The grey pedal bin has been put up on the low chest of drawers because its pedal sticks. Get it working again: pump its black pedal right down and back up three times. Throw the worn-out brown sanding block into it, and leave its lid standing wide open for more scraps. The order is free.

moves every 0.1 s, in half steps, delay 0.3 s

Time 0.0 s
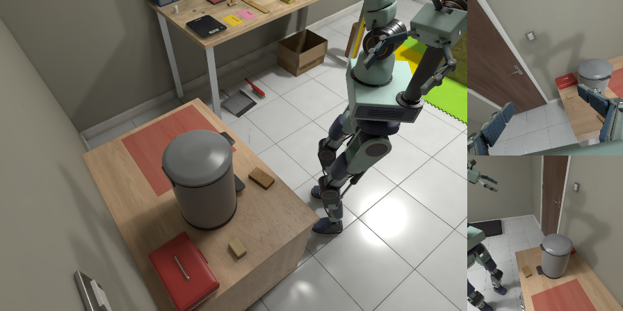C552 R588614395434553447443511582138e595561509

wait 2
R496502498
R492504498502500501500
R486506498e514496504
R478510494502502501500e520494505
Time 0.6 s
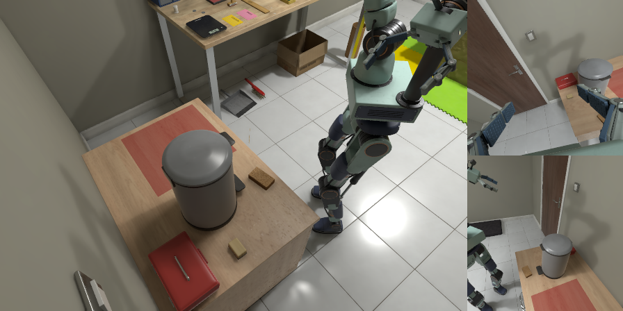C552 R588615395434553447443511582138e595561509

R474512494504502502500e523494502
R469516492505500503500e525496503
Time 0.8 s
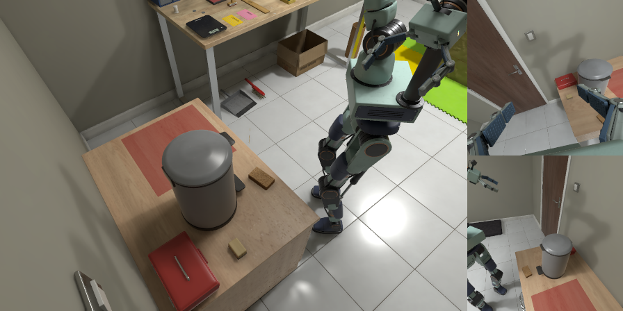C552 R587615395434553447443511582138e595561509

R461518493505500503500e528494502
R456522495505502503500e530492501
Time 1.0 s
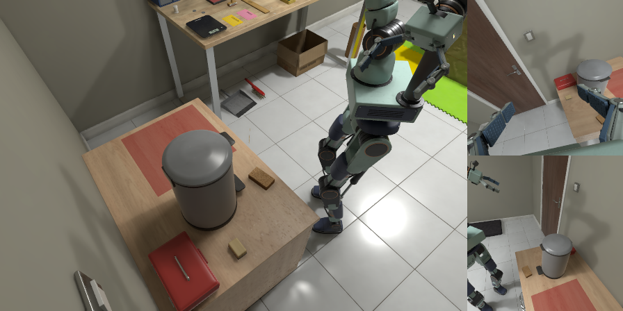C552 R585616394433553448444510582138e598560509

R451524497507502503500e534492498
R443528499507502503500e536492495
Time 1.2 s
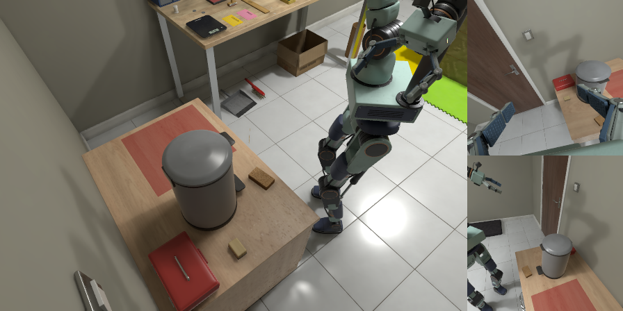C552 R581618393433554449444507582138e600560509

R437532503508502502500e535492492
R433536506510502502500e536492488
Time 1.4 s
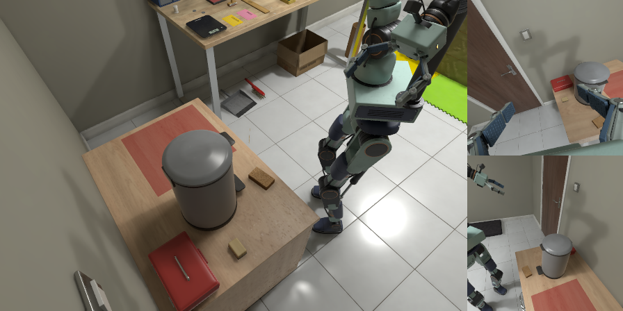C552 R576621393432555451445505583138e604559509

R430540511511502501500e536492484
R427542519509502500500e533492482
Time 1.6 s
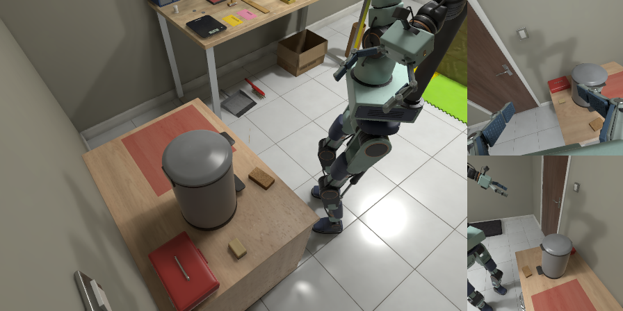C552 R569624393431555454445502584138e608558509

R424544526510502498500e530492479
R421546531511502496500e526492473
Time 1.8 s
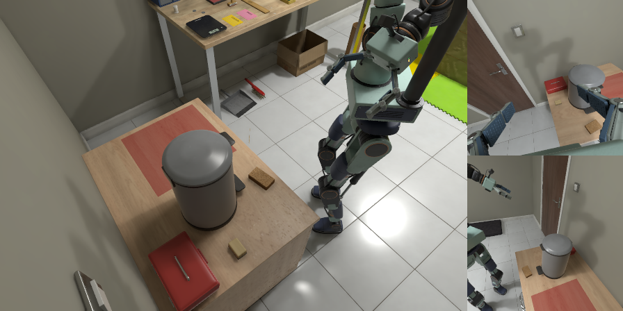C552 R561628394430557456446498584138e612557507

R422550538511502496500e523494471
R423552546511502496500e517496468
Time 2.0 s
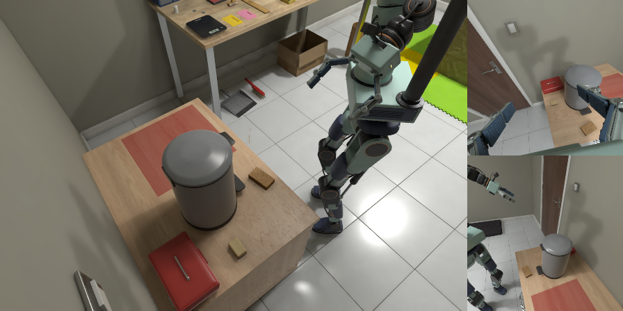C552 R553633396430559459446496584138e615556505

R429552553509502495500e512496466
R431552556508504493500e507496466
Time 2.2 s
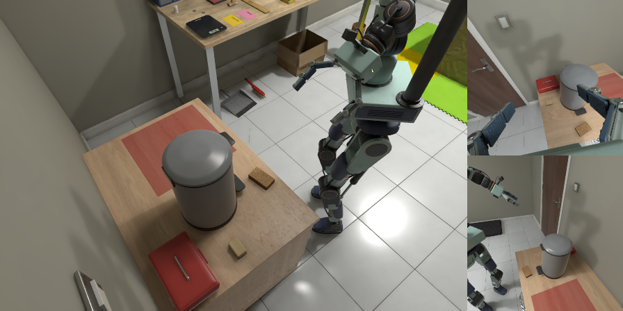C552 R545638400431562462447493584138e618555502

R435552562506504492500e500498467
R441550565506504492500e495498469
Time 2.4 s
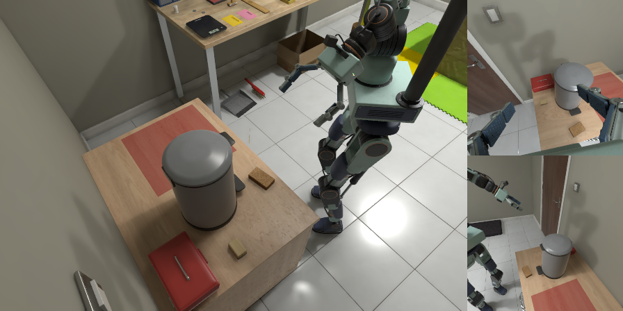C552 R537644405432564464447491584138e620555498

R448548568504504491500e492498470
R454548569502504492500
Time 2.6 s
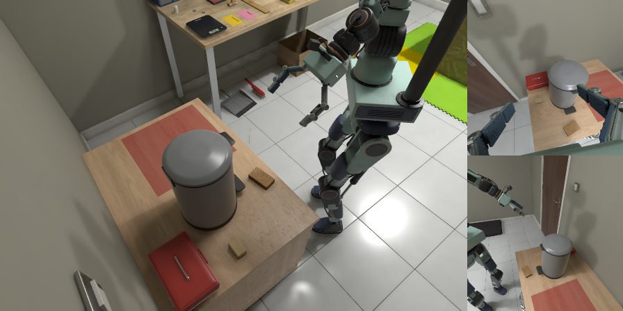C552 R529650412434567467448490585138e621554494

R461544568502502492500
R468542567502504492500
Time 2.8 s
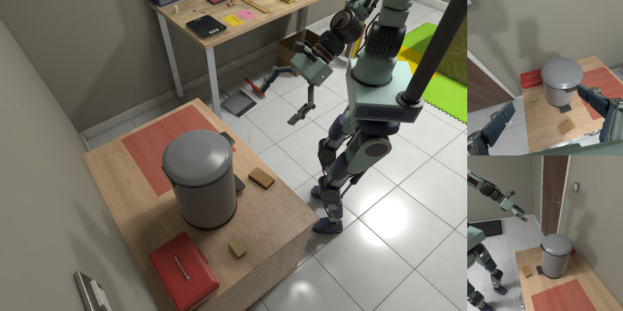C552 R523655419435570469449491585138e620554491

R473536562499504493500
R477534558499504493500
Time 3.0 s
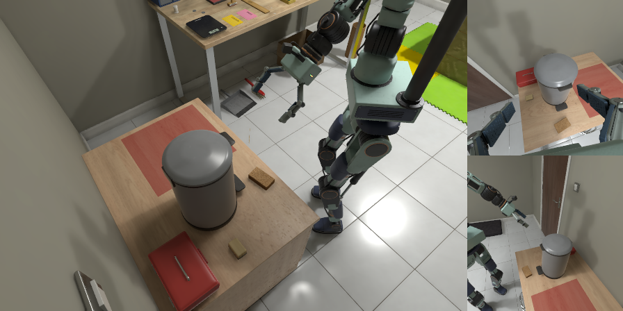C552 R519660427437572470449492586138e619554488

R482530556498504495500
R488524549498504495500
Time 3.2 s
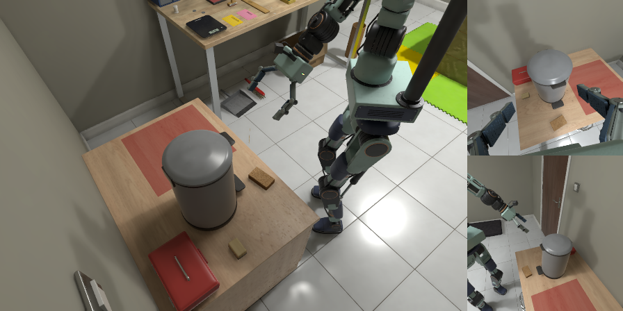C552 R516664434439574470450494587138e617554486

R491520542498502495500
R493518534499502497500
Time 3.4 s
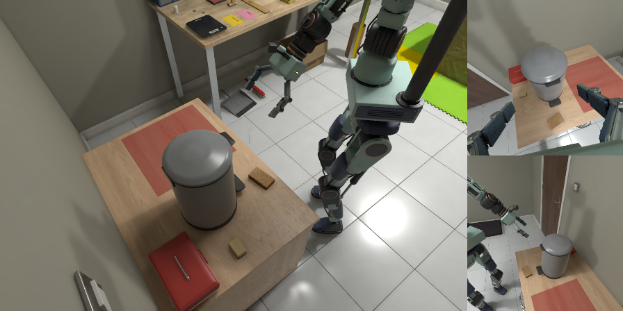C552 R513668440441575470451496587138e615554484

R493514528499502497500e487502500
R496510522499502497500
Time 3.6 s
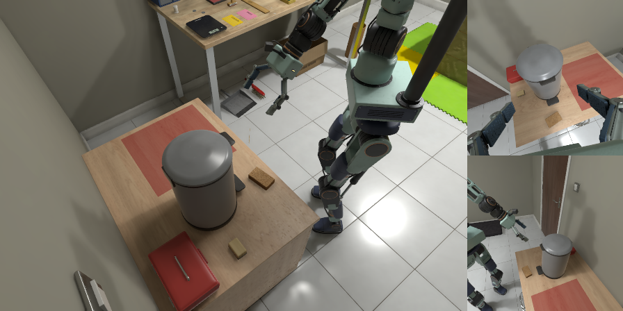C552 R512670445442576470452498588138e613555483

R498506514
R501504503
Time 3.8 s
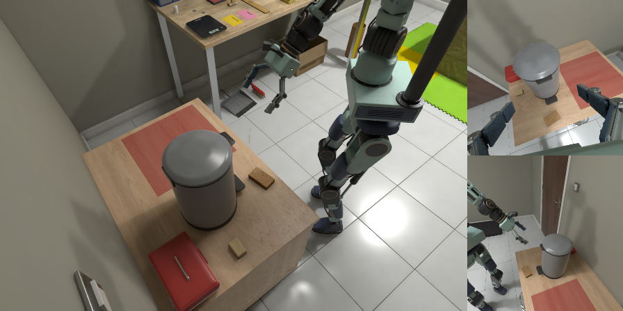C552 R512672449443576470452499588138e611555482

hold
hold
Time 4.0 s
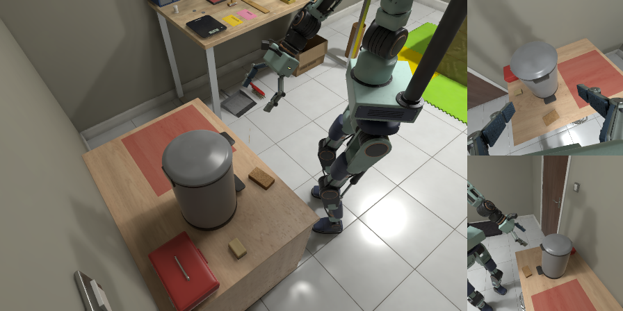C552 R511673451443576470453500588138e610555482

R500526500501500498460
R504554497502500496460
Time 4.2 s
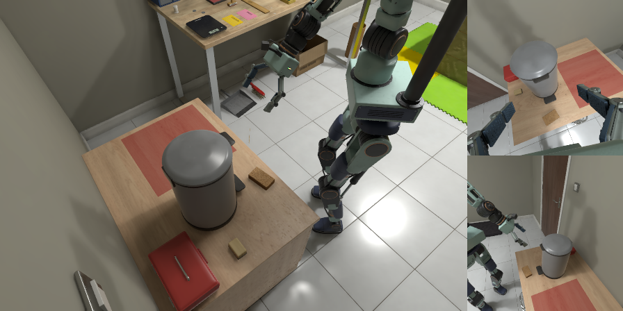C552 R511673451443577470453500588138e610555482

R503580493500500496460
R503594493501500498460
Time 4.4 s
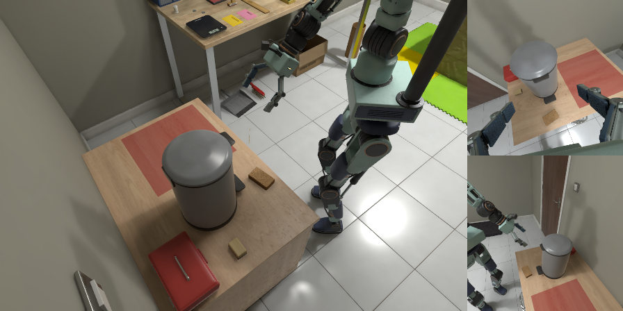C552 R511674451443576470453500588138e610555482

R504600497501500498460
R502600496502500496460
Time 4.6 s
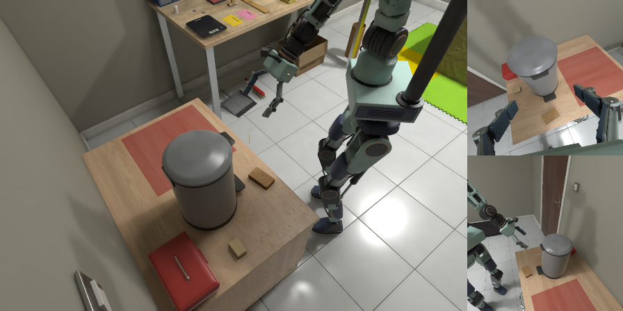C552 R511681451444577470453500588121e605556479

R502600496502500496460
R503598495503500499460
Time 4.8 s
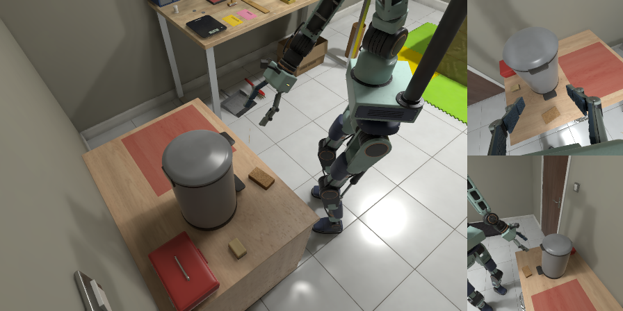C552 R512692450445578470453500588093e596559470

R504598495501500498460
R504600495502500496460
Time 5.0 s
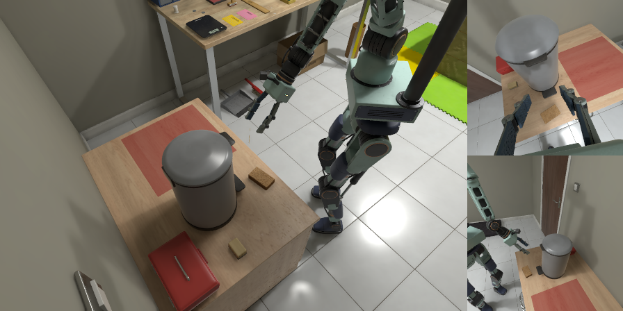C552 R512702450446579471453500588064e587565461

R502600496502500496472
R504598495502500496500
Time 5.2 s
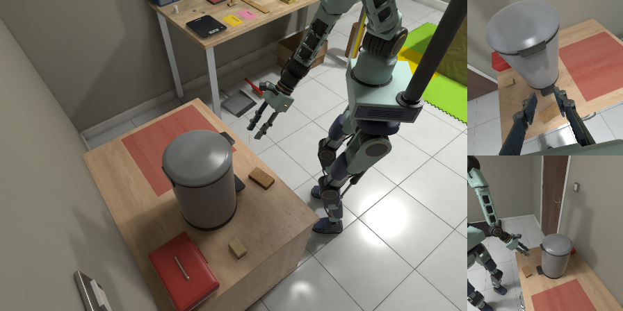C552 R512713449446579472453500588035e578574452

R504598495e449594463
R503594495501500498500
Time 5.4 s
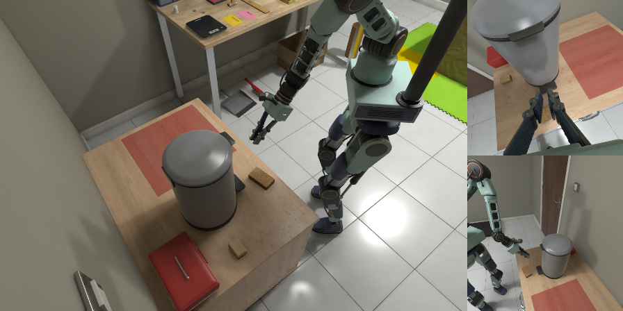C552 R512724449447580472453500588006e570583445

R502576496502500496500
R504556497
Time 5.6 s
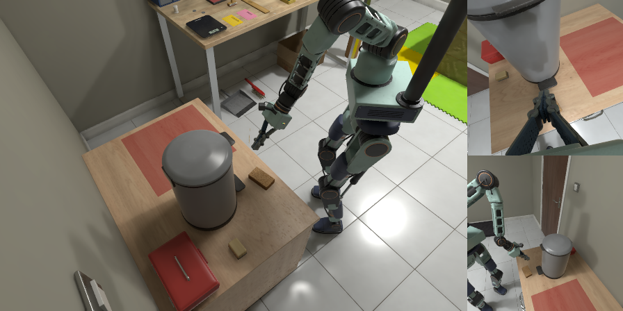C552 R512735448448581472453500588000e564594440

R503530499
hold
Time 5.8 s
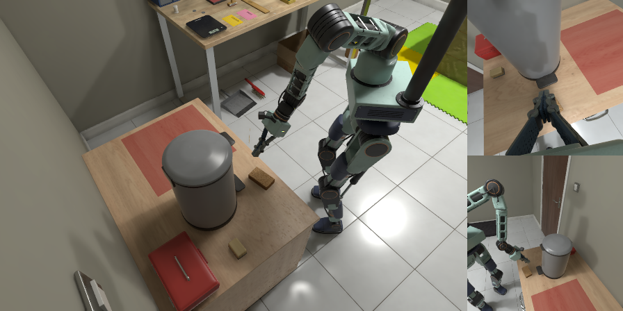C552 R513745448449581473453500588000e559604437

hold
hold
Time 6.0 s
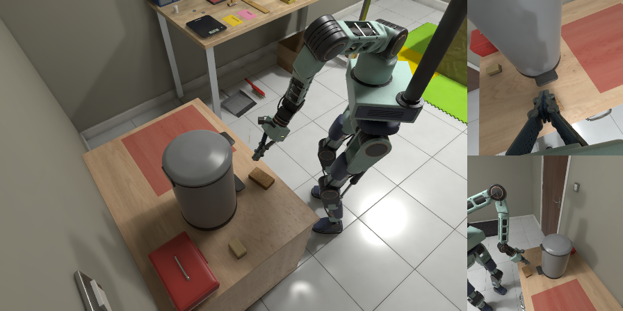C552 R513750448449582473453500588000e557610435

R482514491
R461532484499500502500
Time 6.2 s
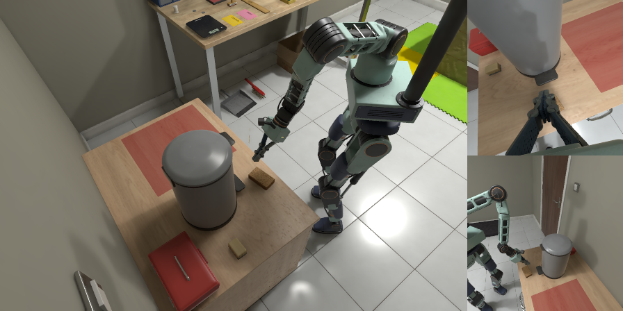C552 R513751448449582473453500588000e557612434

R447548477
R439554474499502502500
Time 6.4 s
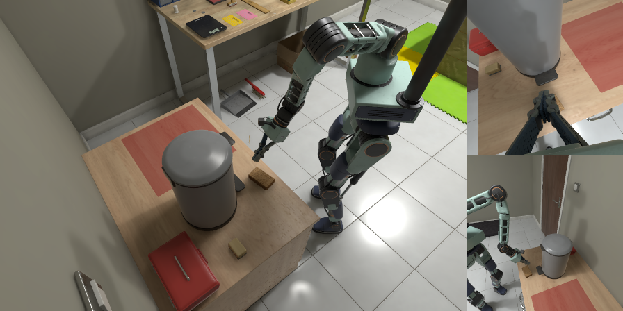C552 R513751448449582473453500588000e557612434

R436558472498502504500
R438558473
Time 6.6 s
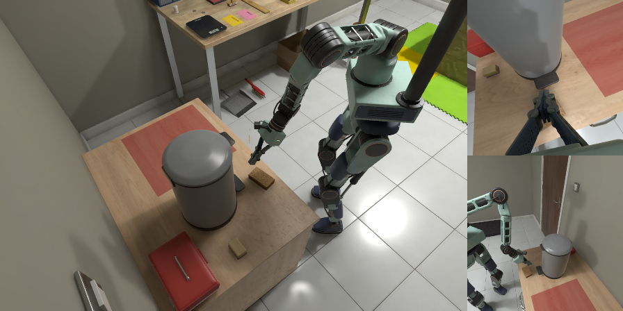C552 R507755446449582473453500588000e555615434

R449554478
R461550484499500502500
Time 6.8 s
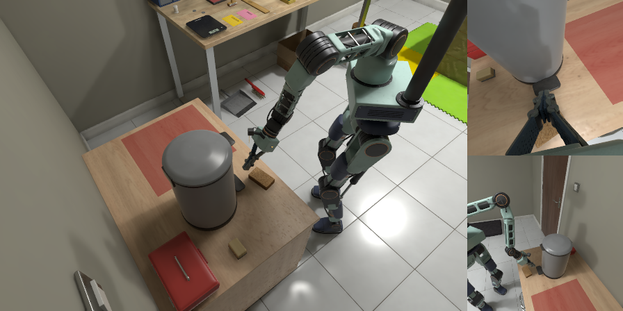C552 R500762443448581473454500589000e553621434

R480546491
R495542497e496540500
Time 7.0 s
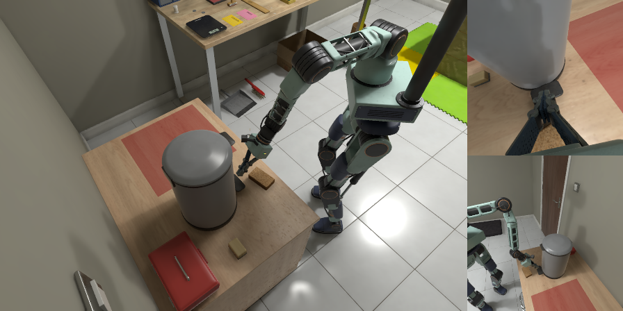C552 R493768440448581472454500589000e551628434

R502538501e498538499
R502540501e497540501
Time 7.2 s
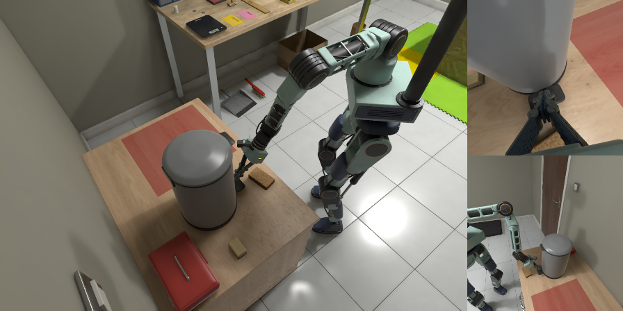C552 R490773439447580472454500589000e549634435

R502552501e495542502
R500554500
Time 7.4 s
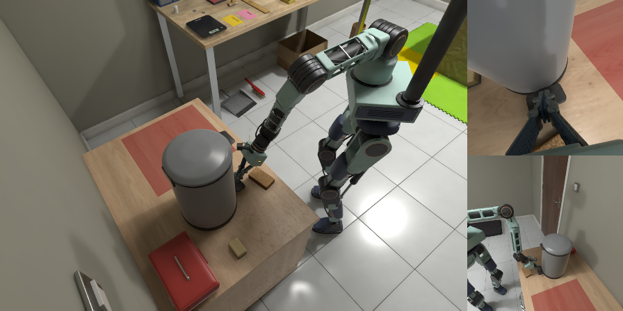C552 R490776438447580472454500589000e549638435

R500544500
hold
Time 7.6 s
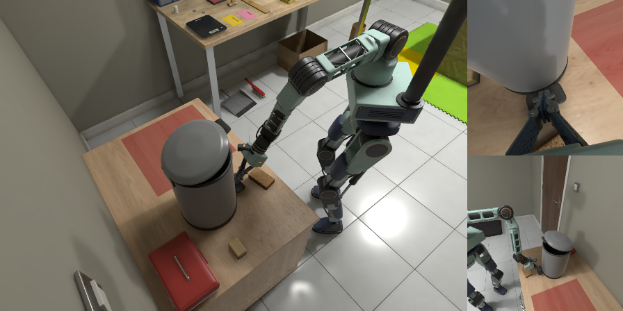C552 R490779438446579472454500589000e549641435

hold
hold
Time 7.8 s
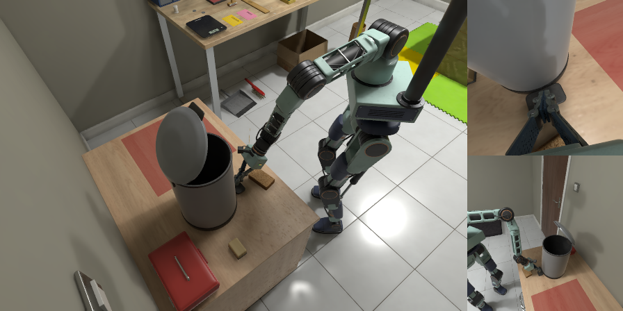C552 R490782438446579472454500589000e548644435

hold
hold
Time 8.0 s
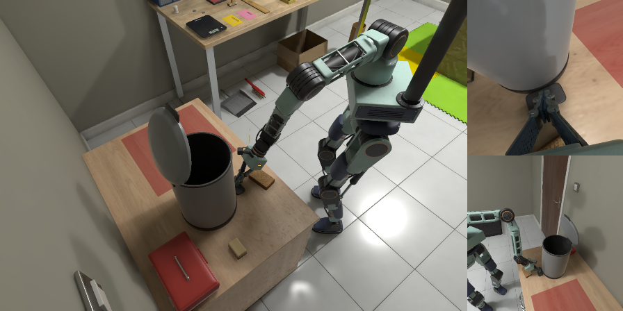C552 R489783438446579472454500589000e548645435

R502498501
R502480501
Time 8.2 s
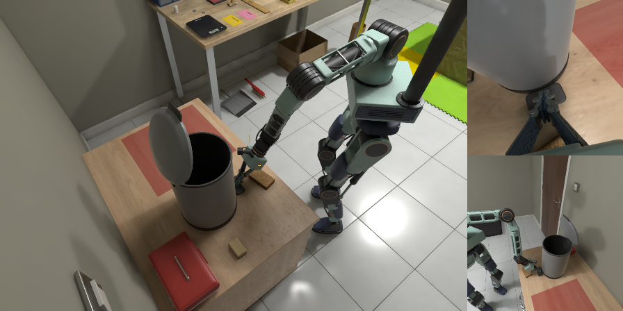C552 R489783438446579472454500589000e548645435

R502458501
R500450500
R500462500
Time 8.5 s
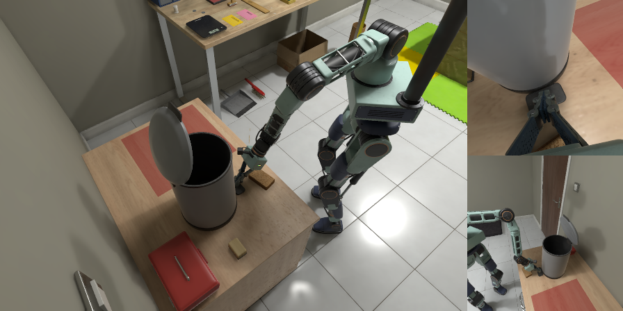C552 R490783438447580472454500589000e548645435

R500478500
R500496500
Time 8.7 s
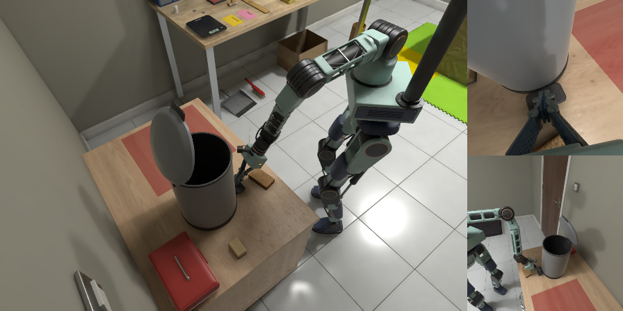C552 R490779439447580472454500589000e549641435

R500510500
R500524500e497520501
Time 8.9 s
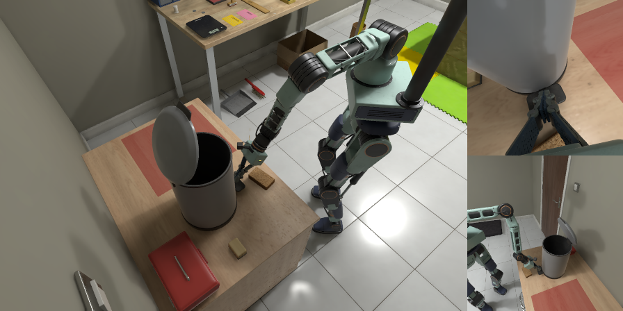C552 R490774439447580472454500589000e549636435

R500532500e494534504
R500538500
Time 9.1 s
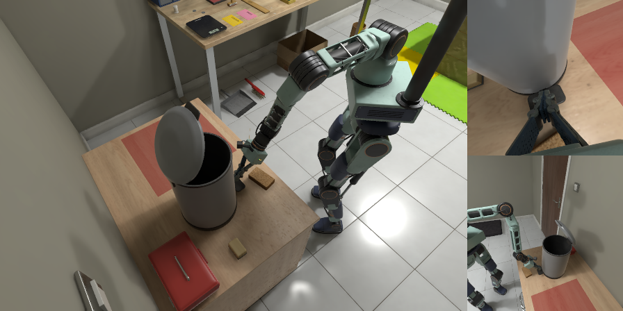C552 R490773439447580472454500589000e549635435

R500538500
R500500500
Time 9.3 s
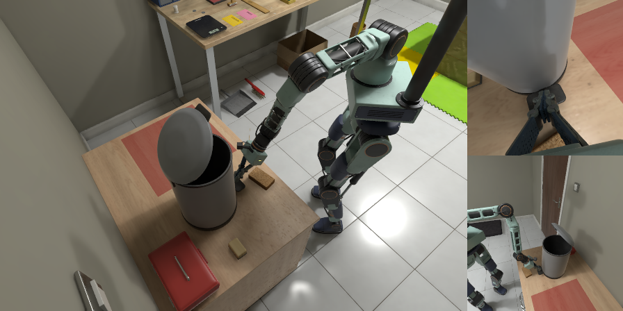C552 R490776438447580472454500589000e549638435

hold
hold
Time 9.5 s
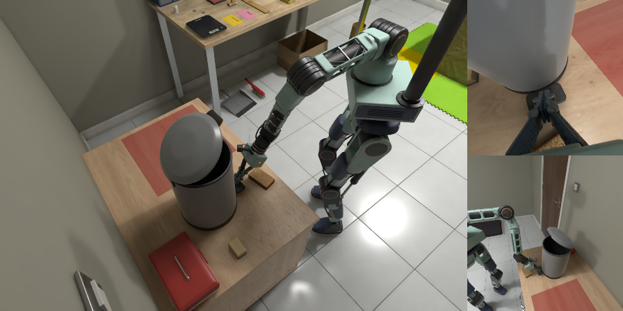C552 R490779439447580472454500589000e548641435

hold
hold
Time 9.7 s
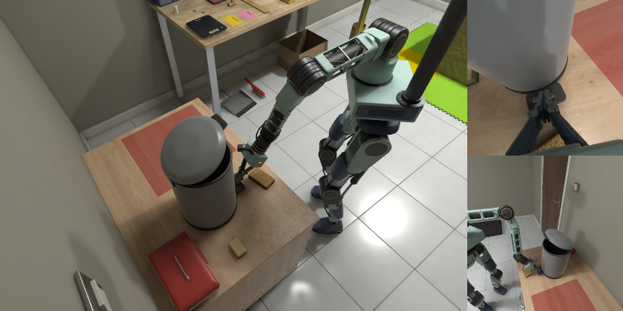C552 R490779439447580472454500589000e548640435

R498516499
R496526498
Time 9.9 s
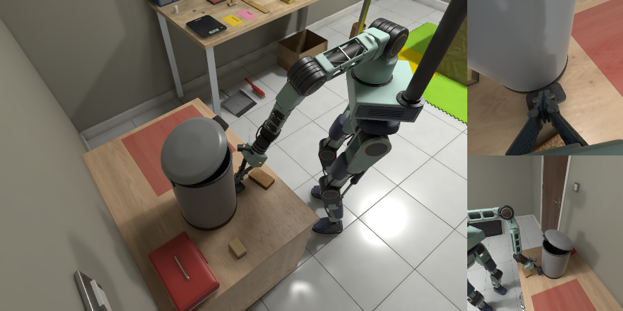C552 R490778439447580472454500589000e549640435

R496534498
R496538498
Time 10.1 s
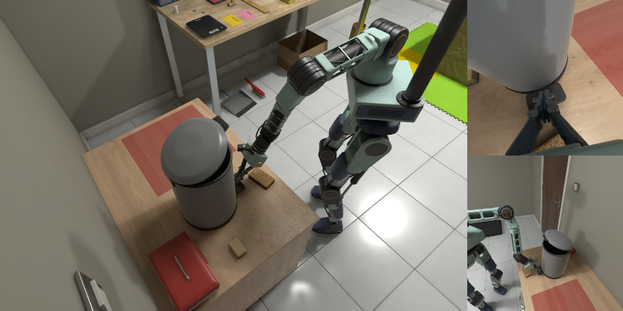C552 R490778439447580472454500589000e549640435

R496538498
R496534498
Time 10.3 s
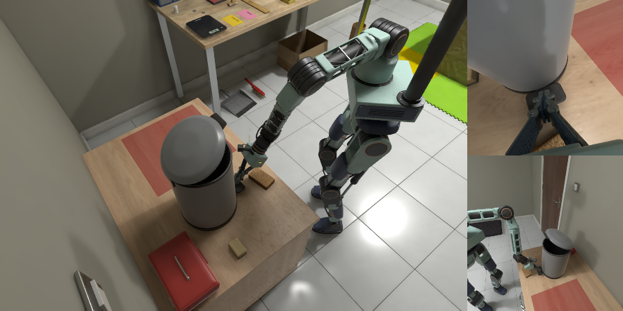C552 R490779439447580472454500589000e548641435

hold
hold
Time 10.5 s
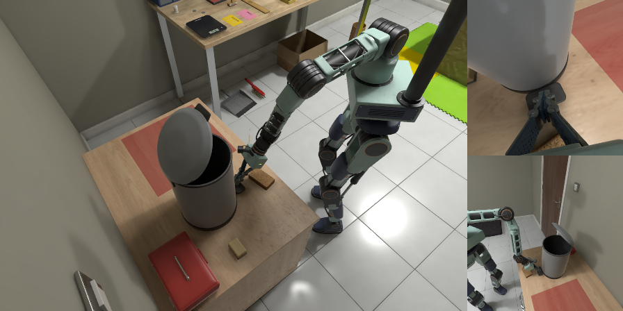C552 R490782439447580472454500589000e548644435

hold
hold
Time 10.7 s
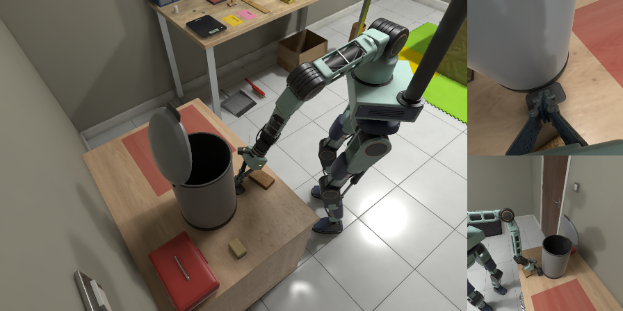C552 R490783439446580472454500589000e548646435

R498504499
R496484498
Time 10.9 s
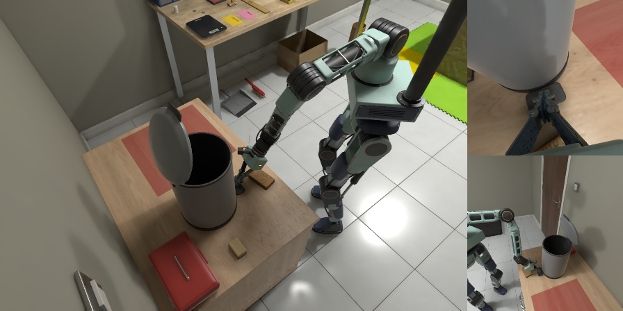C552 R490783439446580472454500589000e548646435

R498464499
R500452500
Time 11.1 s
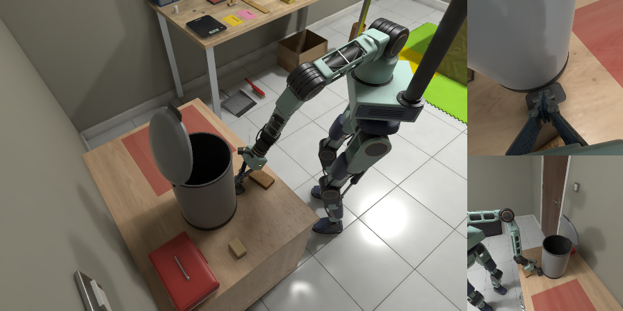C552 R490783439446580472454500589000e548646435

R500462500
R498478499
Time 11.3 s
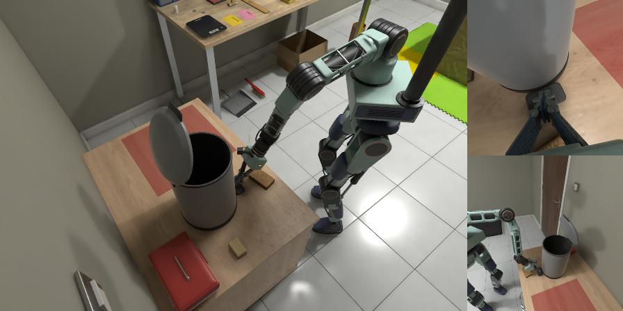C552 R489782438447580472454500589000e549644435

R500496500
R500508500
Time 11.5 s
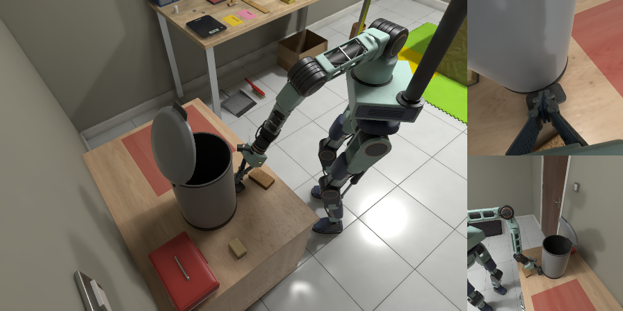C552 R490777438447580472454500589000e549639435

R500518500
R500524500
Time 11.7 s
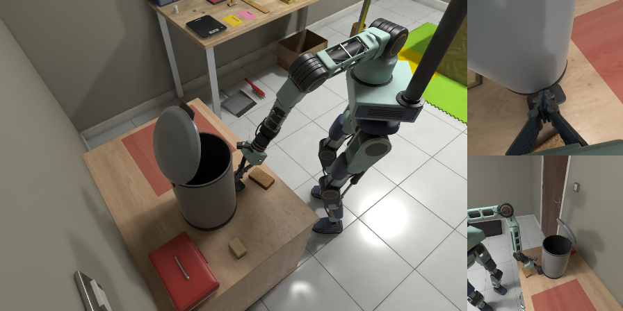C552 R490774438447580472454500589000e549636434

R500526500
R500528500e496524505
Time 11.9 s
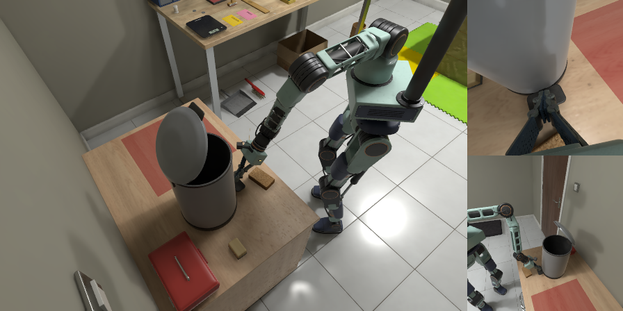C552 R490775438447580472454500589000e549637434

R500526500e496524505
R500536500
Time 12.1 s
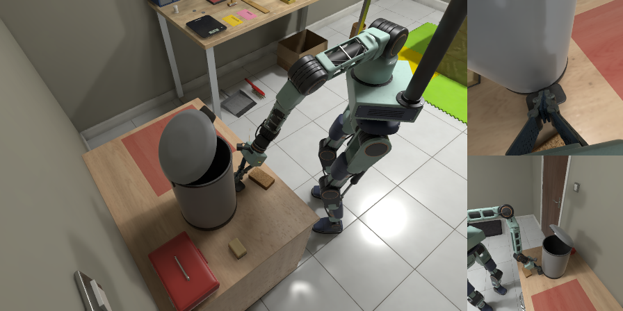C552 R489777438447580472454500589000e549639434

R500540500
R500540500
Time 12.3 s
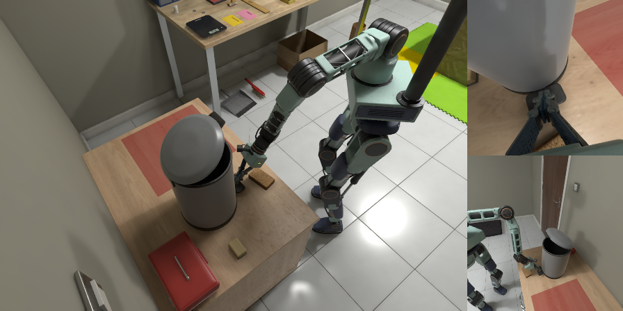C552 R490779438447580472454500589000e549641435

R500530500
hold
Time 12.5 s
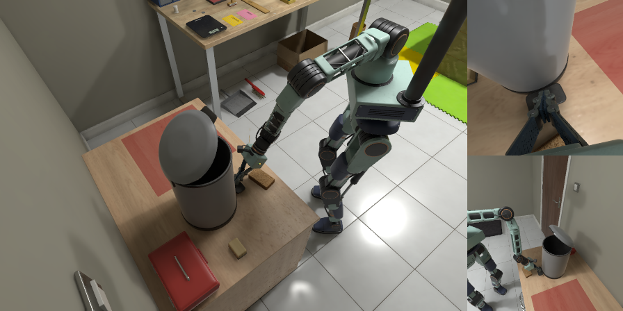C552 R489781438446579472454500589000e549643435

hold
hold
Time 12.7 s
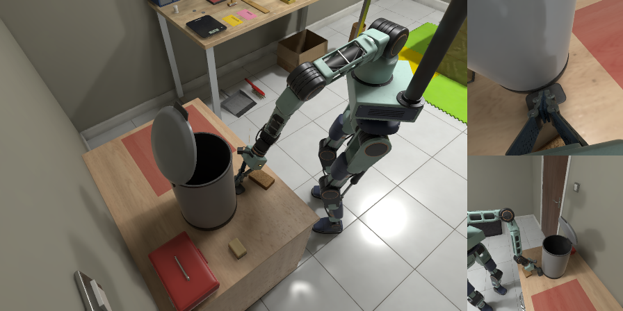C552 R489783438446579472454500589000e549646435

hold
R500500500
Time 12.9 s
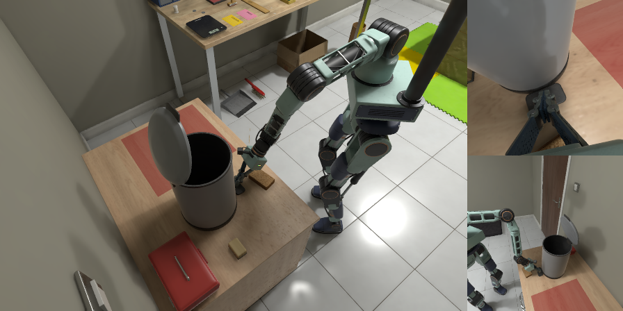C552 R489783438446579472454500589000e548646435

R500476500
R502448501500500500500
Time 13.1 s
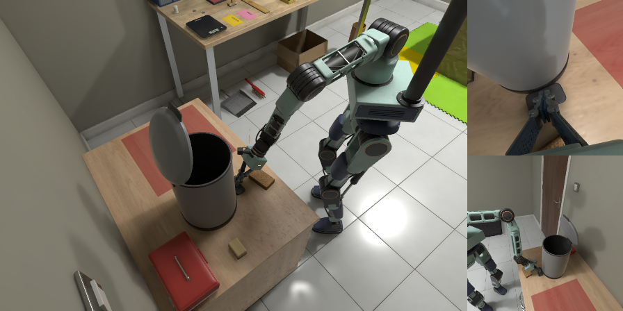C552 R489783438446579472454500589000e548646435

R504430502499500502500e505436498
R506422505498498504500e505430504
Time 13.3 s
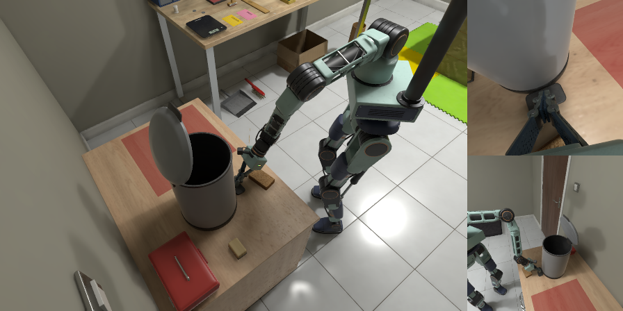C552 R489783438447580472454500589000e549645435

R511410510497498507500e513418502
R516402512496498509500
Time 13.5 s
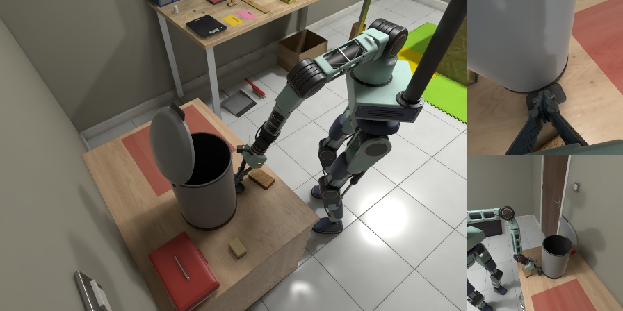C552 R490778438447580472454500589000e549640434

R514402509493496510500
R509402504491496514500
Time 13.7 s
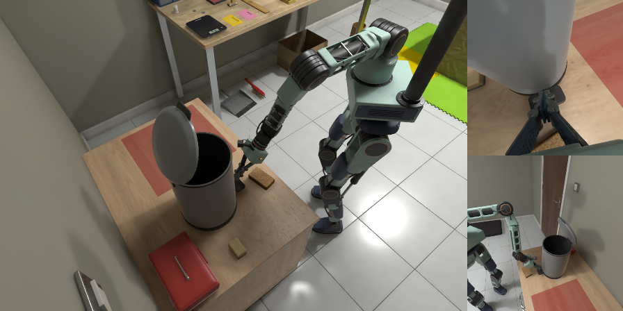C552 R490769439446579471453500588000e550632435

R502400501491496515500
R497398496490496517500
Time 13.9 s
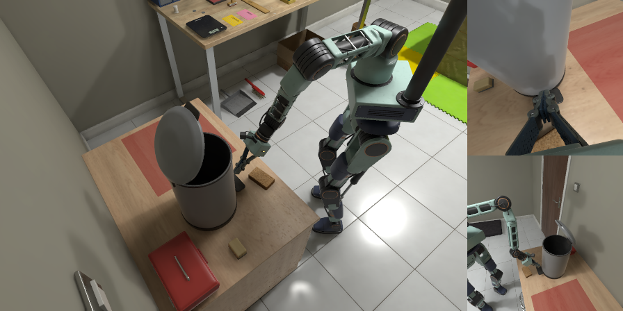C552 R492759440443577470453500588000e552624434

R491400496490496517500
R486400491488496516500e518438524
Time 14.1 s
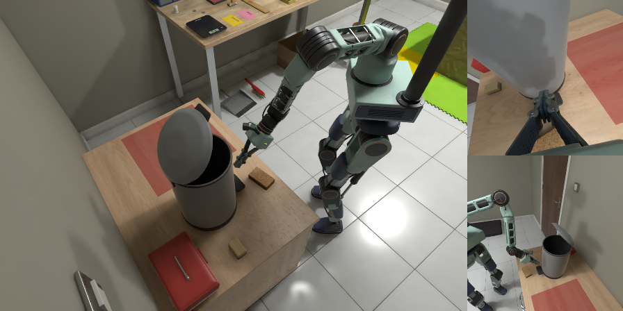C552 R493748441440573467452500588000e554616435

R485406489491496514500e521436525
R486424491493498510500
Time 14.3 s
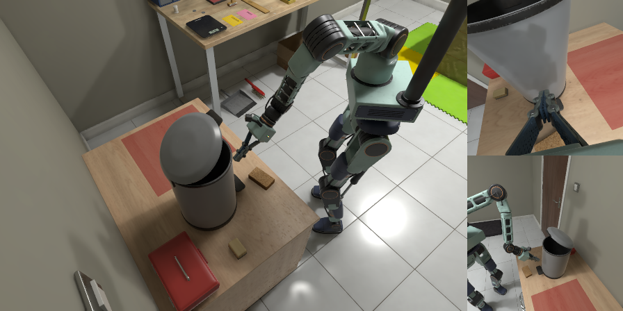C552 R493737441436568464450500587000e557609436

R491444491
R494472495
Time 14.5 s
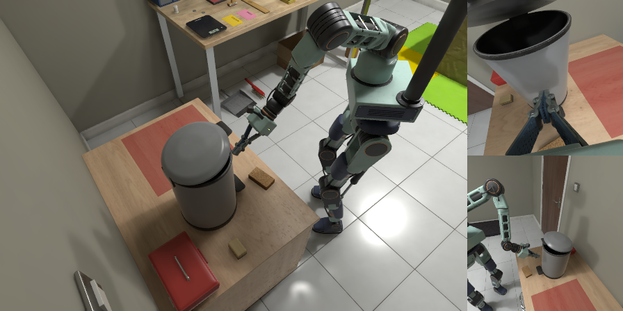C552 R492726440433562460449500586000e559602438

R496492498499500502500
hold
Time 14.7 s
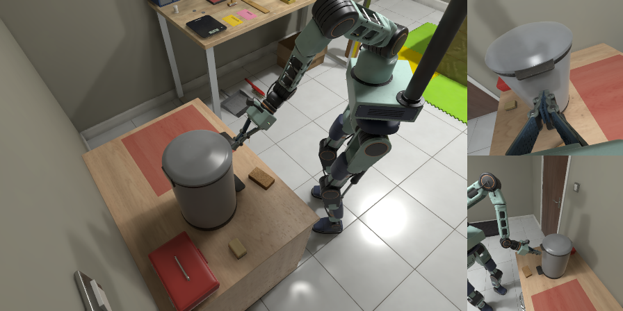C552 R491717439431559458448500586000e562595440

hold
R500482500
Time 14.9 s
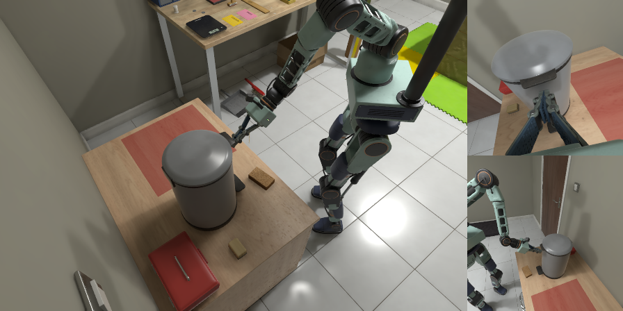C552 R490713438430558458448500586000e563592441

R496462500500498500500
R496450500
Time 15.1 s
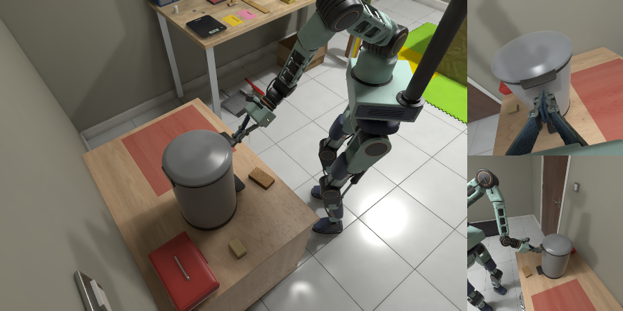C552 R490713438430557458448500586000e563593441

R498448499501500498500
R495436496
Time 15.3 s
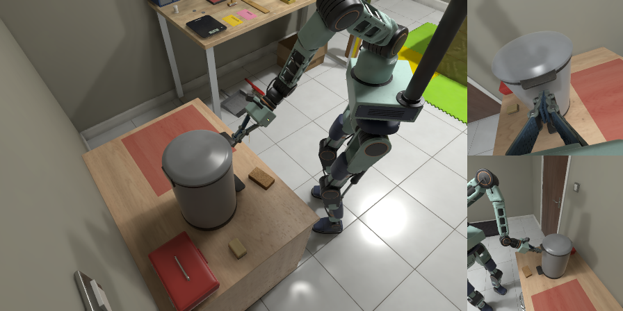C552 R490712438430557458448500586000e564592442

R490420493501500498500
R482410487502500496500
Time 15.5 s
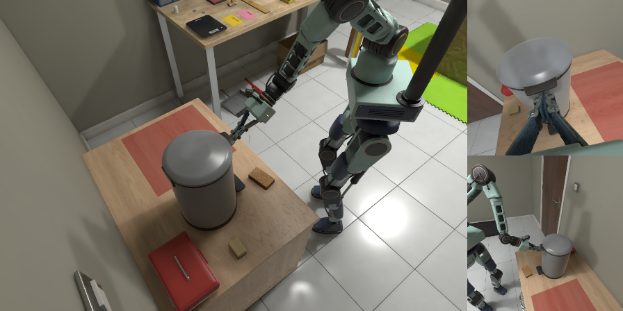C552 R489707438430557457448500585000e567587444

R475404482504500497500
R469404477504500497500
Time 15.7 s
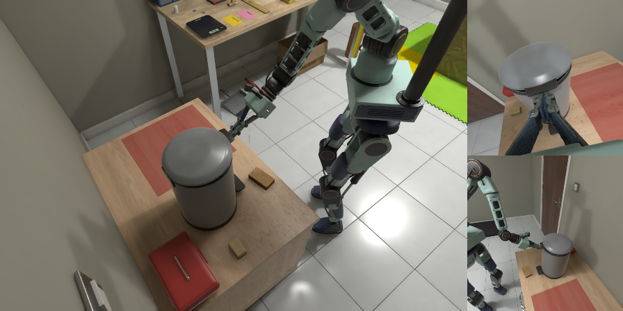C552 R489700438431558458448500585000e571581447

R464406474502500496500
R457412469502500496500
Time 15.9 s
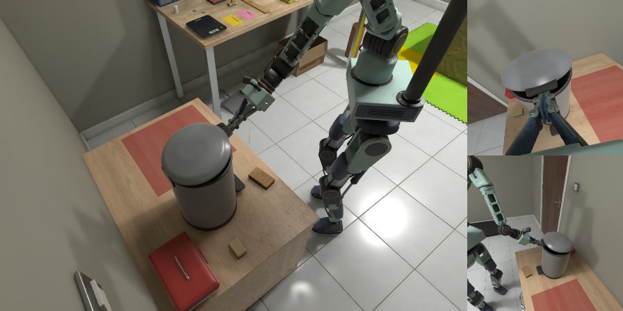C552 R488691437432560458448500585000e578573452

R452416466502500496500
R448422464504500497500
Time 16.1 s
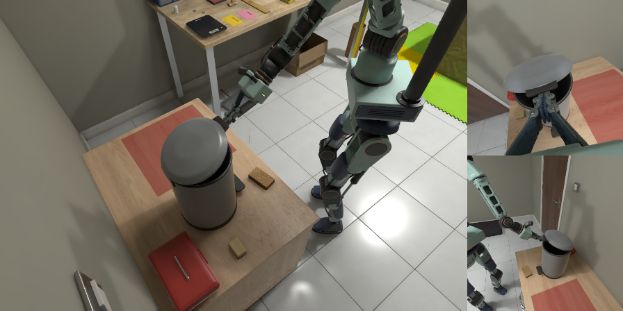C552 R485681434433561459448500585000e584567458

R446430464504500497500e498502499
R442434459502498496500e495512469
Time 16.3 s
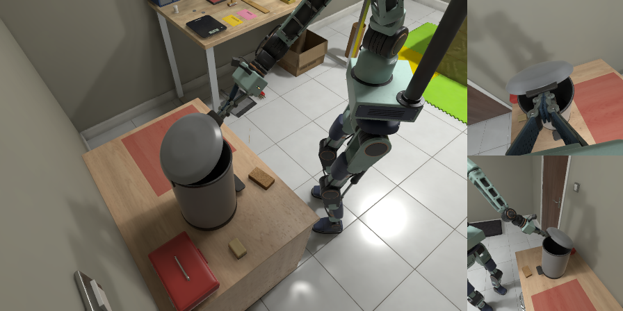C552 R480671431434563459447500585000e587564463

R439438451502498496500e486522449
R434444447502498496500
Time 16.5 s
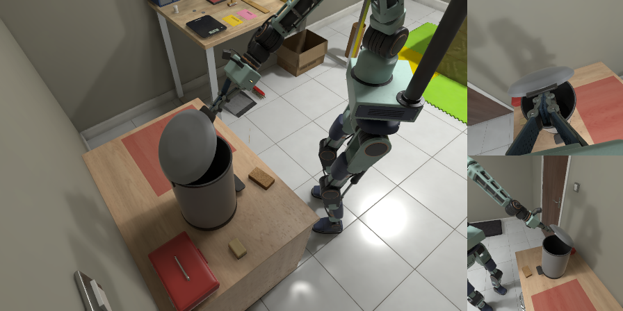C552 R475663427435565460447500585000e588563467

R432450443503498495500
R428458442503498495500
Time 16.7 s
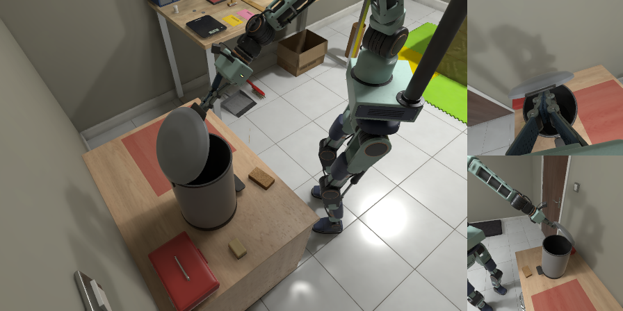C552 R469656423437566460446500584000e587564463

R426466441504498497500
R436476448503500499500
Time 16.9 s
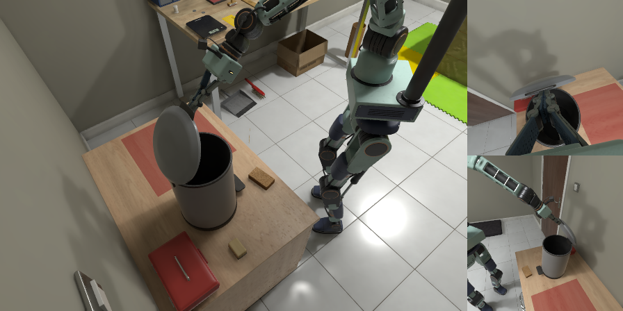C552 R462650418439568460445500584000e584567457

R447484457500500500500
R455488463500498500500
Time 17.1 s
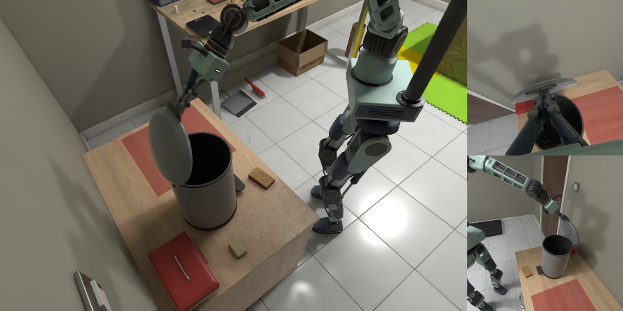C552 R454646412442571461445501583000e579573450

R458492467500498500500
R464496470500498500500
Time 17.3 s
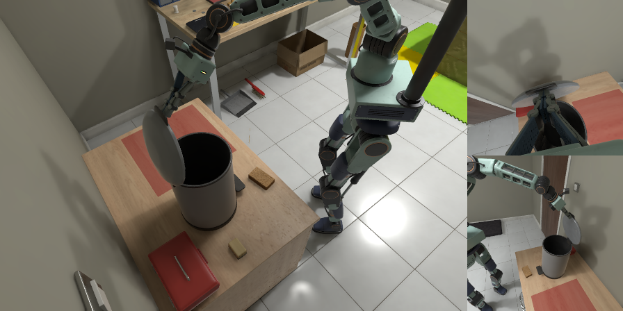C552 R447643407443573462445500583000e573580446

R466498473501498498500
R477500483
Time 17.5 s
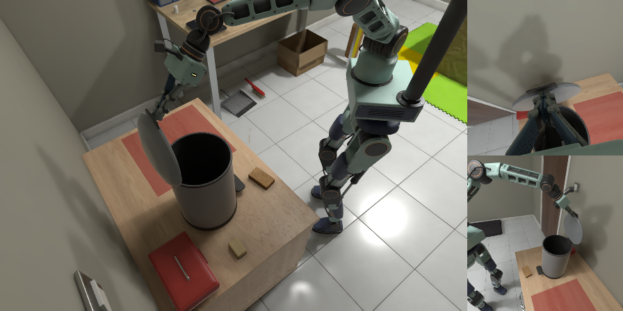C552 R442642403444573462444500583000e568586444

hold
hold
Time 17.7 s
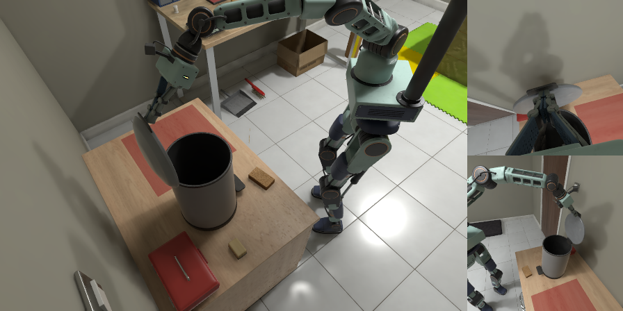C552 R437642400444574462444500583000e563591444

hold
R519508516
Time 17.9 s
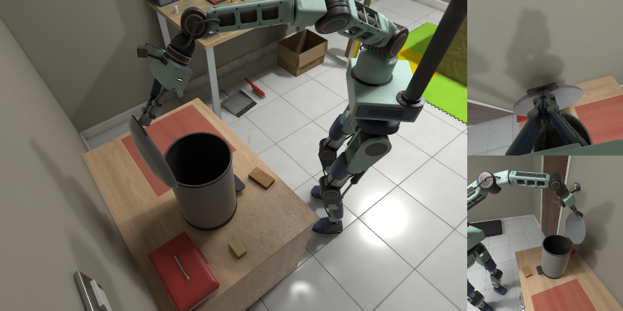C552 R435642398445575463443500582000e559596444

R543516536501500498540
R568526552501498498540
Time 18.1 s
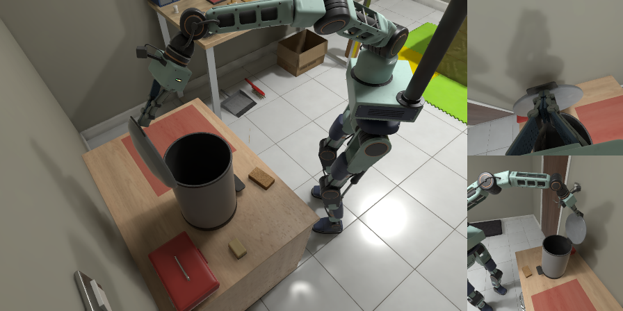C552 R435642398445575462443500582000e559596444

R577540561504498497540
R577558561504498495540
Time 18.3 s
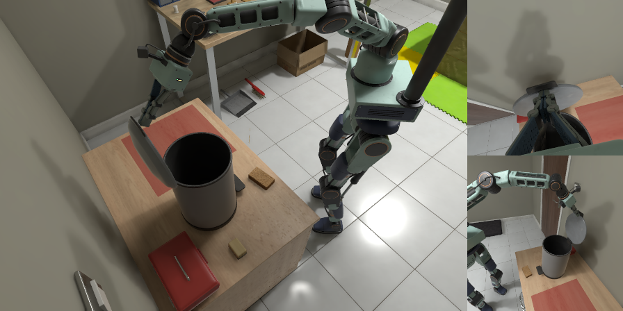C552 R436643399445574462443500582000e561594444

R575566557504498495540
R571572556503498493540
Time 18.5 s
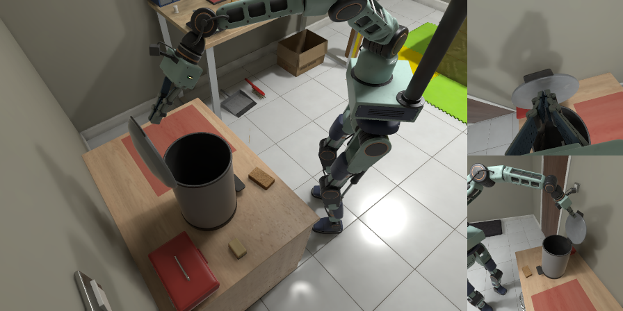C552 R443645404445574462443500582008e568585445

R568574552503498493540
R566580551505498494540
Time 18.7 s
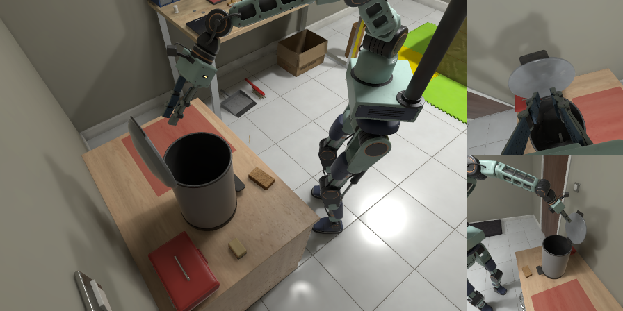C552 R452651411446575462442500581034e574578447

R564584548504496495540
R563586545504496495540
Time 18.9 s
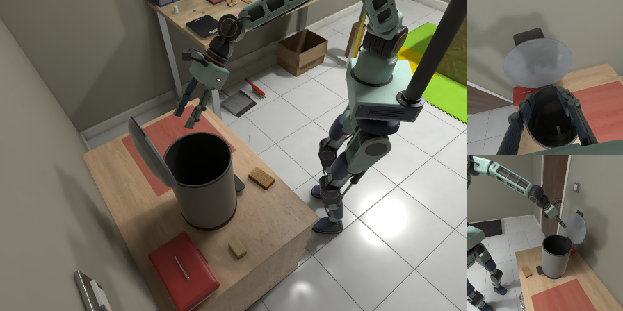C552 R460658416448576462441500581063e578573451

R560588546505496494532
R560588542
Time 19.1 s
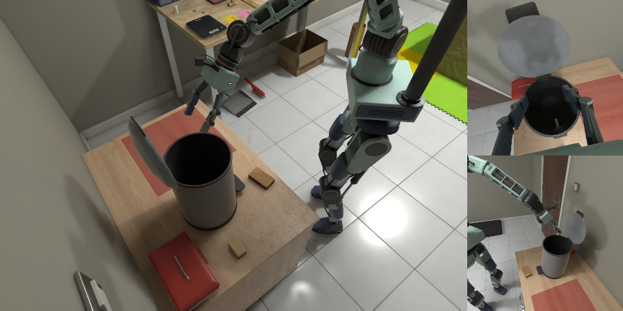C552 R467667421449578463441500580092e580571454

R558590541503496495500
R560592542505496494500e473516505
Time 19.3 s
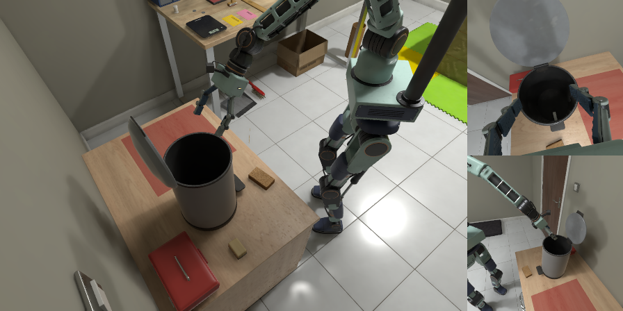C552 R474676426450578463439500580120e580569458

R557592538505496494500e473522487
R559594534503494495500e468530478
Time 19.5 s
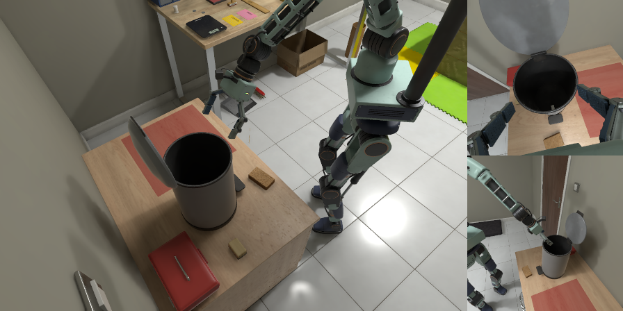C552 R481685430452579463439500579138e578569462

R554594535503494495500
R554596535504494495500
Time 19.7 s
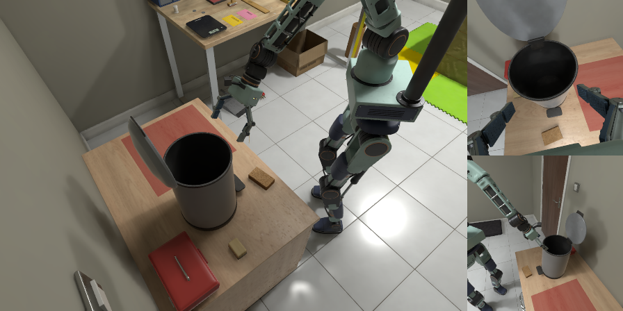C552 R487695435454581463438500578138e575570463

R553596532504496497500
R552596531504496497500
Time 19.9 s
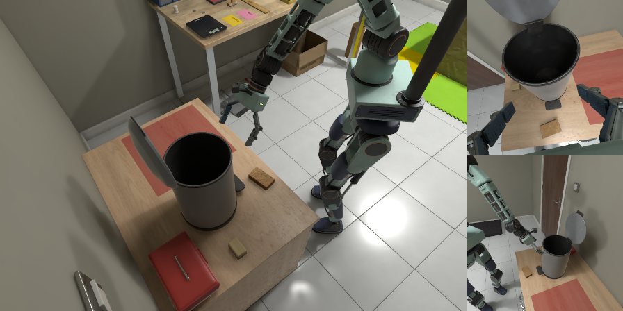C552 R493705438456582463436500577138e572573461

R550596530504494497500
R548598529502494496500
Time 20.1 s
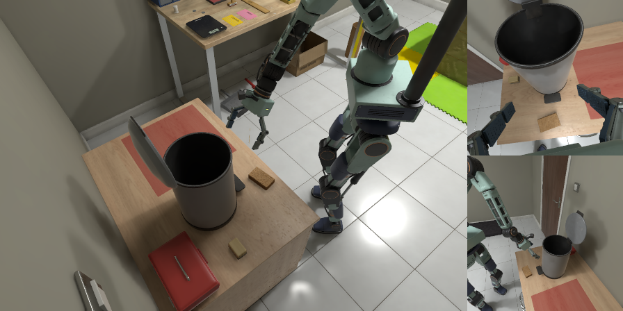C552 R499715442458583463435500576138e567578457

R547600527502496496500
R544600523504496497500e462602458
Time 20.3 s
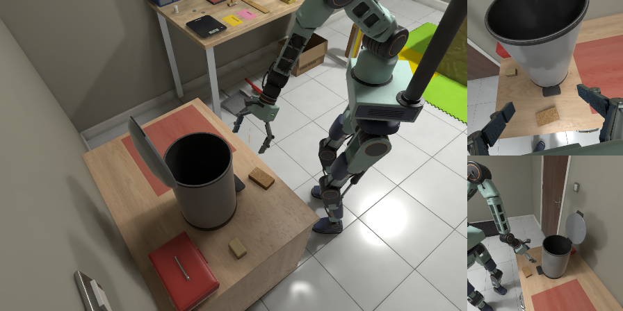C552 R505725445459583464434500575138e562585453

R541600521504496497500e478620434
R535604519504496497500e490630433
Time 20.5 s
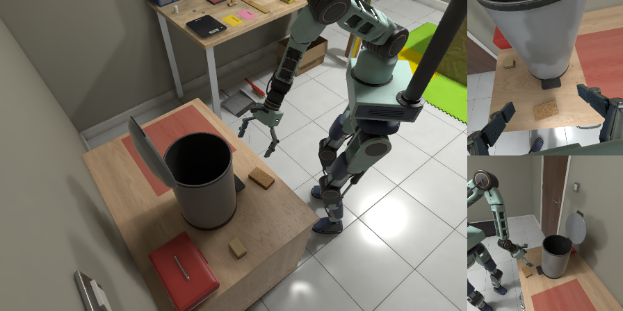C552 R510736448460584463432500573138e556595450

R528602515504496497500e501634441
R518586509e503604461
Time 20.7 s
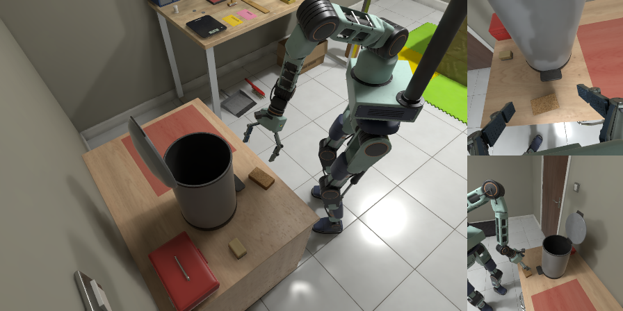C552 R515747451462585464431500572138e552606445

R510562502501498498500e497568488
R506534501
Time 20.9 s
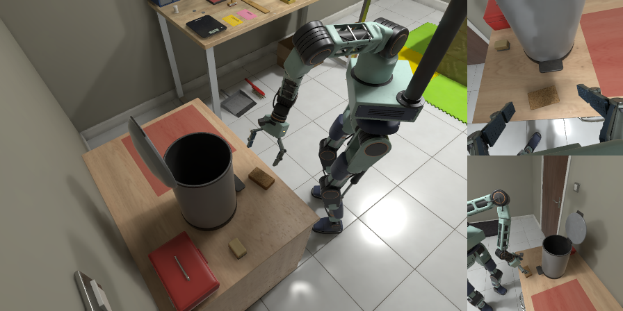C552 R519758453463586464430500571138e550620438

R502510501
hold
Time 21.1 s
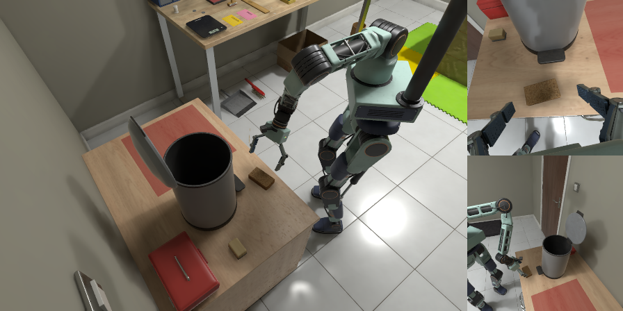C552 R521768454464586464429500570138e550632434

R500500500
R499502497
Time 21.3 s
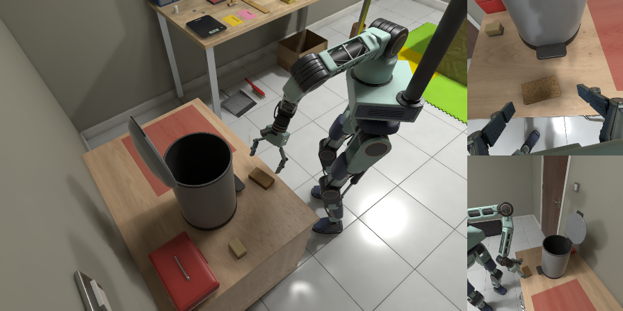C552 R522773454465587464429501570138e550637434

R499514488e514520480
R498528481500498500500e525540465
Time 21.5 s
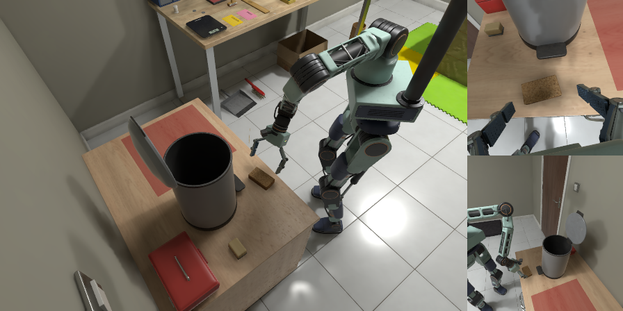C552 R522772454465587464429500570138e550637434

R496536476
R492540479
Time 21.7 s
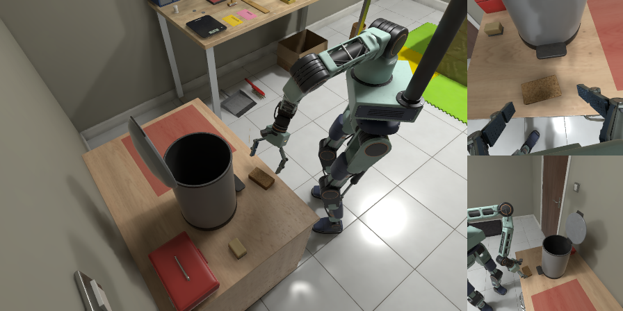C552 R522773454465587464429500570138e550637434

R490540480
R489536481
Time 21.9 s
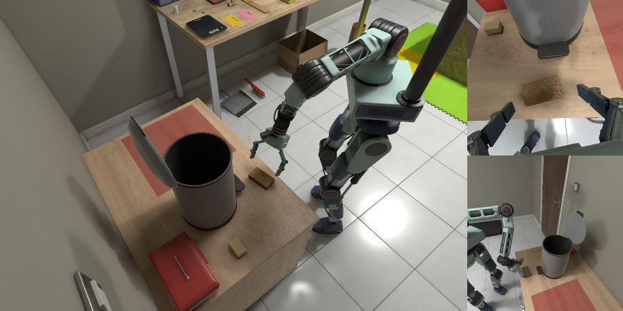C552 R521776452466587464428501570138e552641430

R487532485
R489526490
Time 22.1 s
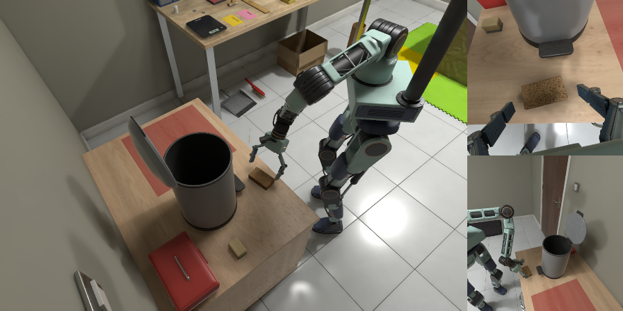C552 R520780450466587464428501569138e553645429

R494516495
hold
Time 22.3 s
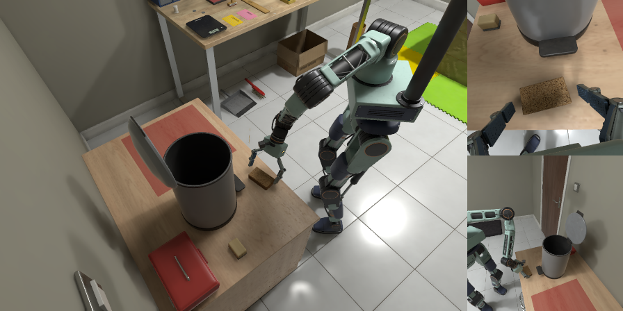C552 R519784448466587464428501569138e553648429

hold
R500500500500500500460
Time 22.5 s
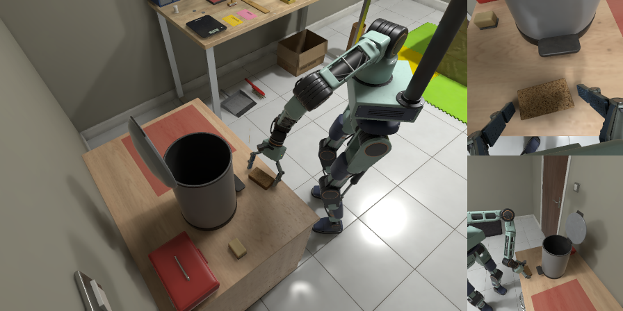C552 R518787446466587464428501569138e553650429

R501500498500500500460
R500500500500500500460
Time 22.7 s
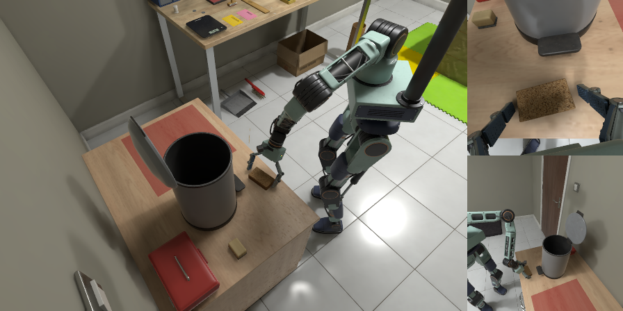C552 R518788446466587464428501569138e553651429

R500498500500500500460
R500500500500500500460
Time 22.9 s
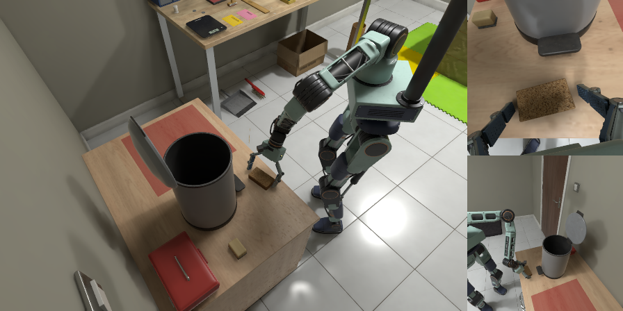C552 R518788446466587464428501569137e553651429

R500500500500500500490
R500500500500500500490
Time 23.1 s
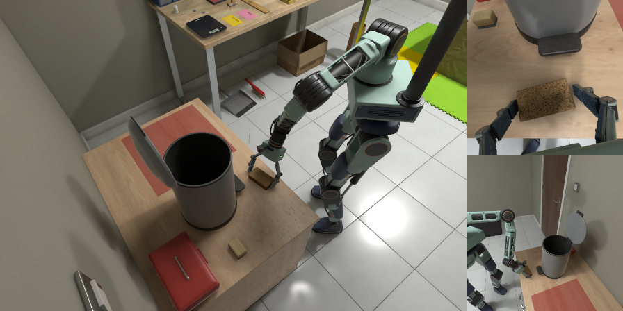C552 R518788446466587464428501569117e553651429

R500500500500500500490
hold
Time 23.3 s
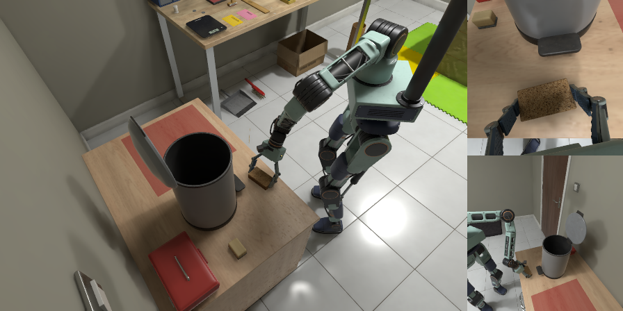C552 R518788446466587464428501569109e553651429

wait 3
R500478500
R498452499
R497430501
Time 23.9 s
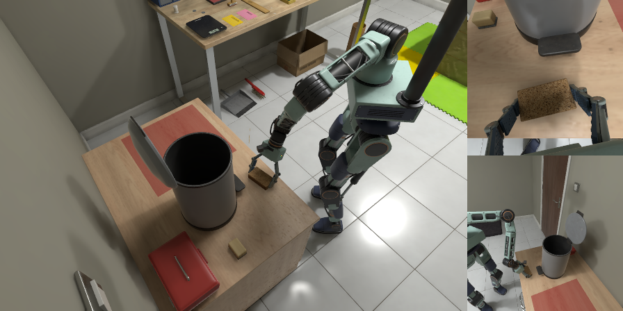C552 R518788446466587464428501569109e553651429

R496414503499502502500
R494402504499504502500
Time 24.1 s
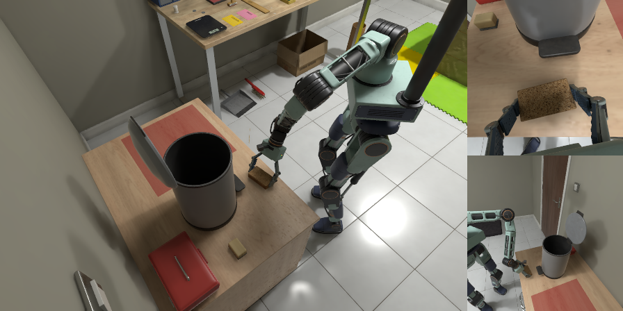C552 R518785446465587464428500570109e553649429

R488396506499506502500
R487396505500506500500
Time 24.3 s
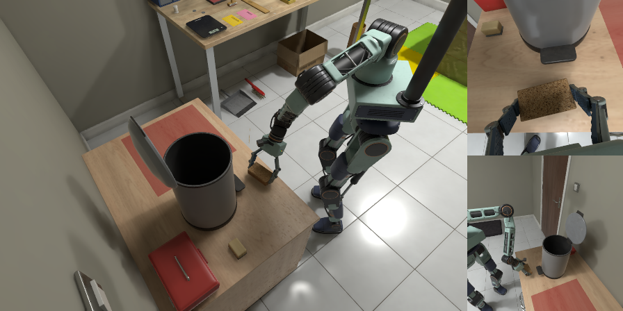C552 R517776446465587464428500570109e554642428

R483394503498504499500
R481394502497504501500
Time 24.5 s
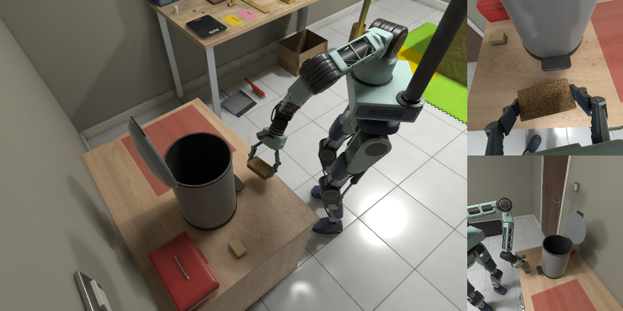C552 R517765447464586464430500571109e555633427

R479396501499506502500
R474396499499506502500
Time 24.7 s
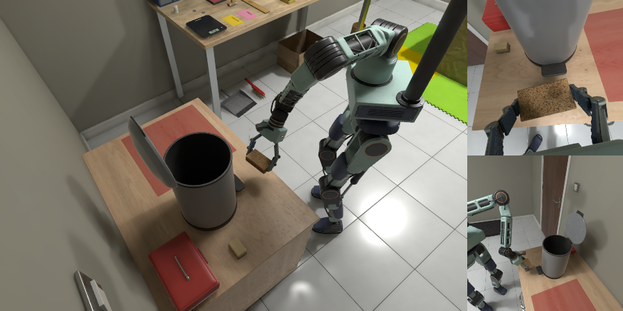C552 R515754447463586465431500573109e558621428

R470396497499506502500
R468398494499504502500
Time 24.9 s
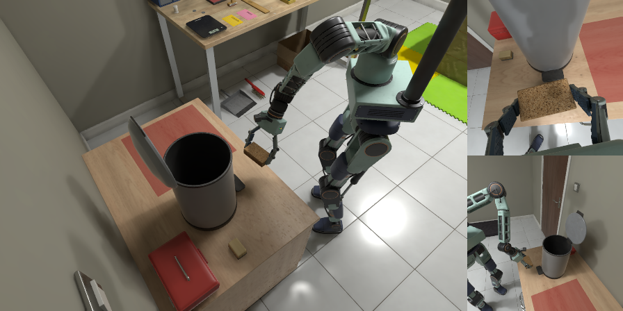C552 R513742448462586465433500574109e560609431

R464398492499504502500
R458400487499506502500e548428545
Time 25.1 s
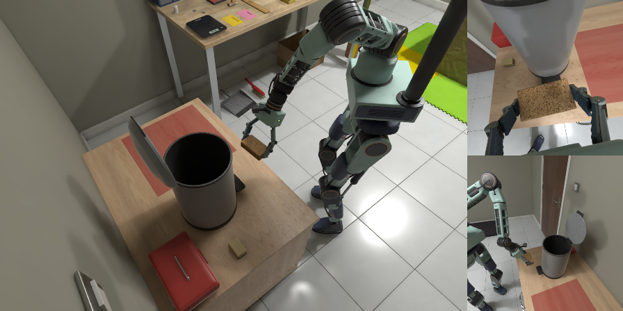C552 R510731447461585466434500575109e565598434

R453406482499506502500e544442538
R444410474499504502500e536456532
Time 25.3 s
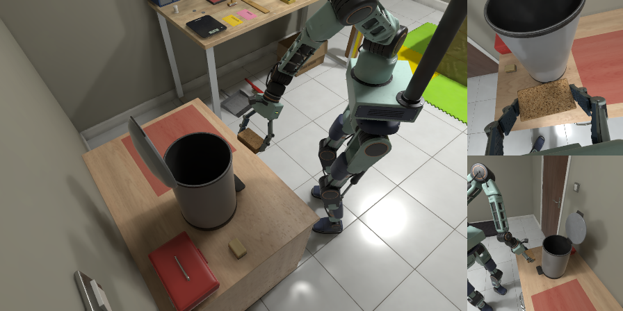C552 R507719447460585466435500576109e570588439

R438416468e526472521
R430430460497502501500e512492503
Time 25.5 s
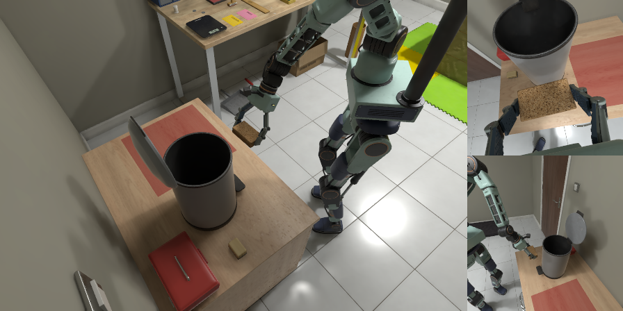C552 R502709445459585467437500578109e576579444

R424444451496502503500e498510486
R419462442
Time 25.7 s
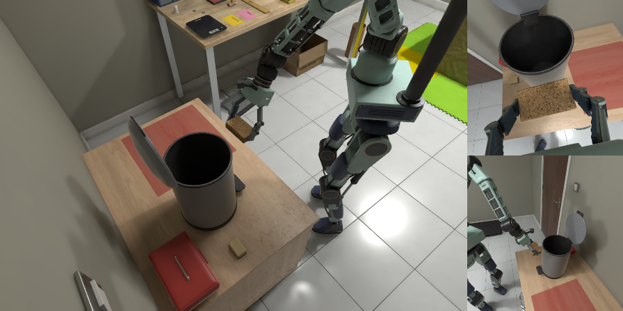C552 R496699442458585467438500578109e580574448

R415480436
R414500433499498502500
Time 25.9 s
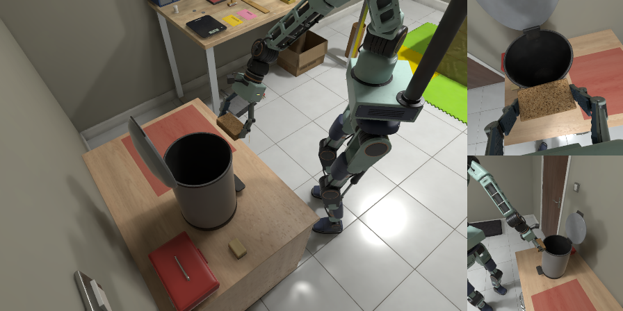C552 R488692438458585467438501579109e581573448

R419516433498498504500
R432536443
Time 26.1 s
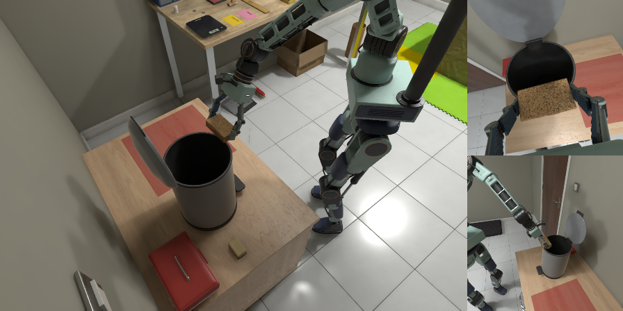C552 R479689432458585467438501579109e579576446

R447554453
R463570467
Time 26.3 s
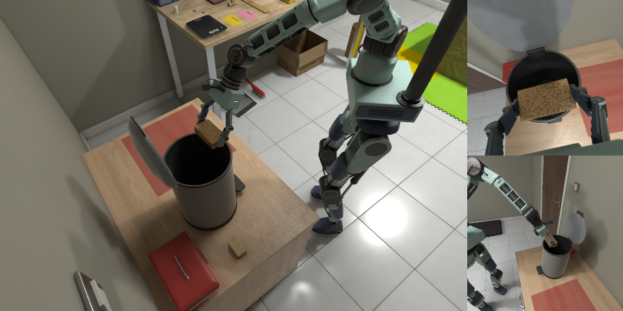C552 R470689425459585467438500578109e575582441

R476576480
R489570490
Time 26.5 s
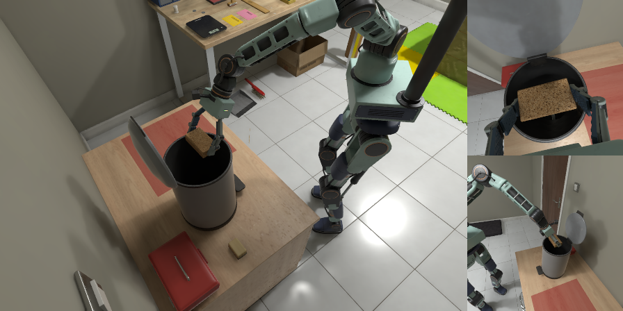C552 R463694419458584467437500578109e570589438

R495558497
R500532500
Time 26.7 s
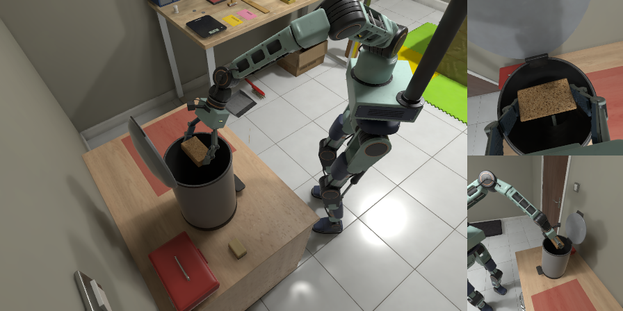C552 R459702416458584466437500578109e565596436

hold
R502500501
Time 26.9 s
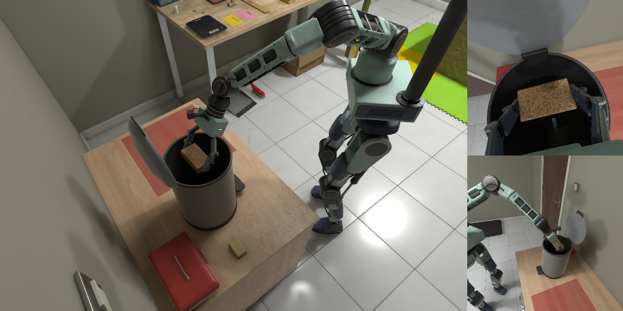C552 R458709415458584466438500578109e562601436

hold
R500502500500500500522
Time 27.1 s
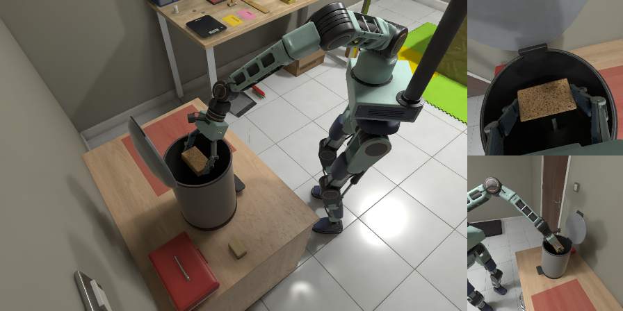C552 R458712415457584466438500578109e560603436

hold
hold
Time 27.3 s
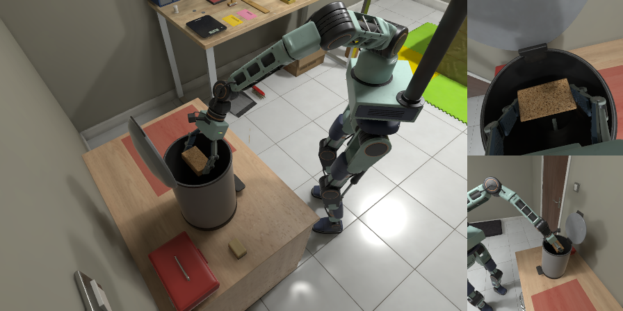C552 R458711415457584466438500578109e560603436

hold
R499496502500500500507
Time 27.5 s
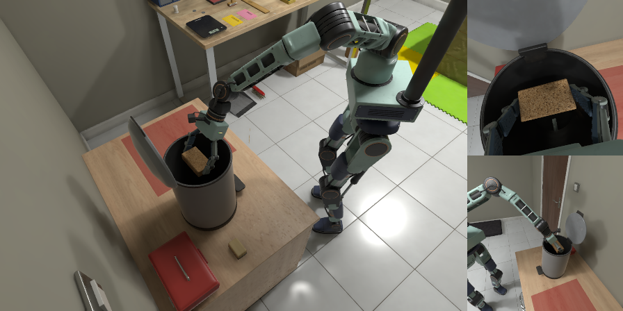C552 R458712415457584466438500578115e560603436

R505474504
R513448510e524466500
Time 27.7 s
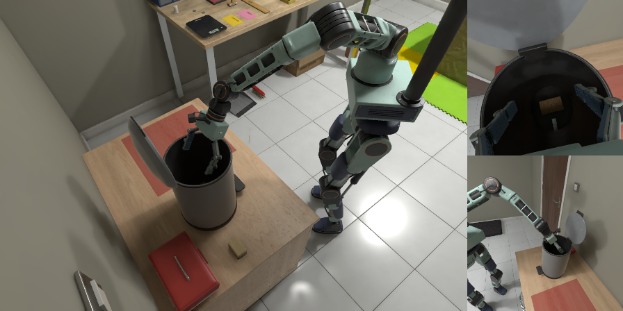C552 R458712415457584466438500578131e560603436

R521422517e536450504
R526410524
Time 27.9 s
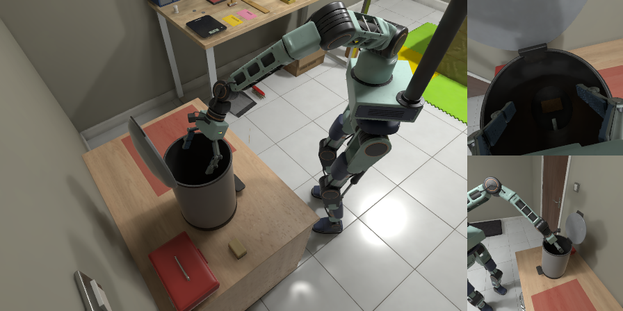C552 R458711416457584466438500578138e560603436

R531406528500500500500
R536408530499500502500
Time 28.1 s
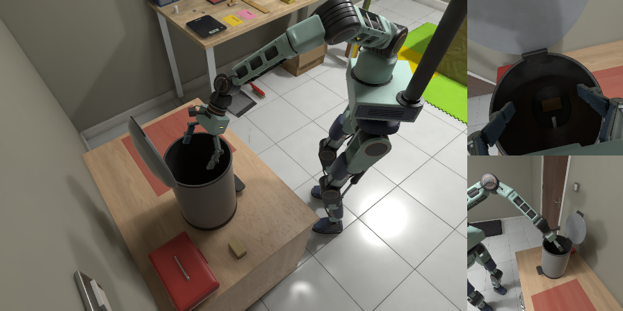C552 R460704417457584466438500578138e563599436

R541412535497500501500
R543416536497500501500
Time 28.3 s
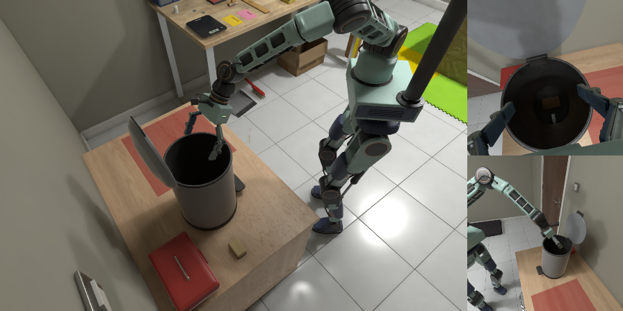C552 R463694420457583466438500578138e567592437

R536432532
R527452522500500500500
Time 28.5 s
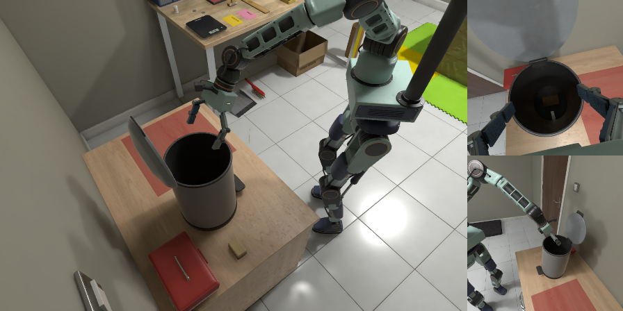C552 R467684423456583465438500578138e573584440

R512476512
hold
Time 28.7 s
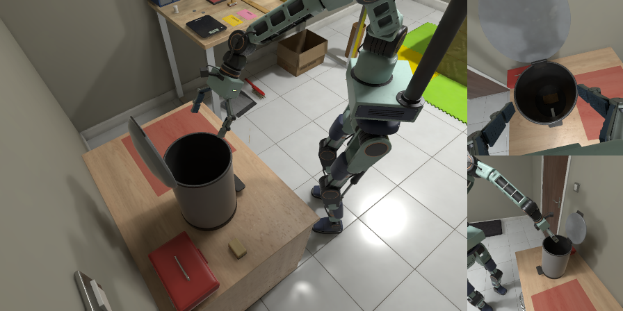C552 R472675427455582464438500578138e579577444

R500500500
R500500500
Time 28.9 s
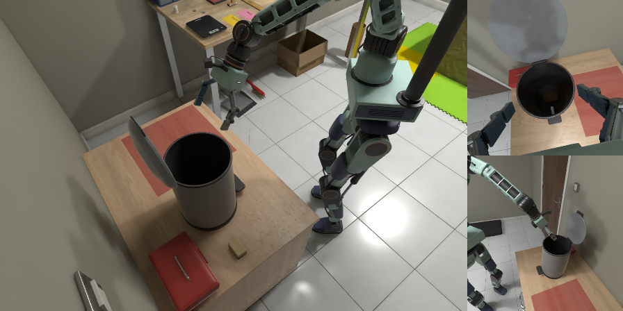C552 R474670428455582464438500578138e583573447

hold
hold
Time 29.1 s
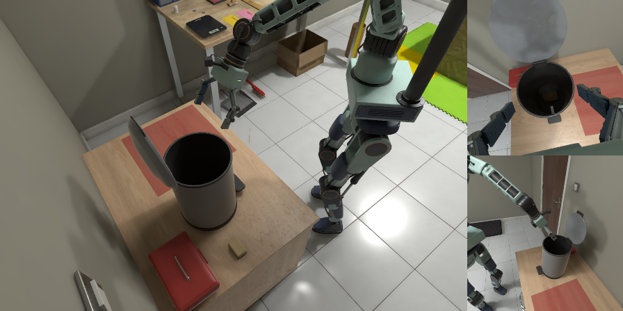C552 R474670429455582464438500578138e584572447

hold
hold
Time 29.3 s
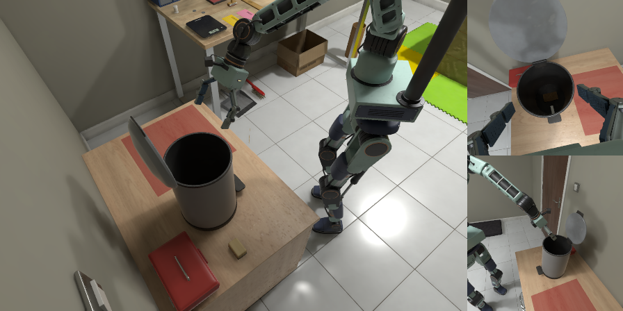C552 R474670429455582464438500578138e584572447

hold
hold
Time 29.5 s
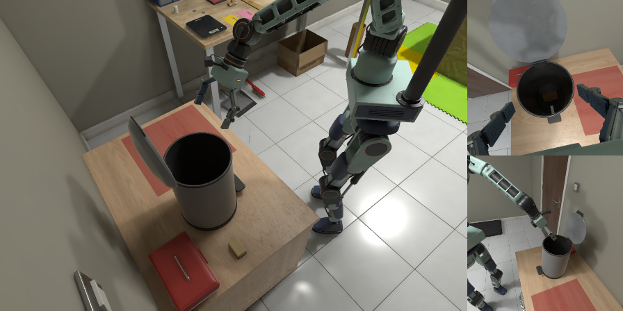C552 R474670429455582465438500578138e584572447

hold
hold
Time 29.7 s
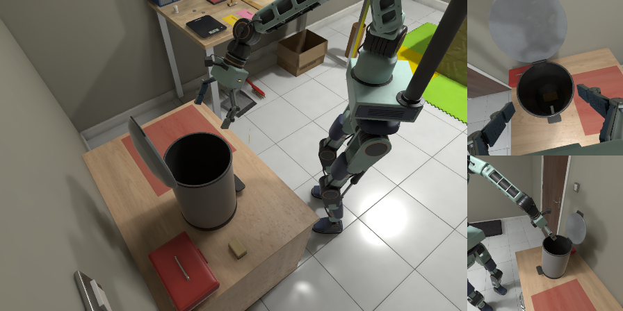C552 R474670429455582464438500578138e584572447

hold
hold
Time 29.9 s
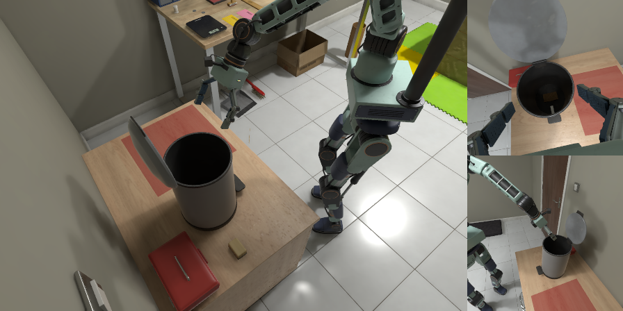C552 R474670429455582464438500578138e584572447

hold
hold
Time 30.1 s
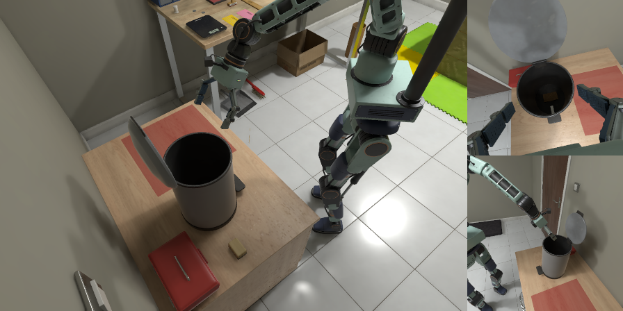C552 R474670429455582464438500578138e584572447

done
